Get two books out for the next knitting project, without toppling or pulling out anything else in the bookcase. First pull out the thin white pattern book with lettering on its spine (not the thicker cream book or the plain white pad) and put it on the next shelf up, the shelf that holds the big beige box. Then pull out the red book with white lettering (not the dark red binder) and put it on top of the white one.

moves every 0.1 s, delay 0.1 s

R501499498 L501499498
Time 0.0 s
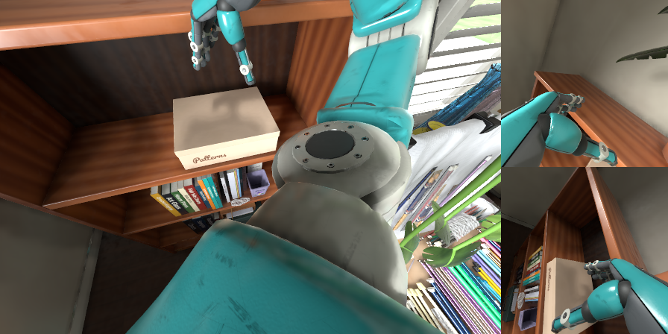C556 R490525303500600499413500549063t510492581i514569582m503570583r492570580l481569568e545522312 L443491284520518596598498480063t510508581i514431582m503430583r492430580l481431568e428517215 E440556

E510494
E536479
E569460
R500500498 E597443
E611435
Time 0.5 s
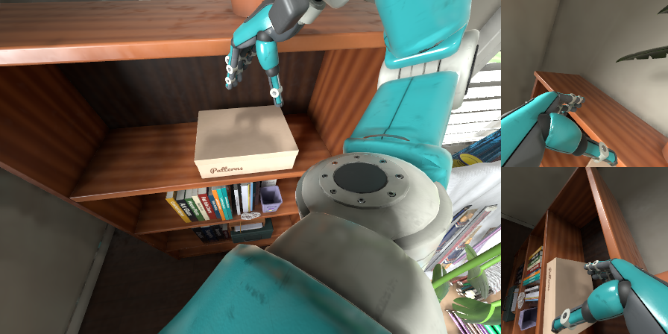C550 R504527302500600499423500564063t510492581i514569582m503570583r492570580l481569568e558524301 L454493291538519591593498462063t510508581i514431582m503430583r492430580l481431568e426519226 E450550

E605439
E580454
hold
hold
hold
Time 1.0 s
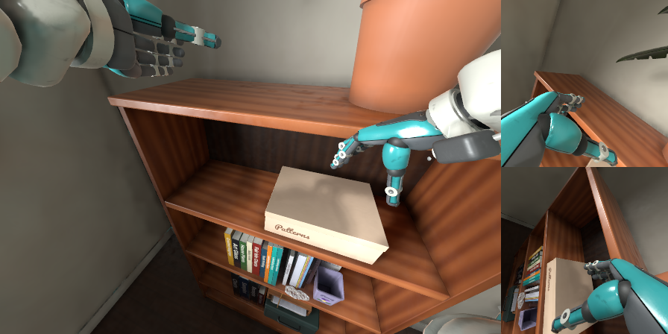C535 R535533290500600499460500592063t510492581i514569582m503570583r492570580l481569568e583530264 L485498302574518565566498425063t510508581i514431582m503430583r492430580l481431568e432524256 E476535

L499500498
hold
hold
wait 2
R500502498e500502499 L499502498e501506502
R500506498e501504497 L499506498e504512504
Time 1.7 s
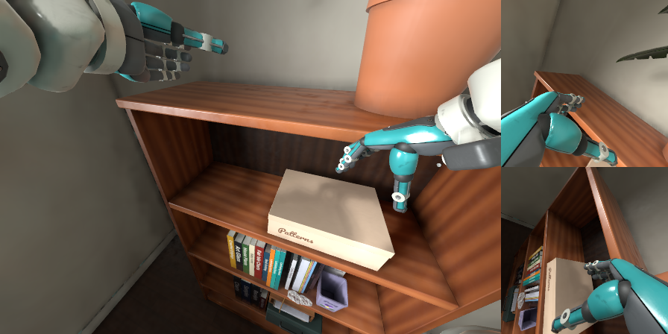C534 R535533289500600499461500592063t510492581i514569582m503570583r492570580l481569568e584530263 L486498302575518564565498424063t510508581i514431582m503430583r492430580l481431568e432525257 E477535

R500510498e501508496 L500510498e505517505
R499514498e501512496 L500514498e505520505
R500517498e501515497 L499517498e504523505
R500520498e502516494 L499520498e503526505
R499523498e502517492 L499523498e503528505
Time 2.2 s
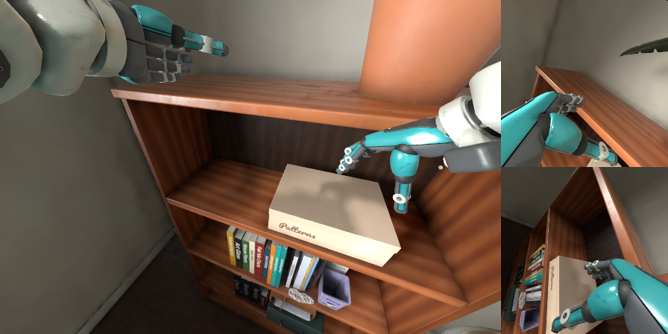C534 R536534289500600499461500592063t510492581i514569582m503570583r492570580l481569568e584528260 L486499302575519564565498424063t510508581i514431582m503430583r492430580l481431568e434527259 E477535

R499524498e501520494 L499524498e503528504
R500522498e500521498 L499522498e503526504
R500520498e500520500 L500520498e503524504
R499518498e500517500 L500517498e503521503
R499517498e500516499 L499516498e502520503
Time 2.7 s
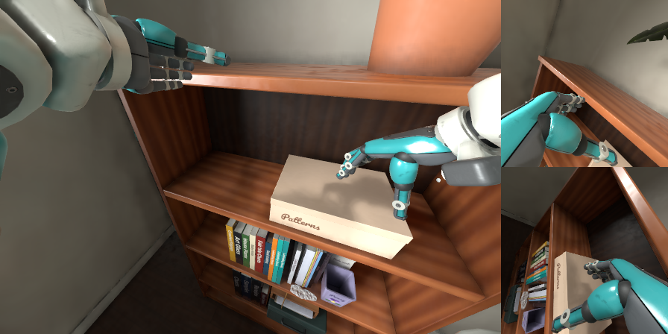C534 R536535288500600499461500592063t510492581i514569582m503570583r492570580l481569568e586527257 L487501302575519564565498424063t510508581i514431582m503430583r492430580l481431568e436530260 E477535

R500517498e499517500 L499517498e502520503
R500517498e499517500 L499517498e502521503
R499517499e499517500 L499517498e502521503
R499519499e499519500 L499520498e502523503
R500521498e499522501 L499522499e502525504
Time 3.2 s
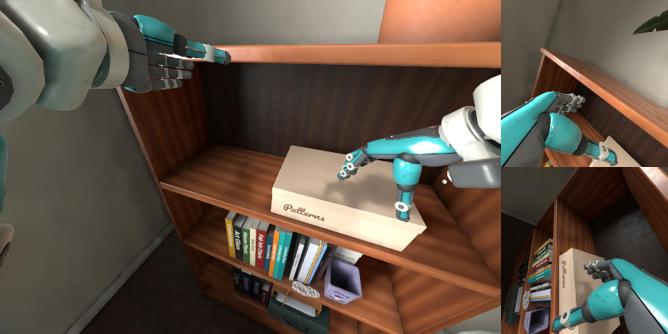C534 R536535288499600499461500592063t510492581i514569582m503570583r492570580l481569568e586526255 L487500301575519564565498424063t510508581i514431582m503430583r492430580l481431568e437531261 E477535

R500521498e500521500 L500520498e503524503
R500518498e500518499 L500517498e502520504
R499517498e499517500 L499517498e502520503
R499520498e499519500 L499520498e502523503
R499521498e500520500 L499521498e502524503
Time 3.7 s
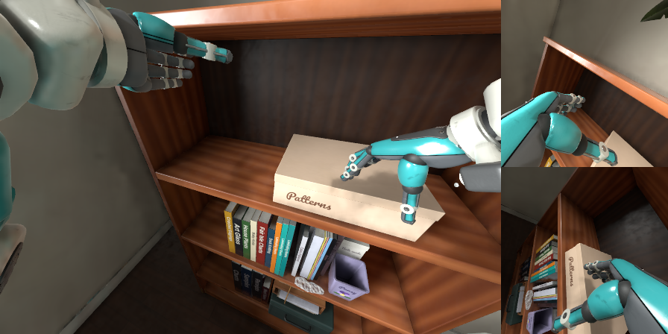C534 R537535287500600499461501592063t510492581i514569582m503570583r492570580l481569568e586525253 L487500300575519564565498424063t510508581i514431582m503430583r492430580l481431568e439532261 E477535

R500518498e499517499 L499518498e502520503
R500517499e499517500 L500517498e502520503
R500518499e499518501 L500518498e503521503
R499517498e499517501 L499517498e502520503
R499517498e499517500 L499517499e502520503
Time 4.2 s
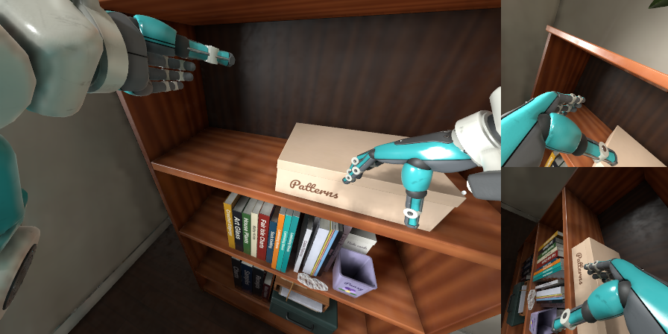C534 R537535286499600499461500592063t510492581i514569582m503570583r492570580l481569568e587526251 L488501299575519564565498424063t510508581i514431582m503430583r492430580l481431568e441533262 E477535

R499518498e499518501 L499518499e502521503
R500518498e499518500 L499518498e502521503
R500517498e499517500 L500518498e502520503
R500517498e499517500 L500517498e502520503
R499517499e499516500 L499517498e502520503
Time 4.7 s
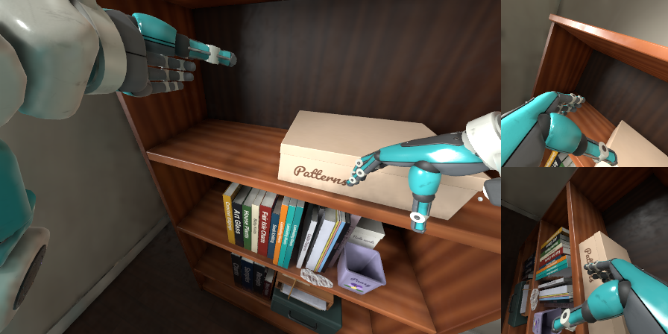C535 R538535284499600499461501592063t510492581i514569582m503570583r492570580l481569568e587525249 L488500298575518564565498424063t510508581i514431582m503430583r492430580l481431568e442534262 E477535

R499517499e499516500 L499517498e502520503
R500516498e499517501 L499516498e502519503
R500515498e499516501 L500515498e503518503
R500515498e499515500 L500515498e502517503
R499515498e499515500 L499515498e502518503
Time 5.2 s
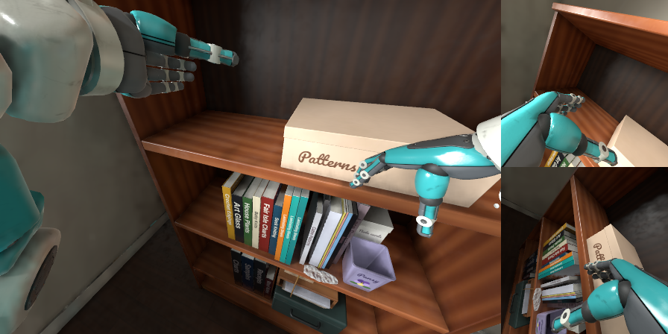C535 R538535283499600499461500592063t510492581i514569582m503570583r492570580l481569568e587525247 L489500296575518564565498424063t510508581i514431582m503430583r492430580l481431568e444535263 E477535

R499517498e499516500 L499517498e503520504
R500516499e499517500 L500516498e503519504
R500517499e499518500 L500517499e503520504
R500518498e499518500 L499518498e504522504
R500517498e499517499 L499517498e505521504
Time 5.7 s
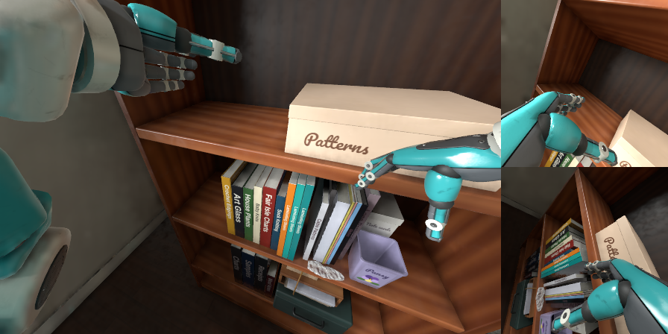C535 R539534282499600499461500592063t510492581i514569582m503570583r492570580l481569568e588524245 L489500295575519564565498424063t510508581i514431582m503430583r492430580l481431568e446535263 E477535

R499514498e498515500 L500514498e505518504
R499510498e498513502 L500510498e506514504
R500506498e498508501 L500505498e506510503
L500502498e504506502
Le502504501
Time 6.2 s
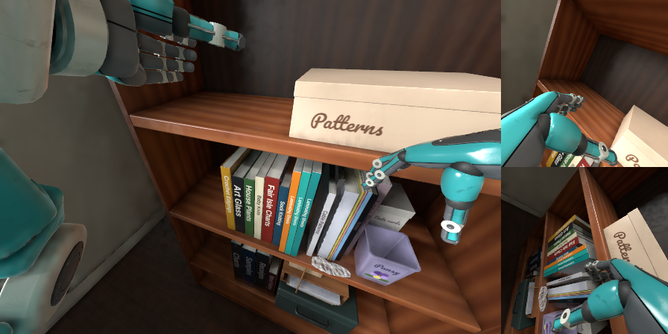C535 R540532280499600499461500592063t510492581i514569582m503570583r492570580l481569568e588524243 L490498293575519564565498424063t510508581i514431582m503430583r492430580l481431568e450535264 E477535

L499500498
hold
hold
L501507501502502503500t500496501i500502501m500501500r500501500l500501500e492507498
L502513505504504507500t500489503i500506502m500503501r500502500l500502501e484509495
L503518508506505511500t500492502i500505501m500503500r500502500l500501501e480512493
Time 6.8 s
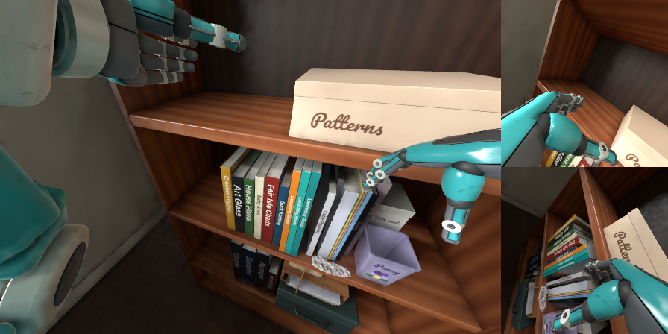C535 R540532280499600499461500592063t510492581i514569582m503570583r492570580l481569568e587524243 L490499294575519563564500424063t510507582i514431582m503430583r492430580l482432568e449536264 E477535

L504522508508505514500t500482502i500509502m500506500r500503500l500501501e481514492
L505523506509505515500t500500499i500499500m500500499r500502500e481512491
L505520504510504515500t500491500i500503500m500502500r500502500l500502501e480507490
L504518502510503515500t500507499i500495499m500501500
L504516501511503515500t500493500i500504500m500506500r500502500l500502501
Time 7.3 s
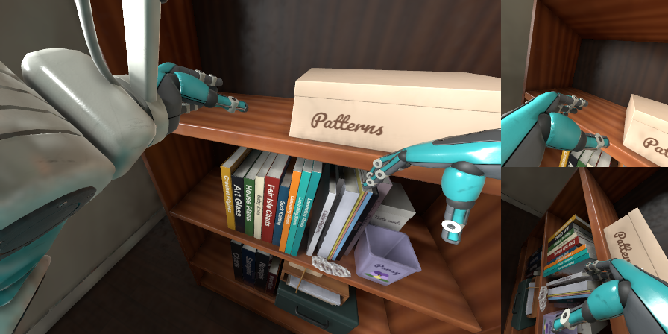C535 R540532280499600499461500592063t510492581i514569582m503570583r492570580l481569568e588524243 L493510298574529560554526420048t510494584i514438584m503434583r492434580l482434569e439541259 E477535

L505515500511503515500t500505499i500496499m500501500r500502500
L505514499511502515500t500492499i500503500m500503500r500503500l500502501
L505513498511502515500t500506499i500497499m500501500
L505512497511502515500t500492499i500505500m500505500r500502500l500502501
L506511497510502515500t500508499i500500499m500499500
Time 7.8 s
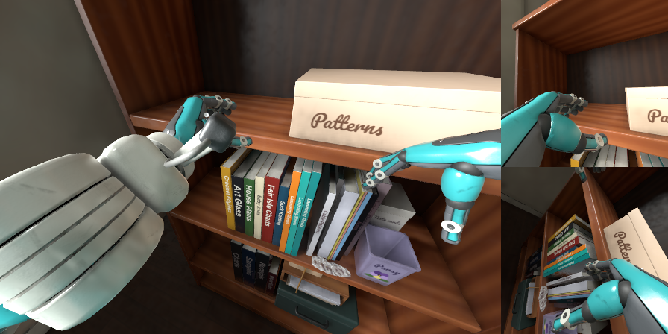C535 R540532280499600499461500592063t510492581i514569582m503570583r492570580l481569568e588524243 L496518299568536564539556427042t510491583i514439584m503439583r492437580l481436570e435546257 E477535

L506511496510502515500t500505499i500501499m500501500r500502500l500502501
L507511495511502515500m500499500r500502500e496500497
L507510495511502515500t500501500i500499500r500503500l500502501
L507510495511502515500t501500500i500501500m500501500
L508511495511502515500t500499500i500501500m500501500r500502500l500502501
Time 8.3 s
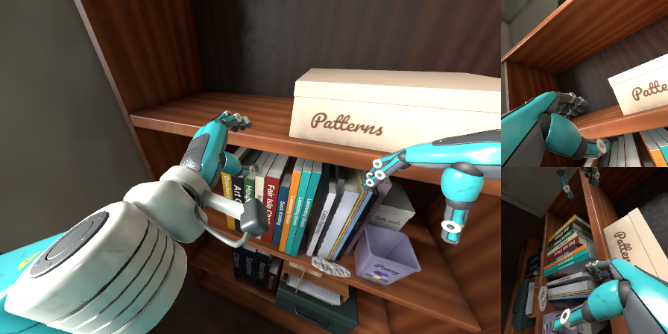C535 R540532280499600499461500592063t510492581i514569582m503570583r492570580l481569568e588524243 L499525297559541569517577439047t510497582i514440583m503440583r492440580l481439571e433547255 E477535

L508511495510503515500t500489500i500506500m500503500
L508511495510503515500t500498500i500503500m500503500r500502500l500502500
L508512494511503514500t501487499i500507500m500504500r500502500
L509512494511503514500t500502500i500501500r500503500
L509513494510503515500l500501500e499498500
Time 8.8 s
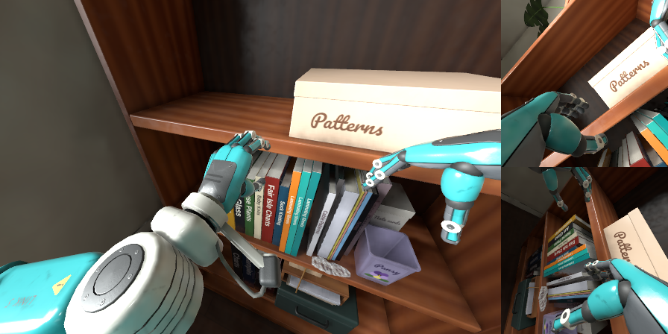C535 R540532280499600499461500592063t510492581i514569582m503570583r492570580l481569568e588524243 L503531295551542575491589456037t510491582i514445583m503443583r492442580l482442572e433548255 E477535

L509514495510503515500t499505500i500499500m500502500r500502500l500502500e500496501
L508514495510503515500m500501500
L509515495510504515500t500499500r500502500l500502500
L509516495510504515500t501490499i500505500m500502500r500502500
L509517496510504515500t500497500i500503500m500503500r500503500l500502500
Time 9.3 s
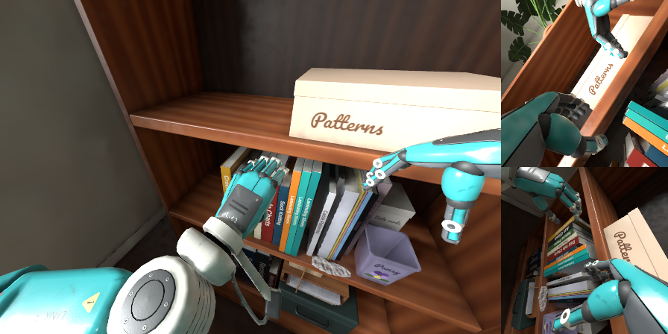C535 R540532280499600499461500592063t510492581i514569582m503570583r492570580l481569568e588524243 L508539293544541580464590474037t510492582i514445583m503446583r492445580l482445572e433548255 E477535

L508517496510504515500t501488498i500507499m500505499
L508518497510504515500t500501500i500501500m500501500r500503500l500503500
L508520497510504515500t500502500m500501500
L508521498510504515500t499504500i500500501m500501500r500502500l500502500
L508521498511504515500t500502500i500501500e505499503
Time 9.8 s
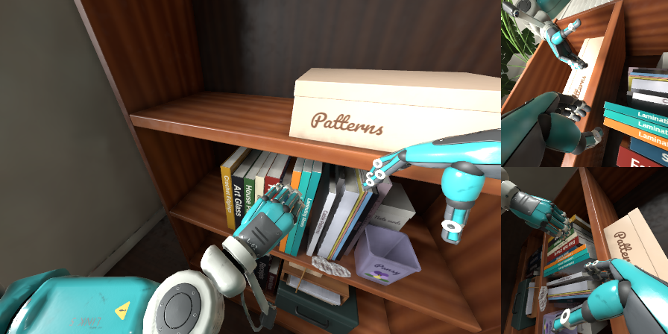C535 R540532280499600499461500592063t510492581i514569582m503570583r492570580l481569568e588524243 L513549292539537585438578494026t510485582i514450583m503449583r492449580l482448572e435549256 E477535

L508521499511504515500r500502500l500502500
L508522500511503515500t500492499i500505499m500502500
L508523500510503514500t500500501i500501499m500500501
L508523501511504514500t501490498i500506499m500503500
L508523501511504514500t500503500i500498500m500501500
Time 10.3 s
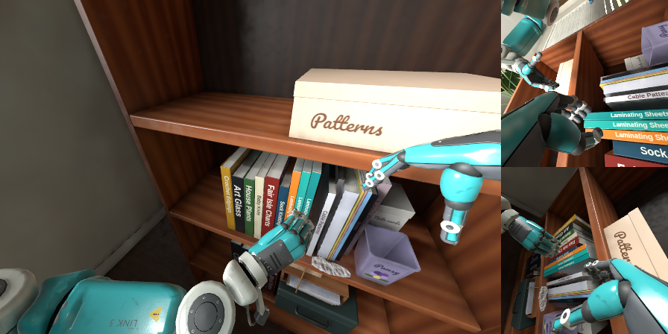C535 R540533280499600499461500592063t510492581i514569582m503570583r492570580l481569568e588524243 L517561293535530589419558513021t510483581i514454582m503451583r492451580l481450572e438551257 E477535

L509523502511503514500i500498501
L510523502512503514500t499505501e514503506
L511523502512503514500e515501507
L511522502512503514500
L512521501513502513500
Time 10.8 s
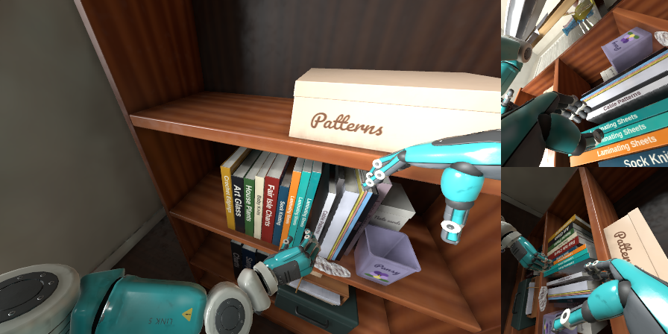C535 R540532280499600499461500592063t510492581i514569582m503570583r492570580l481569568e588524243 L523573295535519592409530528024t510486582i514452583m503452583r492451580l481450572e445553260 E477535

L514521501513502512500
L516520501513503512500e518514500
L516518501513503512500e517516498
L513514500511502510500e515513497
L510509499508501507500e512509498
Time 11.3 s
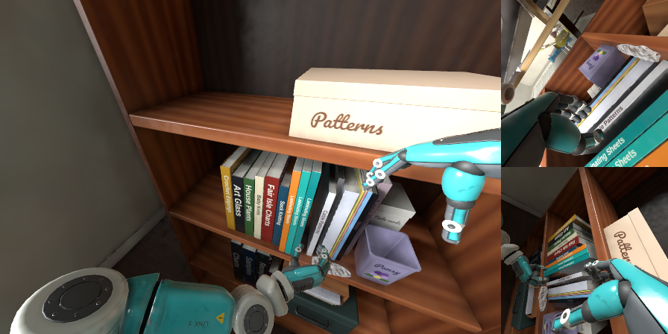C535 R539532280499600499461500592063t510492581i514569582m503570583r492570580l481569568e587524243 L531584296536505593407500536024t510486582i514452583m503452583r492451580l481450572e454558261 E477535

L506504499504501504500
hold
hold
L499499498
L500499499m500499500
L502500503
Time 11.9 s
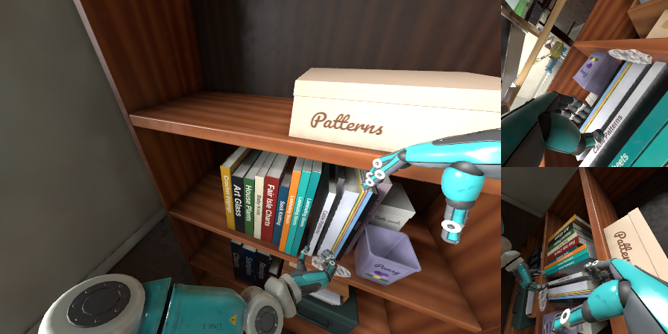C535 R539532280499600499461500592063t510492581i514569582m503570583r492570580l481569568e587524243 L534587296538500593408491537024t510486582i514452583m503452583r492451580l481450572e457561260 E477535

L504500508t500502500i500499500m500498500r500499500l500499500e506507497
L507500516500500499500m500499500e510514494
L510500522501500499500i500498500m500499500r500498500l500498500e516517492
L509501523e520513494
L507501520e521503498
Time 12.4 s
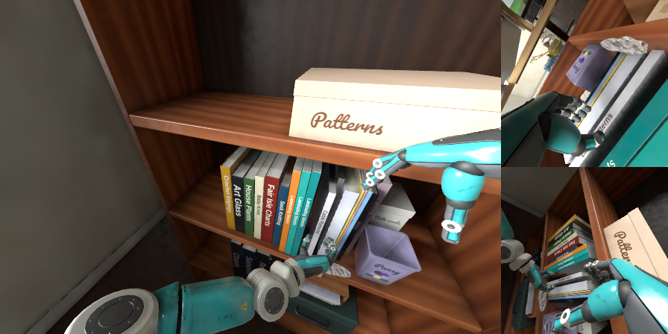C535 R539532280499600499461500592063t510492581i514569582m503570583r492570580l481569568e587524243 L538588305538499593408492537027t510488582i514451583m503451583r492450580l481449572e462565258 E477535

L506500516499499500500e520494503
L505499511e517490505
L504498507e513492504
L502498504501501501500t500499500i500502500r500503500l500503500e509495501
L500498502504500507500t501490498i500506499m500502500e503501499
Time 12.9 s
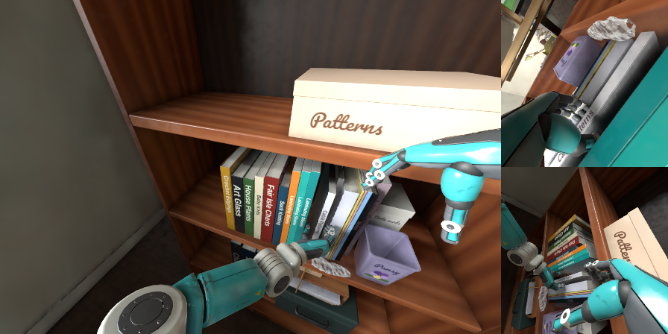C535 R539532280499600499461500592063t510492581i514569582m503570583r492570580l481569568e587524243 L540588312537500593407492537027t510488582i514450583m503452582r492450580l481448572e470564259 E477535

L500498500506500514500t502479494i500512497m500504499r500505500l500505500
L500498498507500517500t503470487i499517495m500508498
L499498497507501516500t504470481i499519492m500510496r500505500l500505500e506523483
L497499498504500510500t502481490i500515494m500505498
Lt500487494i501514496m500504499r500505500l500505500
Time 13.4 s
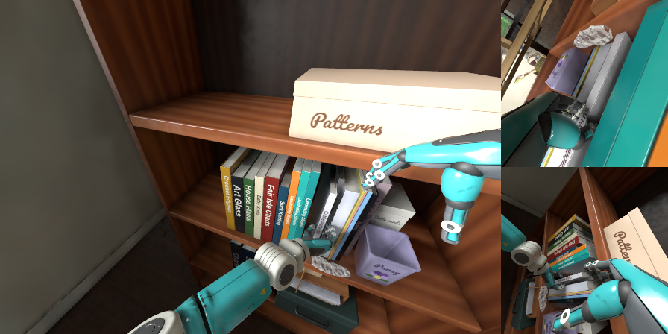C535 R539532280499600499461500592063t510492581i514569582m503570583r492570580l481569568e587524243 L540588313538500593413466536008t512474579i512455582m503457581r492456580l481455572e472571254 E477535

Lt499492497i501511497m500503500
Lt498490496i500514496
Lt501478487i500520492m501506498
Lt502472481i500522490m501507497
Lt502471480i501522490
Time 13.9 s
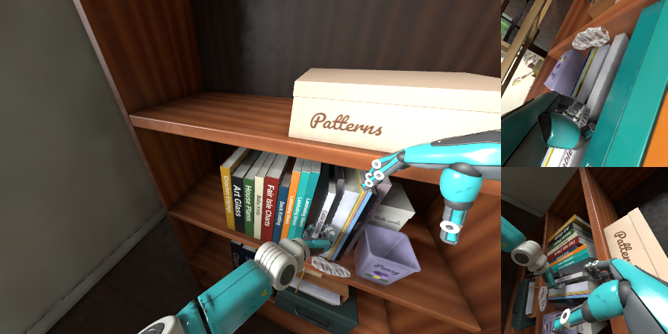C535 R539533280499600499461500592063t510492581i514569582m503570583r492570580l481569568e587524243 L540588313537500593413465535008t512475580i511456582m503458582r492460580l481459572e473572253 E477535

Lt502471480i502524489m500509497r500502500l501502500
Lm500510496
Li501525488
L499499497500500501500r500506498l500501500
L499497498500500502500
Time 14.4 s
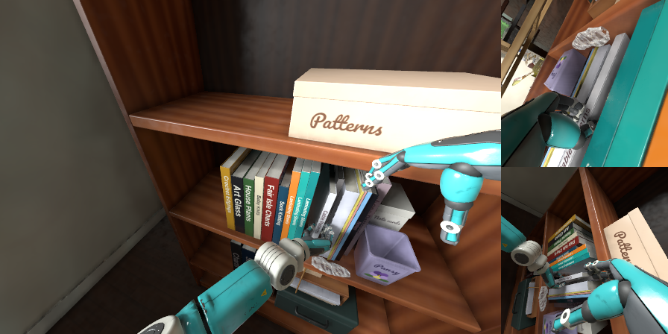C535 R539532280499600499461500592063t510492581i514569582m503570583r492570580l481569568e587524243 L540588313537500593413465535008t512475580i512456583m502459582r492461581l482461572e472572253 E477535

L499494499500499503500
L500490500499499505500
L498487499498498507500e502498502
L492489488498498504500t500471479r501503499e491506497
L486492475498498500500e480514491
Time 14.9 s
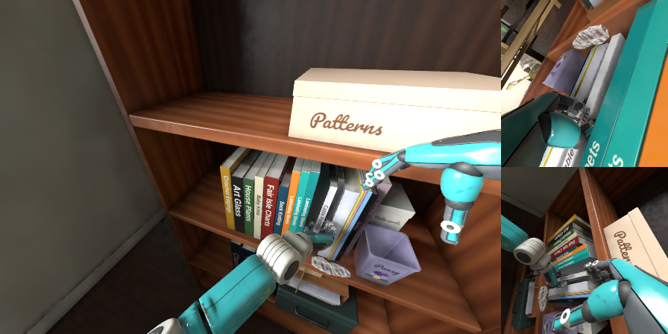C535 R539532280499600499461500592063t510492581i514569582m503570583r492570580l481569568e587524242 L539585313535505593416458534007t513475580i513456583m503459582r491463580l482461572e473572252 E477535

L483494468498499498500e475516487
L484497467498500497500e476514486
L488504473500501495500
L493509482502501494500t498471479r500503499
L496510489502501495500
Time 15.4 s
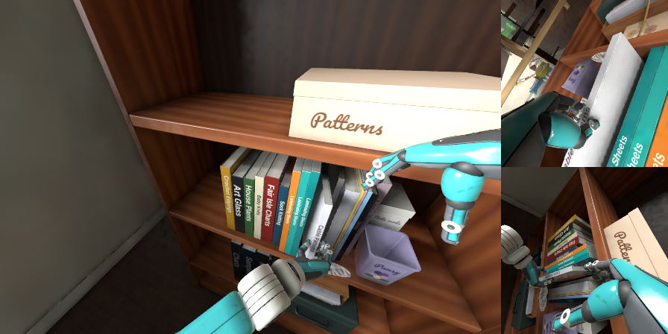C535 R539532280499600499461500592063t510492581i514569582m503570583r492570580l481569568e587524243 L532585299535506593413464535007t513475580i513456583m503459582r492463580l482461572e462581245 E477535

L497507492502501497500
L498503496
hold
hold
L500500499t498484492i500513495m500505498r500502499
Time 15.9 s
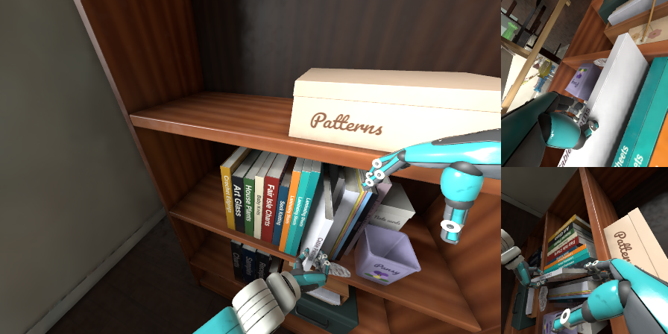C534 R539532280499600499461500592063t510492581i514569582m503570583r492570580l481569568e587524243 L531587297536502593412467535008t511475580i513456583m502458582r491462581l482461572e460583241 E477535

Lt501500500i500501500m500501500r500501500
L500499499t500502500i500498500m500498500r500498500l500498500
Lt500503500i500496500m500496500r500496500l500495500
Lt499510501i500492500m500491500r500489500l500489500
Lt498512501i501492500r501491500l500490500
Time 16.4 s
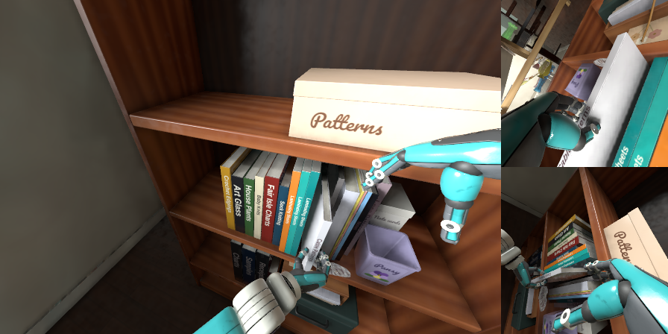C535 R539532280499600499461500592063t510492581i514569582m503570583r492570580l481569568e587524243 L532587297536502593412467535014t512478581i512453583m502455582r491459581l482458572e460583241 E477535

Lt498509501i501498500m500496500r500492499l500492500
hold
L500500500501501499500
L501500503502501498500
L504500507504502496500
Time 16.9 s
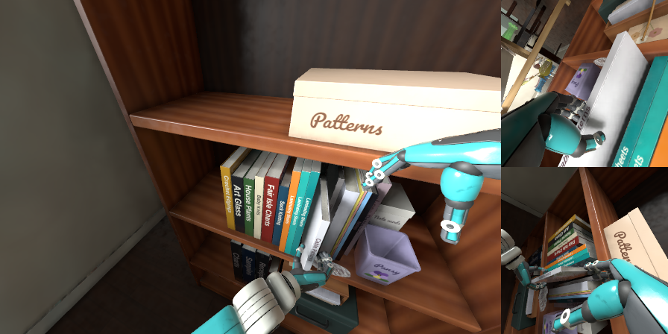C534 R539532280499600499461500592063t510492581i514569582m503570583r492570580l481569568e587524243 L532588297537501593412467535029t510489582i513449583m502450582r491449580l482448572e460583242 E477535

L506501512508503494500
L507502515510504493500
L508502515510504493500
L506501513508503494500
L503500509506502496500
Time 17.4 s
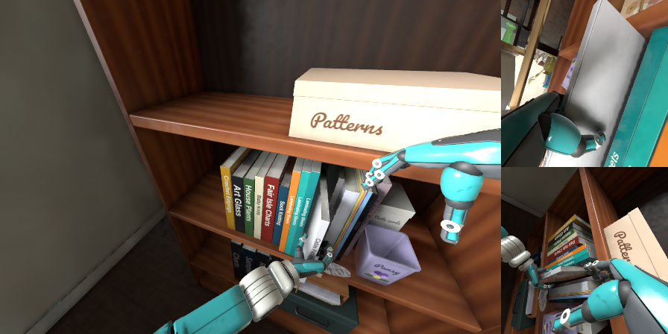C535 R539532280499600499461500592063t510492581i514569582m503570583r492570580l481569568e587524243 L536588304542484589411472536029t510489582i513449583m502450582r491449580l482448572e462577249 E477535

L501499505504501498500
hold
hold
hold
Lt500495500i501505500m500504500r501505500l500505500
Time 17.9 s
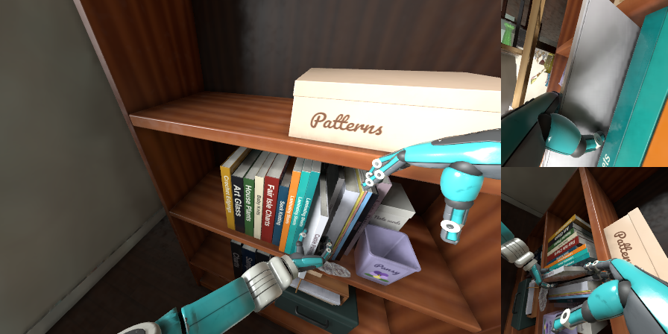C535 R539532280499600499461500592063t510492581i514569582m503570583r492570580l481569568e587524243 L536588307542478588411472536029t510489582i513449583m502450582r491449580l482448572e465574252 E477535

hold
Lt500495500i500506500m500504500r500505500l500505500
Lt500502500i500506500m500504500r500504500l500505500
Lt500503500i500506500m500504500r500504500l500505500
Li500506500m500504500r500504500l500505500
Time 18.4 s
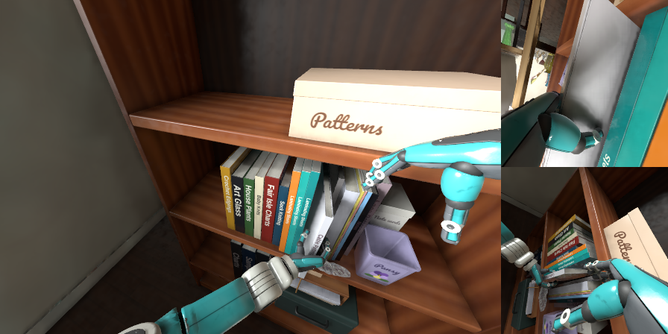C535 R539532280499600499461500592063t510492581i514569582m503570583r492570580l481569568e587524243 L536588307542478588411472536020t510486582i514457583m502455582r492455580l482455572e465574252 E477535

Li500506500m500504500r500504500l500505500
Li500506499m500504500r500504500l500505500
Li500506499m500504500r500504500l500505500
Li500505499m500504500r500504500l500506500
Li499500500m500504500r500504500
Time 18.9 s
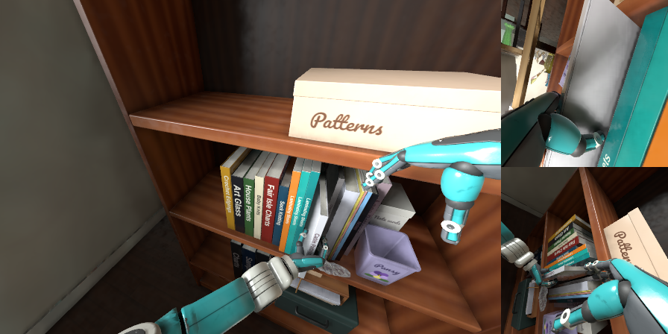C535 R539532280499600499461500592063t510492581i514569582m503570583r492570580l481569568e587524243 L536588307542478588411472536016t510488582i514464583m502461582r492461580l481463572e465574252 E477535

Li500499500m500505500r500504500
Lm500505500r500505500
Lt501488498i500506498m501501499r500505500l500502500
Lt502473491i499514494m501503497
Lt505463480i498521488m501507494
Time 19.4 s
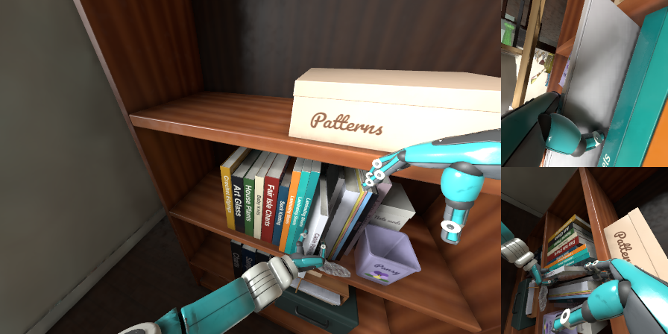C535 R539532280499600499461500592063t510492581i514569582m503570583r492570580l481569568e587524243 L536588307542478588411472536011t510486582i514464583m503466582r492468580l481467572e465574252 E477535

Lt505463478i498523485m501510493r501506497
Lt505464478i498526484m501513493r502508496l501502500
Lt504465479
Lt504464478m501511494
Lt504463477i497525485r501505497
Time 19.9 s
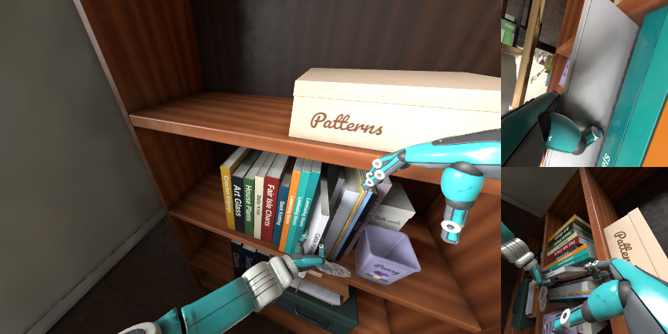C535 R539532280499600499461500592063t510492581i514569582m503570583r492570580l481569568e587524243 L536588307542478588411472536008t511484582i514465583m502467582r493469580l482470572e465574252 E477535

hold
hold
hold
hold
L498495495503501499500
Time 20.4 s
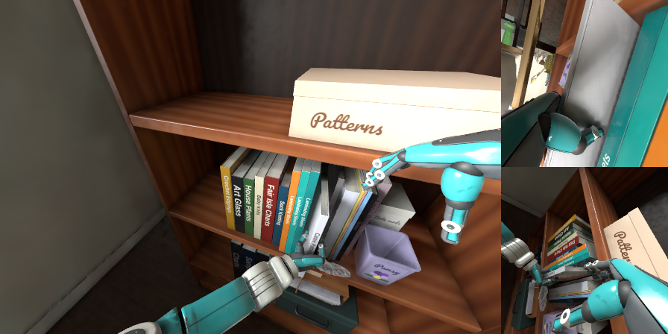C535 R539532280499600499461500592063t510492581i514569582m503570583r492570580l481569568e587524243 L536588307542478588411472536008t512484582i514465583m504467582r493469580l482470572e465574252 E477535

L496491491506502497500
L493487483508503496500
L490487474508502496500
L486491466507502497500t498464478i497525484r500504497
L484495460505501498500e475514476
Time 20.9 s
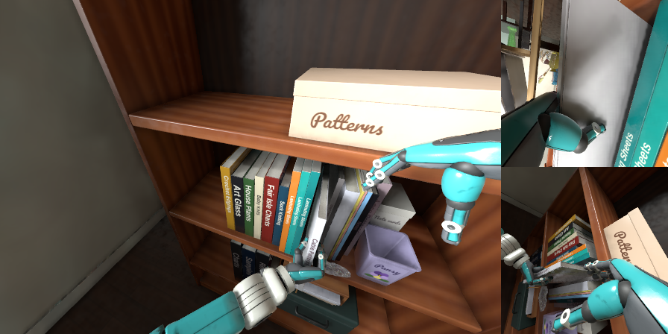C535 R539532280499600499461500592063t510492581i514569582m503570583r492570580l481569568e587524242 L533583298544467584411473536006t517483581i514465583m504468582r493470580l482470572e459578248 E477535

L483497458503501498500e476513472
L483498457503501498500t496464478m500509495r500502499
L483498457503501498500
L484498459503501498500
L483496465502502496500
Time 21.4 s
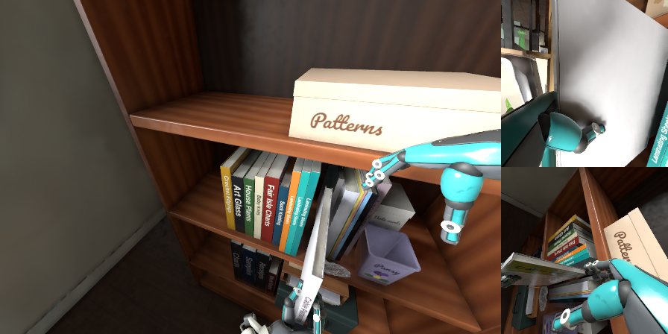C535 R539532280499600499461500592063t510492581i514569582m503570583r492570580l481569568e587524243 L524583276544461581410474536007t515483581i514465583m503467582r493470579l482470572e447585231 E477535

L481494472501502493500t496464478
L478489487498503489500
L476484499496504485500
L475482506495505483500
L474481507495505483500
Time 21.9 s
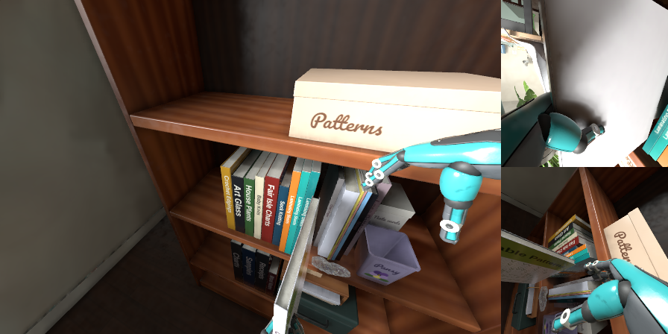C534 R539532280499600499461500592063t510492581i514569582m503570583r492570580l481569568e588524243 L512578268540456580409492541007t514483582i514465583m502467582r493468580l482470572e435581226 E477535

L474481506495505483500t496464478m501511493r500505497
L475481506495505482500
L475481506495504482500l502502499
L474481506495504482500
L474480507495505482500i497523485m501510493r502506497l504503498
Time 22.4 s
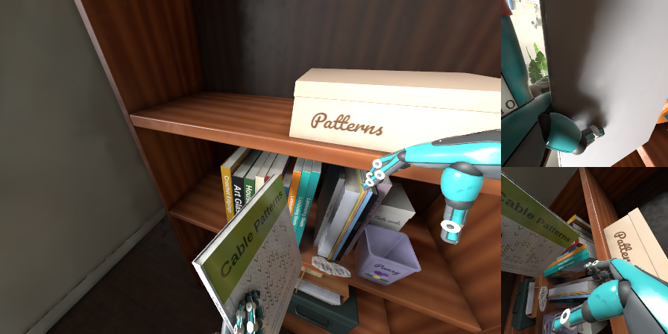C535 R540532280499600499461500592063t510492581i514569582m503570583r492570580l481569568e588524243 L499568272533454582416526548008t512484582i514466583m503467582r491468580l482469573e427572229 E477535

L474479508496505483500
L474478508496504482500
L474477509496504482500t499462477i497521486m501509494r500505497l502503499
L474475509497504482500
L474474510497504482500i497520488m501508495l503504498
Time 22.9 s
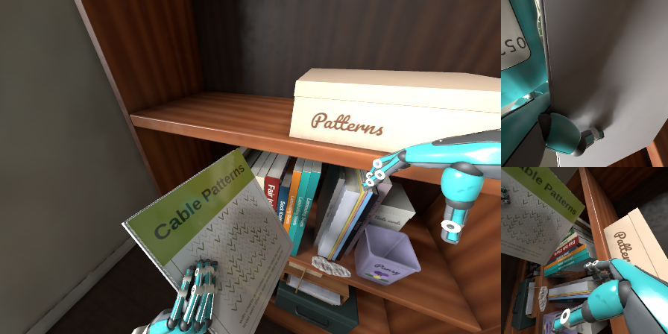C535 R540532280499600499461500592063t510492581i514569582m503570583r492570580l481569568e588524243 L484557277525453584434555551008t510486582i514468582m503467582r492467580l482467573e422566229 E477535

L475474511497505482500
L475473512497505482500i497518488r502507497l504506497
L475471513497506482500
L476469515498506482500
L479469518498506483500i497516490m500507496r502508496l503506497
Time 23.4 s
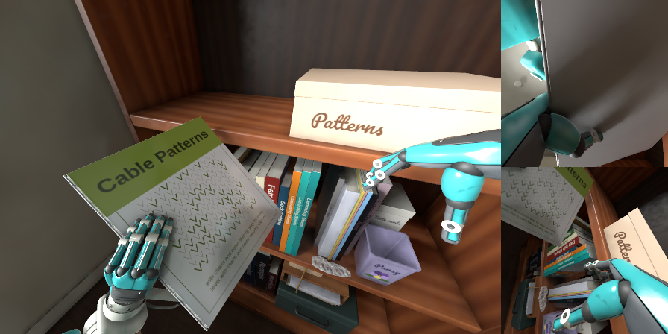C535 R540532280499600499461500592063t510492581i514569582m503570583r492570580l481569568e588524243 L471543284518452586461576551008t508487582i514469582m503468582r492467581l483466573e419561229 E477535

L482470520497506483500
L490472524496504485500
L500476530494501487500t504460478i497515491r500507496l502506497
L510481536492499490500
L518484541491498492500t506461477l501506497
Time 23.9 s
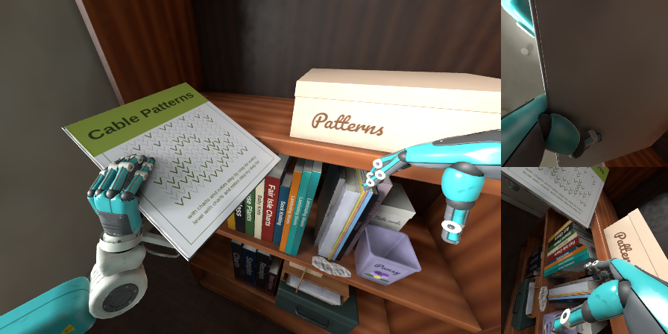C534 R540532280500600499461500592063t510492581i514569582m503570583r492570580l481569568e588524243 L465529298512456589487588546008t507486581i514469582m503467582r492467581l482466573e421558236 E477535

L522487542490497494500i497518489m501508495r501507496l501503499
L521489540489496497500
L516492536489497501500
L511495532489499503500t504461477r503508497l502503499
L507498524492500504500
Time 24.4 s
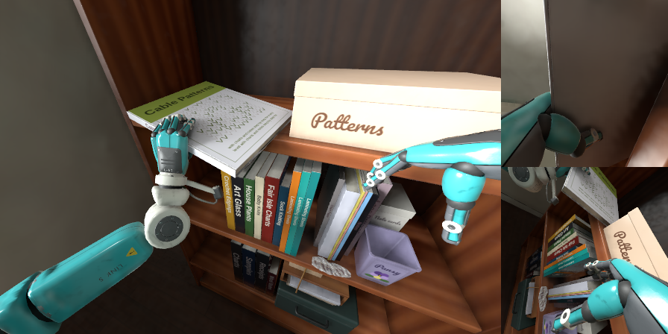C535 R540532280499600499461500592063t510492581i514569582m503570583r492570580l481569568e588524242 L474524320506474596491596527008t509486582i514468582m501468582r490468580l482468572e433557251 E477535

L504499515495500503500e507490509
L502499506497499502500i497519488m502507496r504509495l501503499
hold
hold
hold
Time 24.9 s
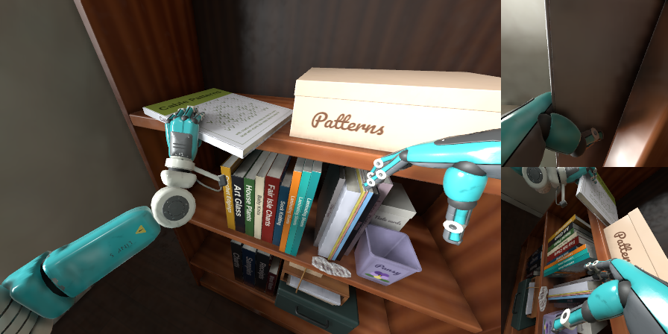C535 R540532280499600499461500592063t510492581i514569582m503570583r492570580l481569568e588524242 L476524326506482598487597519008t509486582i514468582m503468582r491469580l482469572e436553255 E477535

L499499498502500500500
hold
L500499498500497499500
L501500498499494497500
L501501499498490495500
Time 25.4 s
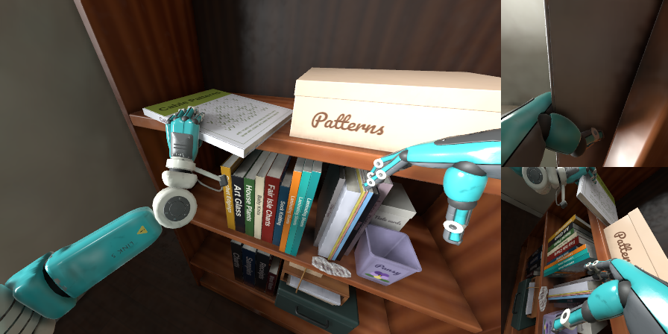C535 R540532280499600499461500592063t510492581i514569582m503570583r492570580l481569568e588524242 L476524326504482598488598518008t510486582i514468582m503468582r491469580l482469572e437553255 E477535

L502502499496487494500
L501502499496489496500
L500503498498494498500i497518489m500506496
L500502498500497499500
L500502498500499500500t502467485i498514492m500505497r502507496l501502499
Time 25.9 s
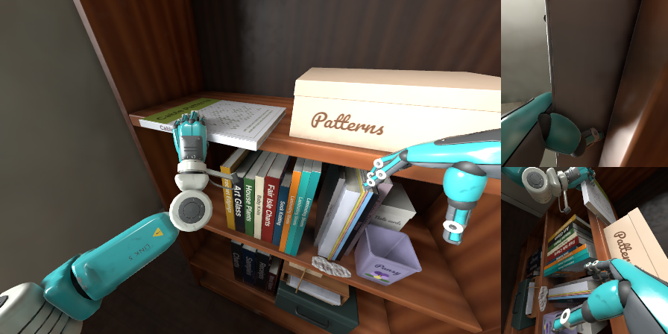C535 R540532280499600499461500592063t510492581i514569582m503570583r492570580l481569568e588524242 L476526326487489598492599510008t510486582i514468582m503468582r491469580l482468572e441557256 E477535

L499500498500500500500t500488498i499505498m500502499r501502499l500501500
Lt500501500i500499500m500499500r500499500l500499500
Lt500503500i500497500m500497500r501496500l500497500
Lt499504499i501495500m500495500r500496500l500495500
L500500499t499512499i501478500m500484500r499478500l500481500
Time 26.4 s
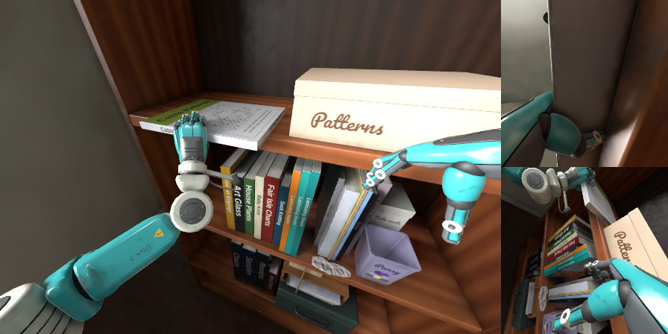C535 R540532280499600499461500592063t510492581i514569582m503570583r492570580l481569568e588524243 L476526327486489598492599510014t510489582i514466583m504466582r491467581l482467572e441557257 E477535

Lt500509500i500482500m500482501r500482500l499481500
Lt500501500i499486499m499485500r500487499l500484500
Lr501494499l500492499
Lt500495500i500498500
Lr501498500
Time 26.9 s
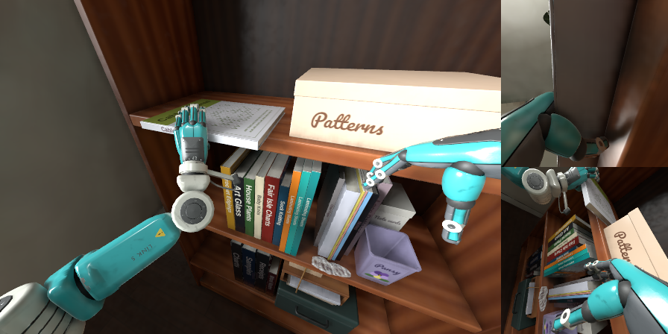C535 R540532280499600499461500592063t510492581i514569582m503570583r492570580l481569568e588524243 L476527327486489598492599510038t510494582i514446582m503447582r491447580l482446572e442557257 E477535

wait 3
L499499498
L499498497
L499498496
L499499497
hold
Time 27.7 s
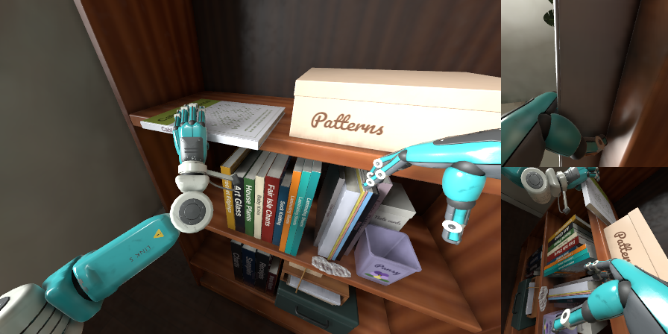C535 R540532280499600499461500592063t510492581i514569582m503570583r492570580l481569568e588524243 L476526326486489598492599510037t510492582i514446583m503446582r492446580l481445572e441557256 E477535

hold
L497499491500503499500
L494499483499507499500
L489499472498512498500
L487501466498516497500t500504500i500496500m500496500r500496500l500496500
L492510474499517497500l501497500e476502478
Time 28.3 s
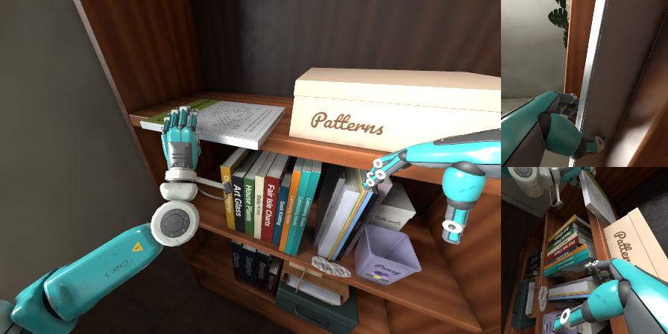C535 R540532280499600499461500592063t510492581i514569582m503570583r492570580l481569568e588524243 L474526320496491599495599509037t510492582i514446583m503446582r492446580l481445572e434558252 E477535

L498519489498517497500t500505500i500495500m500495500r500495500l501498500
L502520502498514498500l500498500
R500500499 L505516509499510499500r500498500
L507508516500505499500l500498499
L509502521
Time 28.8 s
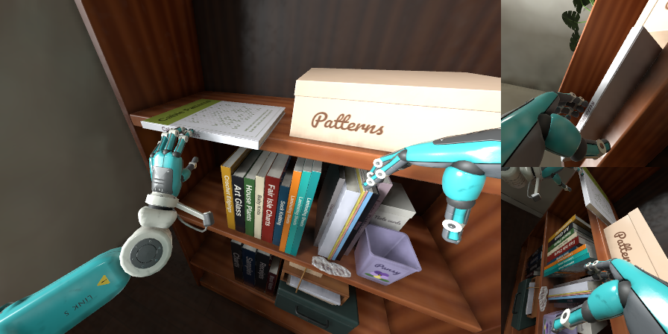C535 R540532280499600499461500592063t510492581i514569582m503570583r492570580l481569568e588524243 L474535316523493597501600507048t510498582i514440583m503440582r492440580l482440572e429560245 E477535

L510500523
L509499522
L507499517i499502500
L505499511
L502499505i499503500
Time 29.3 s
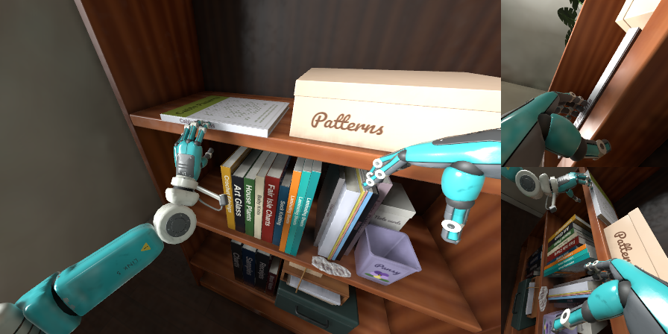C535 R540532280499600499461500592063t510492581i514569582m503570583r492570580l481569568e588524243 L478535327524493597502600507049t510498582i514439583m503440582r492440580l483441572e437559253 E477535

hold
Lm500500501
Li500503501
hold
hold
L498499493i501503500
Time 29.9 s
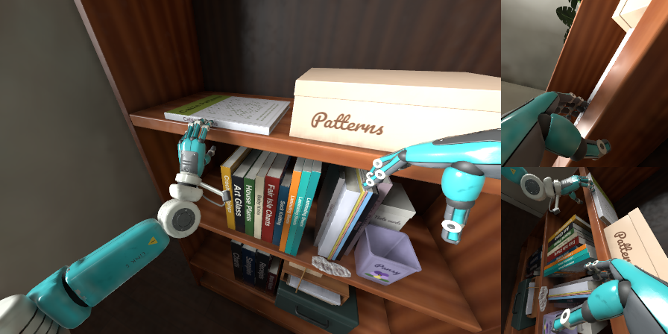C535 R540532280499600499461500592063t510492581i514569582m503570583r492570580l481569568e588524243 L479535329524493597502600507048t510498582i513439583m503440583r492440580l483441572e439558254 E477535

L495500485i501504500
L492501477500501501500i501500500
L491503472501501503500i500498500
L497509476502500508500
L506517487504500513500
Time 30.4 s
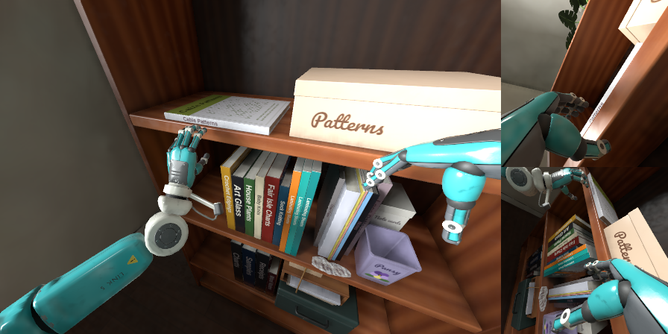C535 R540532280499600499461500592063t510492581i514569582m503570583r492570580l481569568e588524243 L476536321524493597500600507047t510498582i514442583m503440583r492440580l482440572e432561249 E477535

L511521494505501517500
L512522496505501518500e500496502
L512522496505501518500
L512522495505501518500
L512522495505501517500
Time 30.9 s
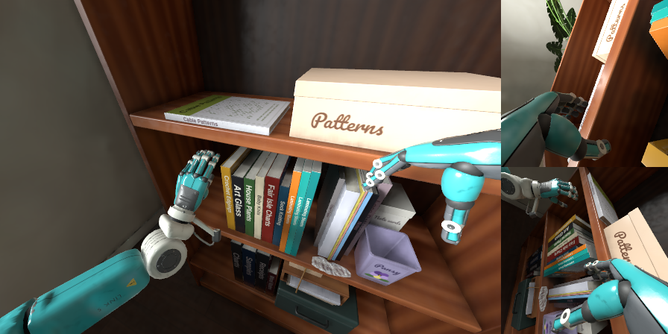C535 R540532280499600499461500592063t510492581i514569582m503570583r492570580l481569568e588524243 L481547317527493596471594515048t510498582i514441583m503440583r492440580l482440572e431561247 E477535

L513521496505500517500l499500500
L513521496505500518500
L512522496505501518500
L512522495505501518500
L512522495505501518500t500499501i500501500m500501500r500501500
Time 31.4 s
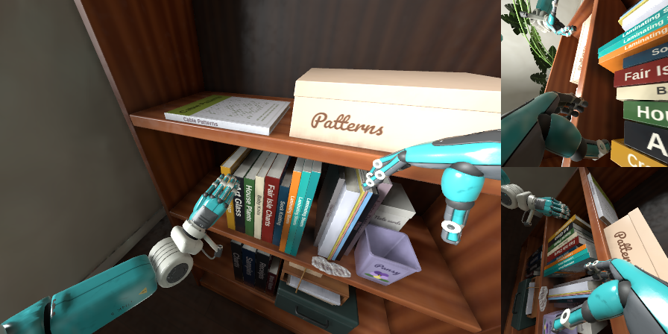C535 R540532280499600499461500592063t510492581i514569582m503570583r492570580l481569568e588524243 L488560315531494595442578524048t510498582i514440583m503440583r492440580l482441572e433561249 E477535

L513522496505501517500
L513521496505501517500t500499500
L512521496505500518500
L512522496505500518500
L512522495505501517500
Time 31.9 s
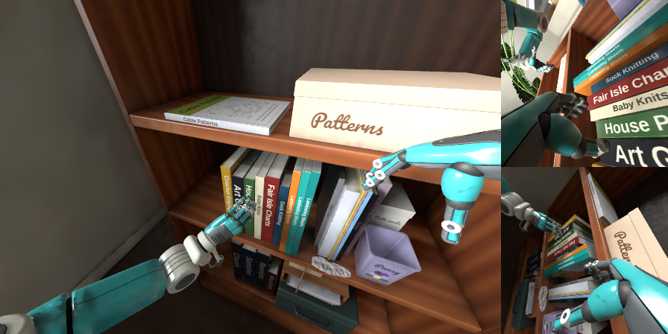C535 R540532280499600499461500592063t510492581i514569582m503570583r492570580l481569568e588524243 L495572314534495594420552531046t510497582i514441583m503441583r492441580l482441572e436561251 E477535

L512521495505501517500
L513521495505501518500
L513522496505501518500
L512522496505500517500
L512521496505500517500
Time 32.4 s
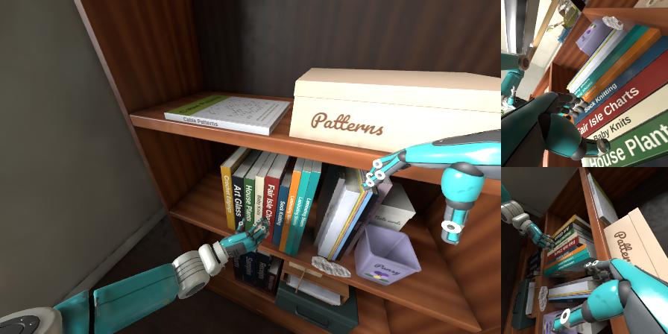C535 R540532280499600499461500592063t510492581i514569582m503570583r492570580l481569568e588524243 L503584312536498593409520536046t510497582i514441583m503441583r492441580l482441572e440563253 E477535

L510517496504501514500
L507511496503501510500
L503506497501500506500
L501501498
hold
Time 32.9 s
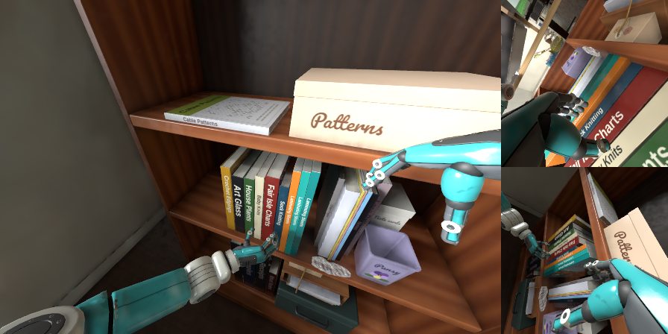C535 R539532280499600499461500592063t510492581i514569582m503570583r492570580l481569568e588524243 L507593311537500593407497537046t510497582i514441583m503441583r492441580l482441572e443565253 E477535

hold
L502499505
L504499512
L507499518501500499500
L509499522
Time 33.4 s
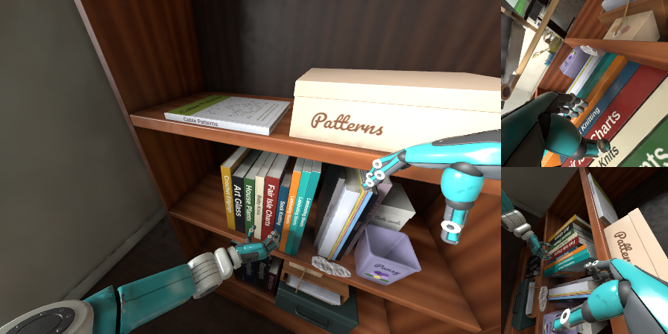C535 R540532280499600499461500592063t510492581i514569582m503570583r492570580l481569568e588524243 L508593314537501593407497537046t510497582i514441583m503441583r492441580l482441572e446564255 E477535

L509499520e530499509
L506498515e525501504
L504498511e520501502
L503499507500500501500t500495500i500503500m500504500r500504500l500503500e516501502
L503499504501500503500l500503500e508500501
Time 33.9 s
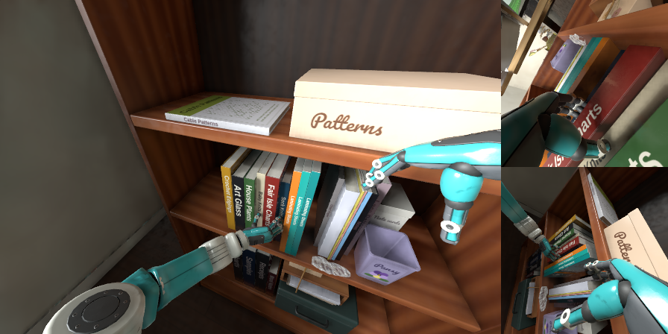C534 R540532280499600499461500592063t510492581i514569582m503570583r492570580l481569568e588524243 L512593323537500593407497537046t510498582i514441583m503442583r492441580l482441572e459563259 E477535

L503499501502500505500i500504500l500502500
Lt500487500i500504500m500503500
Lt502473495i500512499m500506499l499498499
Lt503465488i500518496m500510498l499498499
Lt500502500i500504500m500505500r500505500l499499499
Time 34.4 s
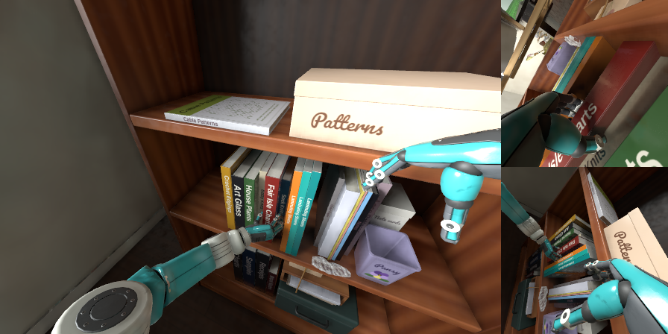C535 R540532280499600499461500592063t510492581i514569582m503570583r492570580l481569568e588524243 L513593324537500593408492537032t510489582i514448583m502447582r492445580l483446573e460563259 E477535

Lt500495499i500506499m500502500r500509500l499507499
Lt502478493i499514497m500506499
Lt504463482i499521494m501509498
Lt505461478i499522493m501510497r500506498l500496499
Lt505461478i500523492m501511496r501507498l501502499
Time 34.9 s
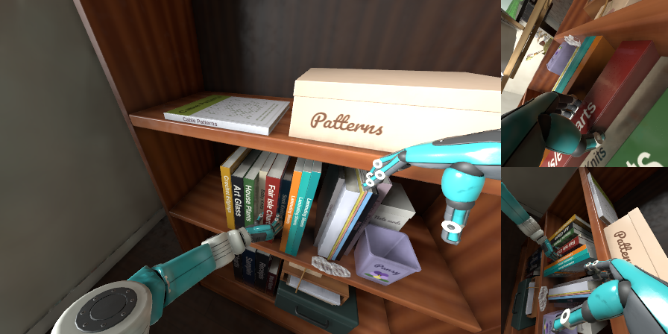C535 R539532280499600499461500592063t510492581i514569582m503570583r492570580l481569568e587524243 L513593324537500593408492537027t510487582i513450583m503450583r492451581l481451572e460563259 E477535

hold
Lm500512496l500502500
Ll500502500
L499499497
L497500493
L495500488
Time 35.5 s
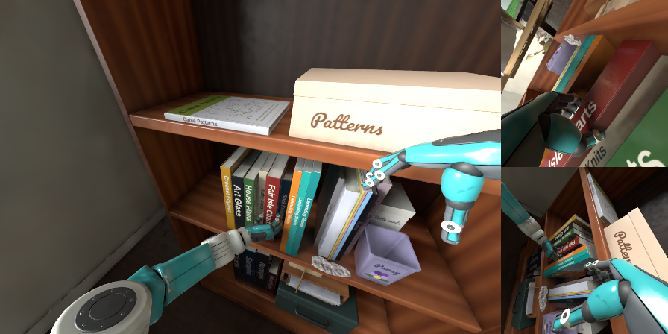C535 R539532280499600499461500592063t510492581i514569582m503570583r492570580l481569568e587524243 L513592324537500593408492537027t511487582i517450583m503450582r492451580l482451572e460563259 E477535

L492500479500500501500
L489500471
L487499468501500501500
L488499470501500502500
L491500476
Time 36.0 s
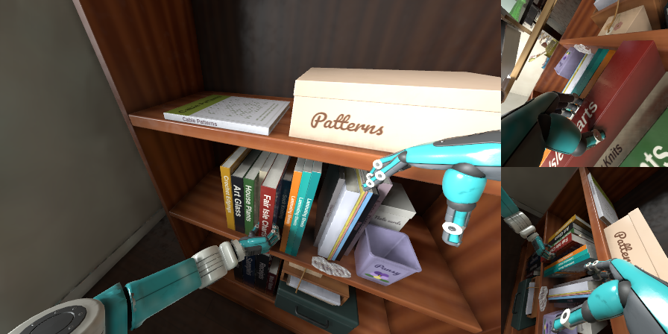C535 R539532280499600499461500592063t510492581i514569582m503570583r492570580l481569568e587524242 L509592315537500593407491537027t512487582i517450583m503451582r492451580l482452572e446566254 E477535

L494499482t503461477i496524491r500506499l501502500
L496499489
hold
hold
hold
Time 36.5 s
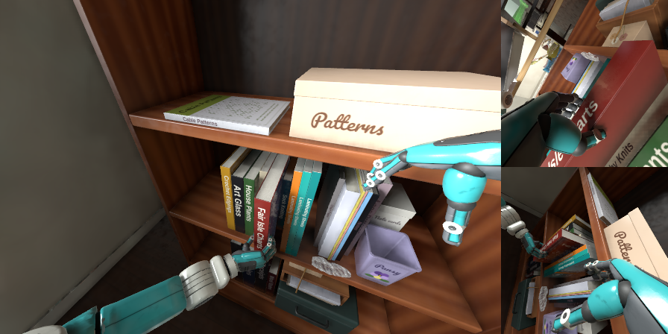C535 R539532280499600499461500592063t510492581i514569582m503570583r492570580l481569568e587524242 L506592308537500593408490537027t512487582i517450583m503451582r492452580l483452572e441568249 E477535

L500499499
Lt502461477l501500500
hold
hold
Lt500474490i497516495m500506498r500504499
Lt500495500i499503500m500501500r500501500
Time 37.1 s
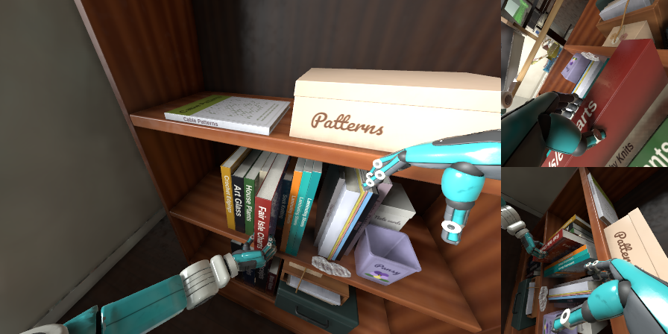C535 R540532280499600499461500592063t510492581i514569582m503570583r492570580l481569568e588524243 L506592308537500593408490537027t512487582i517450583m503451582r492451580l483452572e441568250 E477535

Lt500502500i501498500m500498500r500498500l500498500
Lt500503500i502496500m500496500r500496500l500496500
Lt500509499i501492500m500492500r500493500l500492500
Lt499512499i499489500m500490500r500491500l499490500
Lt498507500i497495500m500495500
Lt498502500
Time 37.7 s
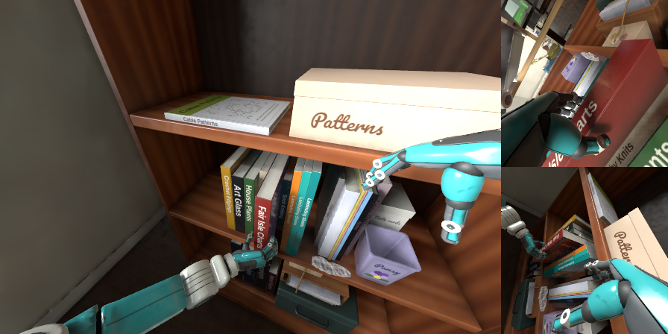C535 R540532280499600499461500592063t510492581i514569582m503570583r492570580l481569568e588524243 L506592308537500593408490537044t512496582i518442583m503443583r492445581l483444572e441568250 E477535

L499500499501500499500t498498500i498502500
L500500500504500499500t499498500r499500500
L502501502507501498500i499501500
L503501506511502496500
L504501509514502494500
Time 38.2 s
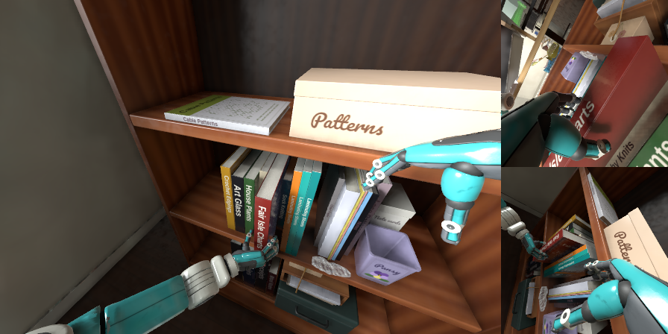C535 R540532280499600499461500592063t510492581i514569582m503570583r492570580l481569568e588524243 L507593309538495593408489537047t510498582i514441583m503441583r492441581l482440572e442568250 E477535

L504501510515502493500
L503501509514501494500
L502500506511501496500
L501500503507501498500
hold
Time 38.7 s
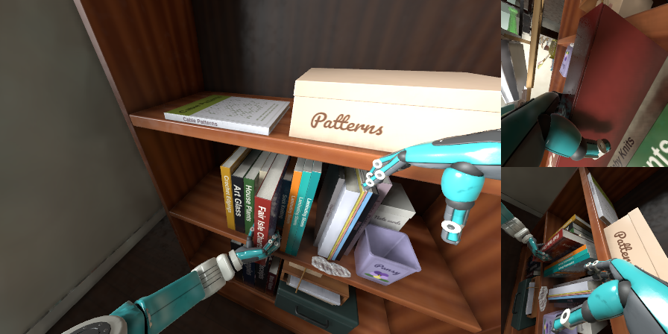C535 R539532280499600499461500592063t510492581i514569582m503570583r492570580l481569568e587524243 L509593314539469587408489537046t510497582i514441583m503441583r491441581l482440572e454571253 E477535

L500499500
hold
Lt500499500i500499500m500505500r500504500l500506500
hold
Lm500505500r500504500
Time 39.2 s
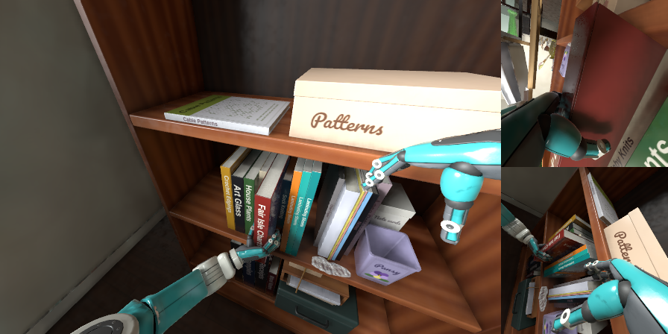C535 R539532280499600499461500592063t510492581i514569582m503570583r492570580l481569568e588524243 L509593315539466586408489537046t510497582i514441583m503442583r491442581l482442572e457571253 E477535

Li500499500m500505500r500505500l500505500
Lm500505500r500505500l500506500
Lm500505500r500505500l500506500
Li500499500m500505500r500506500l500505500
Lm500505500r500506500l500505500
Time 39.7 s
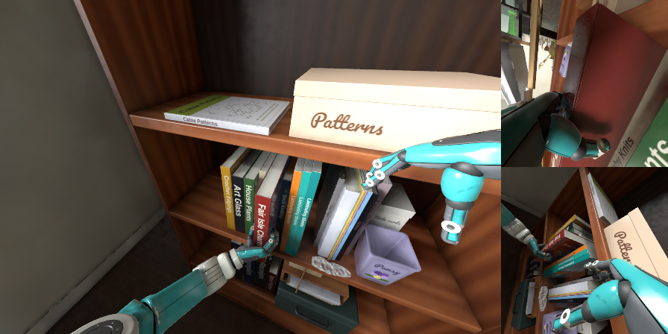C535 R539532280499600499461500592063t510492581i514569582m503570583r492570580l481569568e587524243 L509593315539466586408489537042t510497582i514440583m503450583r491449581l482452572e457571253 E477535

Lt500496500i500501500m500501500r500501500l499500500
Lt501478497i500511500m500505498r500497500l500495500
Lt503464489i499519498m500509496
Lt504463485i499522497m500513495
L500499498t504465484i500513498m500516493l500499500
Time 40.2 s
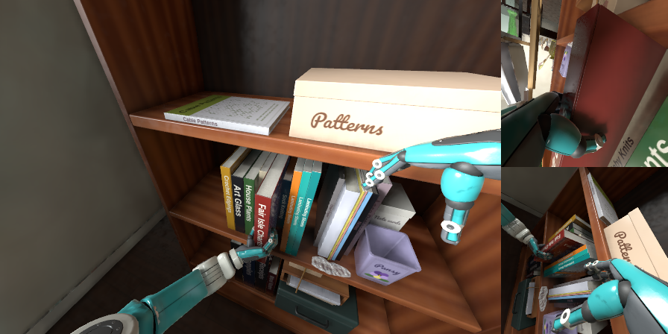C535 R539532280499600499461500592063t510492581i514569582m503570583r492570580l481569568e588524243 L509593315539466586408489537029t510489582i514448583m503451583r491451581l482450572e457571253 E477535

Lt505462480i500516496m501523491r500507500l500503500
Li500516495
Lt503466485i500512497m502520493l500502500
Lt503466485i500511497r501507498l500502500
Lt504463482i500512497m502520491r501508498l500502500
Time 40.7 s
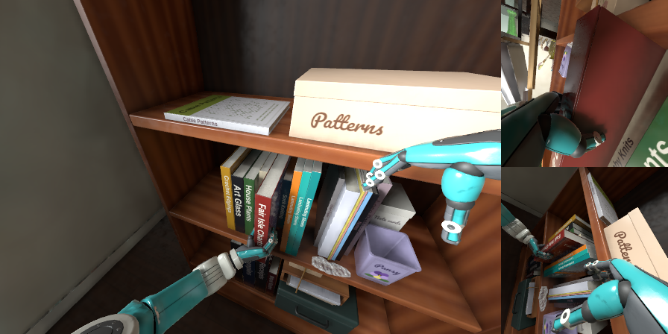C535 R539532280499600499461500592063t510492581i514569582m503570583r492570580l481569568e587524243 L509593315539466586408489537027t510489582i513451583m502453584r491453581l482452572e457571253 E477535

Lt504460478i500514496m498522490
L497500493l500502500
L494499486501500499500r501507498l500502500
L490500476502500498500l500502500
L486501466503500498500
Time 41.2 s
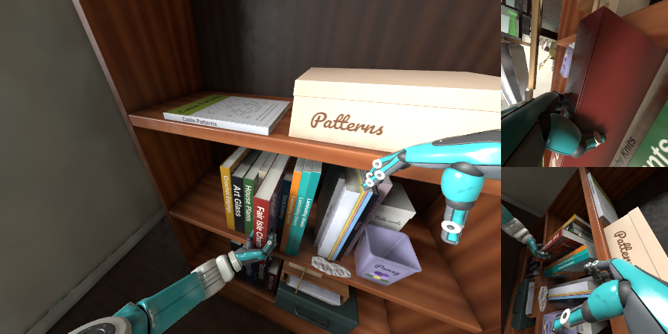C535 R539532280499600499461500592063t510492581i514569582m503570583r492570580l481569568e587524242 L508593313539466586408489537027t510489582i514451583m500453584r491454581l482454572e453572252 E477535

L485504462505500497500
L486509464508501496500e486508484
L487514466511501495500e496509488
L487517467512500494500t502460478m503521489r500506498l500502500e503510489
L489517470512499497500e506510489
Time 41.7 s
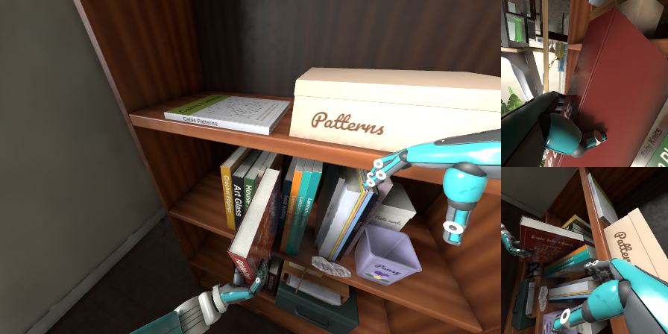C535 R540532280499600499461500592063t510492581i514569582m503570583r492570580l481569568e588524242 L501597295537454581407489536026t512489582i514451583m501454584r492454581l482455572e443577243 E477535

L494515473512499500500e507509491
L501511477512497505500e504506494
L507508482511495511500t500460478r501504499l500502500e499503495
L510507485510494514500e496502494
L510507486510493515500
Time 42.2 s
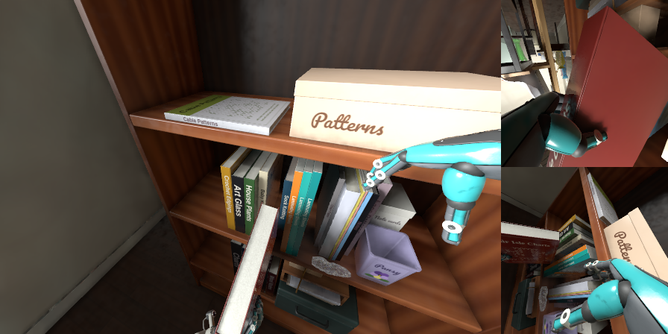C535 R540532280499600499461500592063t510492581i514569582m503570583r492570580l481569568e588524242 L499605282536439571407477528026t513489582i514451583m501454583r491455580l482456572e445581238 E477535

L511507488509493515500
L512507490509493515500
L512507491509492515500
L511507492508492515500t499461479i499515496m502522489
L510505490508493515500
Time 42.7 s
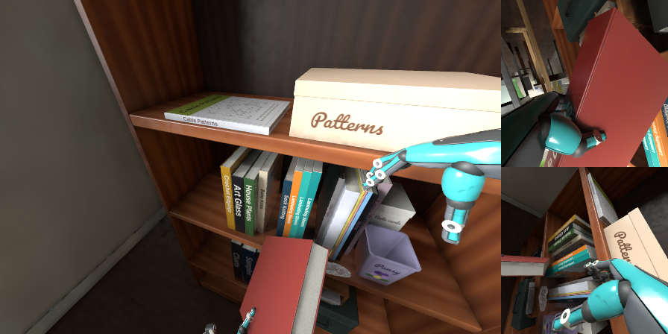C535 R540532280499600499461500592063t510492581i514569582m503570583r492570580l481569568e588524243 L506610276544439565415448509026t512488582i514451583m501453583r492454580l482455572e444584233 E477535

L509503486509493514500
L507501483510494514500
L505499481511494514500
L497490485511495511500
L488478492510495508500i501517495m501524488l502503499
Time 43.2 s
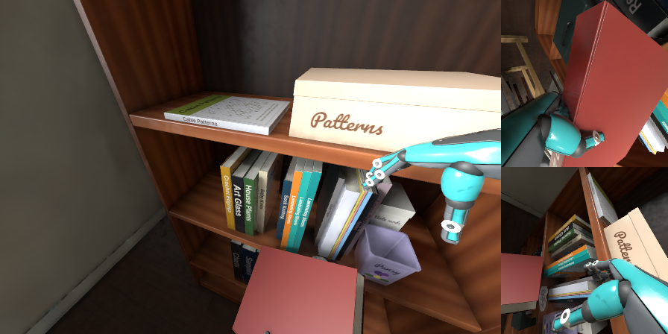C535 R539532280499600499461500592063t510492581i514569582m503570583r492570580l481569568e587524243 L510613268554442561434426489027t510488582i513450583m503452583r492453581l481455573e444587223 E477535

L479466499510494506500t498464480i501521494m501526487r500507498
L474458504511495504500
L471455506511495502500
L470454506510495501500
L471454507510495501500
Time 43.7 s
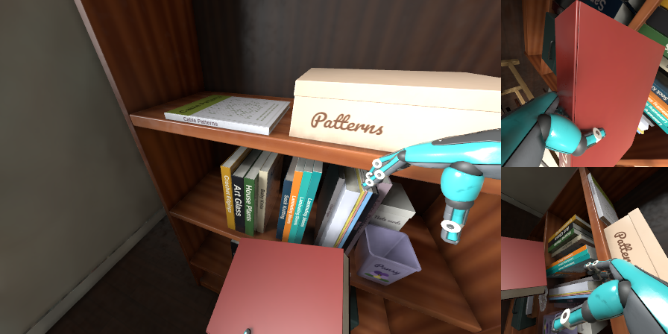C535 R539532280499600499461500592063t510492581i514569582m503570583r492570580l481569568e588524243 L499597268556440557446421471027t513486582i514448582m502451583r491453581l482456572e432581212 E477535

L472454508510495501500
L474449509510496500500
L475449510510497498500
L475451510510497497500
L475453511509497497500
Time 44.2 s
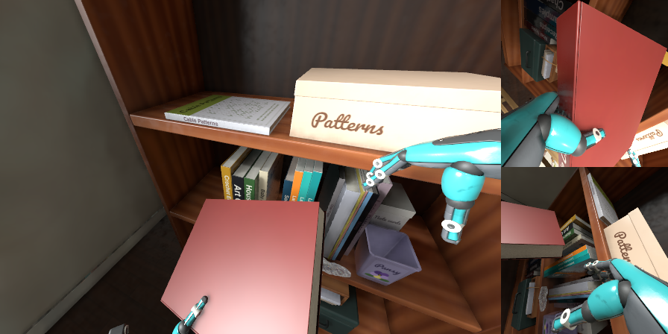C534 R540532280499600499461500592063t510492581i514569582m503570583r492570580l481569568e588524243 L484573273554434552452425455027t512486582i514448582m502451583r491453581l482456572e421571208 E477535

L476453511509497497500
L477452511508497497500
L479452512506497497500
L481451513504497498500
L484450514503496500500t497463480i500520495l501501500
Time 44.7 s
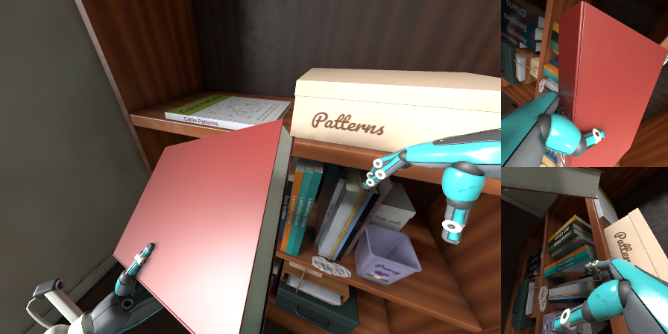C535 R540532280499600499461500592063t510492581i514569582m503570583r492570580l481569568e588524243 L471548279550427547453432444027t512486582i514448582m502451583r491453581l482456572e414558209 E477535

L487450515501495501500
L491453517499496502500e497490521
L494456521497497503500e495478527
L498460527495499506500e498477534
L503464529494501507500e503480538
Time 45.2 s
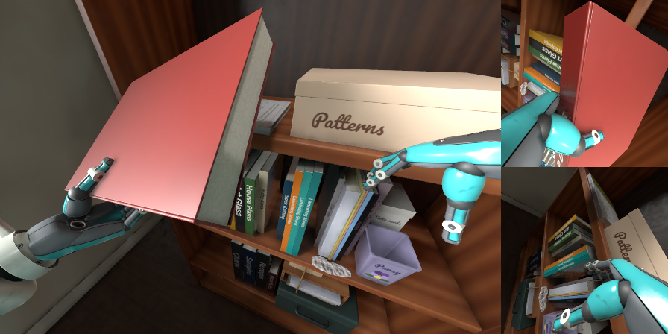C535 R540532280500600499461500592063t510492581i514569582m503570583r492570580l481569568e588524243 L464524289550430552460429443027t509487582i514449582m502451583r491452581l482454572e412550218 E477535

L505472524495502506500
L505480517497501505500
L503489508
L501494502501500500500
Lt500463480i500519496r501507498l500502500
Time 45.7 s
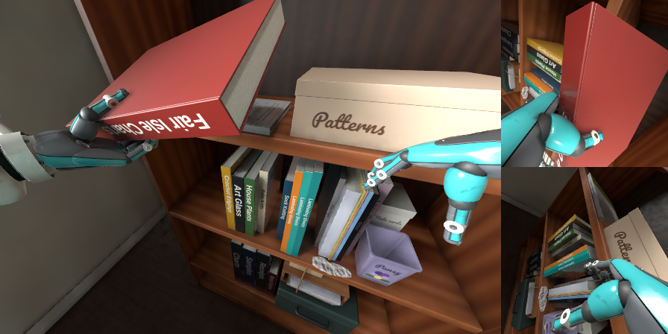C535 R540532280499600499461500592063t510492581i514569582m503570583r492570580l481569568e588524242 L466513300558442557468419451027t509487582i514449582m502451583r491452581l482454572e414542231 E477535

hold
hold
L501498504499500500500
L503498509497500501500
L505498519493501503500
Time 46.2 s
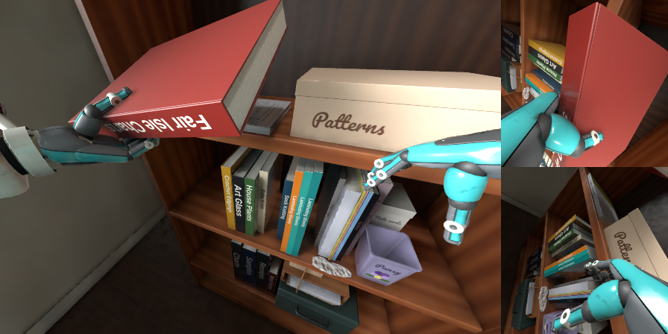C535 R540532280499600499461500592063t510492581i514569582m503570583r492570580l481569568e588524242 L466513302559445559469417453027t508487582i514449583m502450583r491451580l482454572e415541233 E477535

L507498527489501505500
L508499531486501506500
L508499532486501507500
L508501530488501508500i499519495r501506499
L508503526490501508500
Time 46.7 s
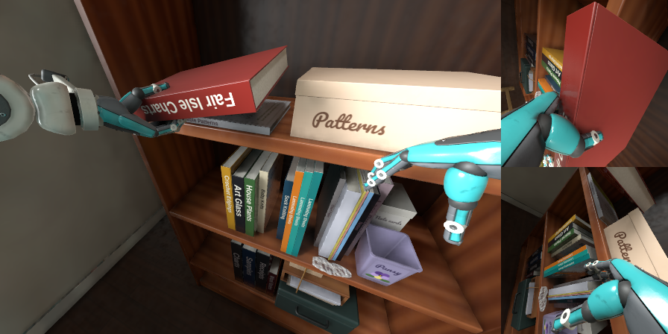C535 R540532280499600499461500592063t510492581i514569582m503570583r492570580l481569568e588524242 L470514318566469568480405476027t508486582i514448583m502450583r491451580l482453572e423534246 E477535

L506507519495500509500
L504512512501500510500
L501511505503500508500
L500506500503500504500t502464480i501520494l500503500
L500503498503500502500
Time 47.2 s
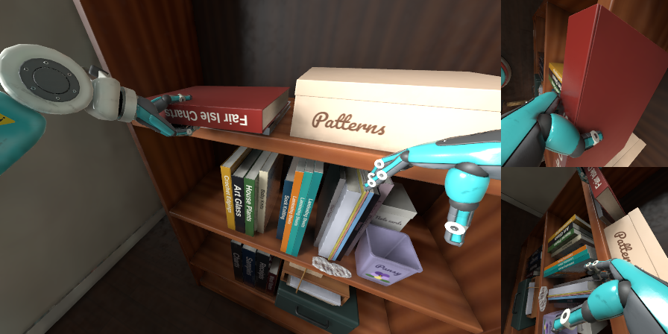C535 R540532279499600499461500592063t510492581i514569582m503570583r492570580l481569568e588524242 L472521326571487569498401483027t508486582i513448583m502450583r491451581l481453572e431530253 E477535

L500503498503500502500
L500502498503500501500
L500502498t502468486i500516497m501520492r500506499
L500502498502500500500t499485496i500507499m501510497r500502500l500501500
Lt499500500i500499500m500499500r500499500l500499500
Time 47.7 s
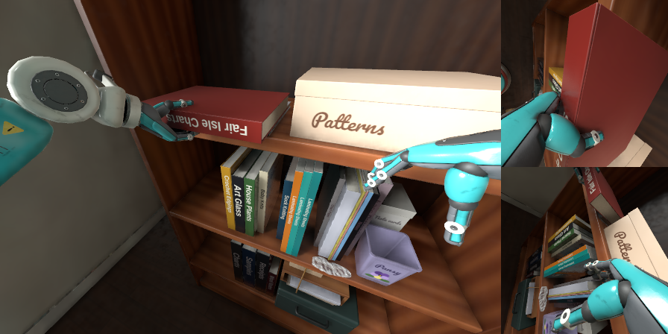C535 R540532280499600499461500592063t510492581i514569582m503570583r492570580l481569568e588524242 L472523326571488569502402481027t509487582i513449583m502451583r491452581l481454572e431530253 E477535

Lt499502499i500496500m500496500r500496500l500496500
Lt499503499i500495500m500494500r500494500l500494500
L500501499500500499500t499514499i500486500m500486499r500487500l499485498
Lt500516499i500488500r500488500l500486498
Lt501515499i500495500m500493500l501490498
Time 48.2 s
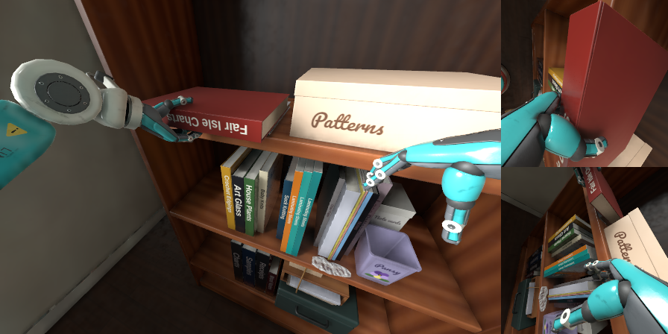C535 R540532280499600499461500592063t510492581i514569582m503570583r492570580l481569568e588524243 L472523327571487569502402480049t509498582i513438583m502440583r491442581l481443572e431531254 E477535

Lr501497499l501497499
Lt501503500l500499499
Lt501499501
Lt501497501l500499500
Lt501495502l501501501
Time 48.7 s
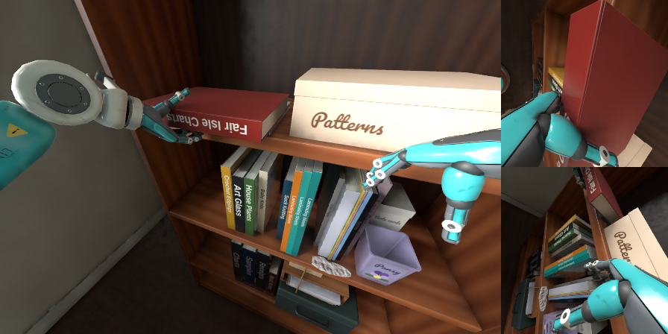C534 R540532280499600499461500592063t510492581i514569582m503570583r492570580l481569568e588524243 L472523327571487569502402480063t510509581i513437583m502436583r492437580l481436570e431531254 E477535

L499500498t501493502l501501501
L498500492499498499500t501493501l501500500
L497500484498496498500t500497501l500499500
L495498473496492497500t500491502i500504501m500502500r500505500l499503501
L494496463494489496500t500479501i500511501m500506500r500504500
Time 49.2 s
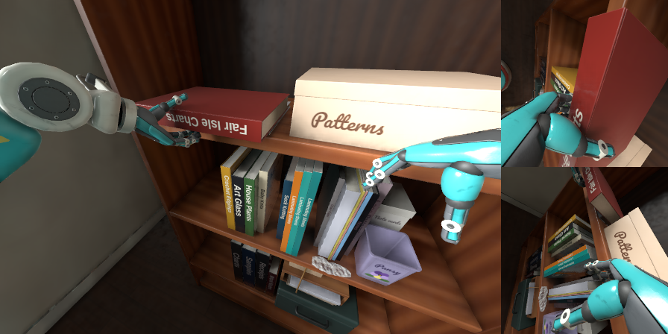C535 R540532280499600499461501592063t510492581i514569582m503570583r492570580l481569568e588524243 L471523322568488573501402483057t511503582i513437583m502436583r492437580l482436570e428531251 E477535

L499487469493487496500t499500500i501500500m500502500l500501500
L506477485493486495500t499504498i501500499m500503500l500501500
L509480500495490496500t499509498
L508490510497495498500
L507497514t500499500
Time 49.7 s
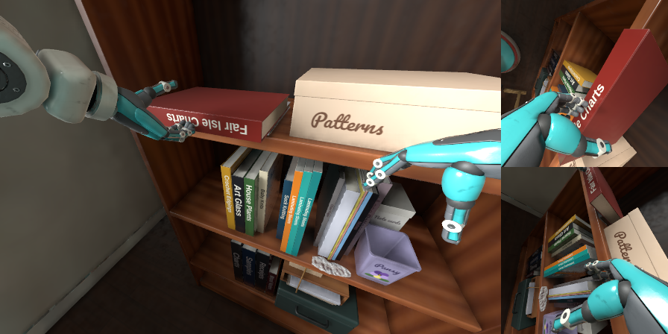C534 R540532280499600499461500592063t510492581i514569582m503570583r492570580l481569568e588524243 L472516315550492586496400493049t510499583i514440583m502441583r492440580l482440571e426524247 E477535

L507499516t501491500i499507500m500503499
L507499517t501477498i499514500m500506499
L507499517t503466492i499521498m500509499
L508499516t500507499i501498500m500497500l500501501
L507499515t499518501i501490500
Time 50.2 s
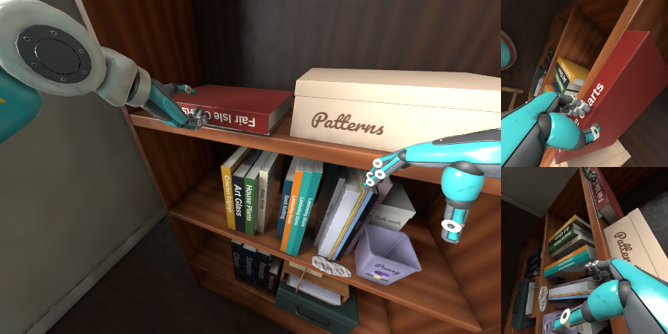C534 R540532280499600499461500592063t510492581i514569582m503570583r492570580l481569568e588524243 L476516324550493586496400494013t511474579i513453582m502448582r492440580l482440571e433522253 E477535

L506500512i501485501
L504501509i501487499l500499500
L502500504i501490499
hold
hold
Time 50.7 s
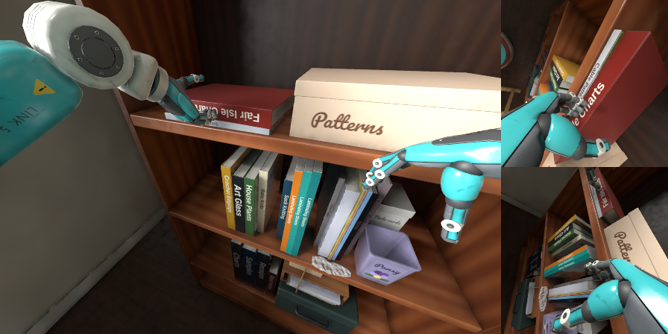C534 R540532280499600499461500592063t510492581i514569582m503570583r492570580l481569568e588524243 L478515329550493586496400494047t510497582i514439582m502441582r492440580l482440572e438522257 E477535

Li500497500
L500500499t500502500i500497500m500498500r500499500l500499500
L498500496
L495501491t500504500i500495499m500496500r500496500l500497499
L490502482t500504500i500499500m500496500r500495500l500496498
L485503474t500504500m500496500
L483503471t500506500i500499501m500494501r500494500l500495498
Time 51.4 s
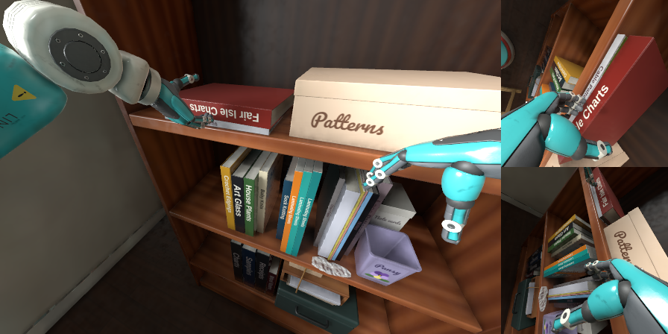C535 R540532280499600499461500592063t510492581i514569582m503570583r492570580l481569568e588524243 L476516325550493586496400494055t510501582i514433582m502438582r492437580l482437571e434523254 E477535

L483503471t500503500i500499501m500497500r500497500l499496498
L487503477t500504499i500497500m500495500r500496500l499495498
L491502484
L495501491r500498500
hold
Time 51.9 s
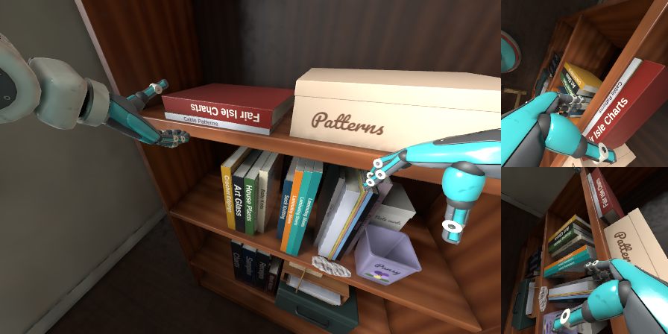C535 R540532280499600499461500592063t510492581i514569582m503570583r492570580l481569568e588524243 L469518313550493586496400494063t509507581i514431582m502431583r492431580l481433568e424525245 E477535

hold
hold
L500499498
hold
hold
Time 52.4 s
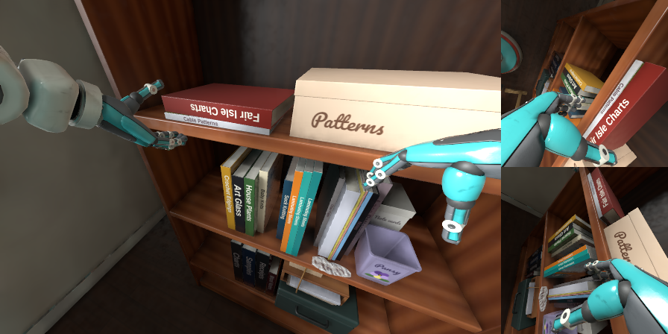C535 R540532280499600499461500592063t510492581i514569582m503570583r492570580l481569568e588524243 L468518312550493586496400494063t510507581i514431582m502430583r492430580l481432568e423526245 E477535

hold
hold
hold
hold
hold
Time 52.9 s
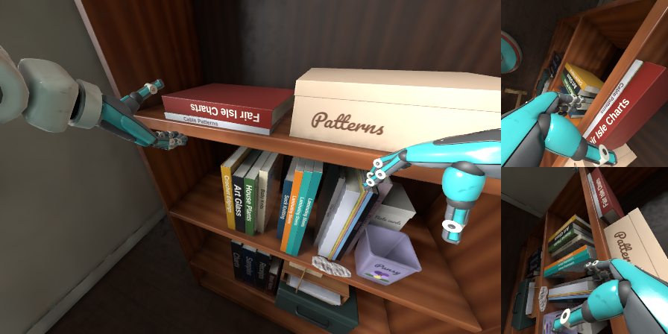C535 R540532280499600499461500592063t510492581i514569582m503570583r492570580l481569568e588524243 L468518312550493586496400494063t510507581i514431582m502430583r492430580l481432568e423526245 E477535

done
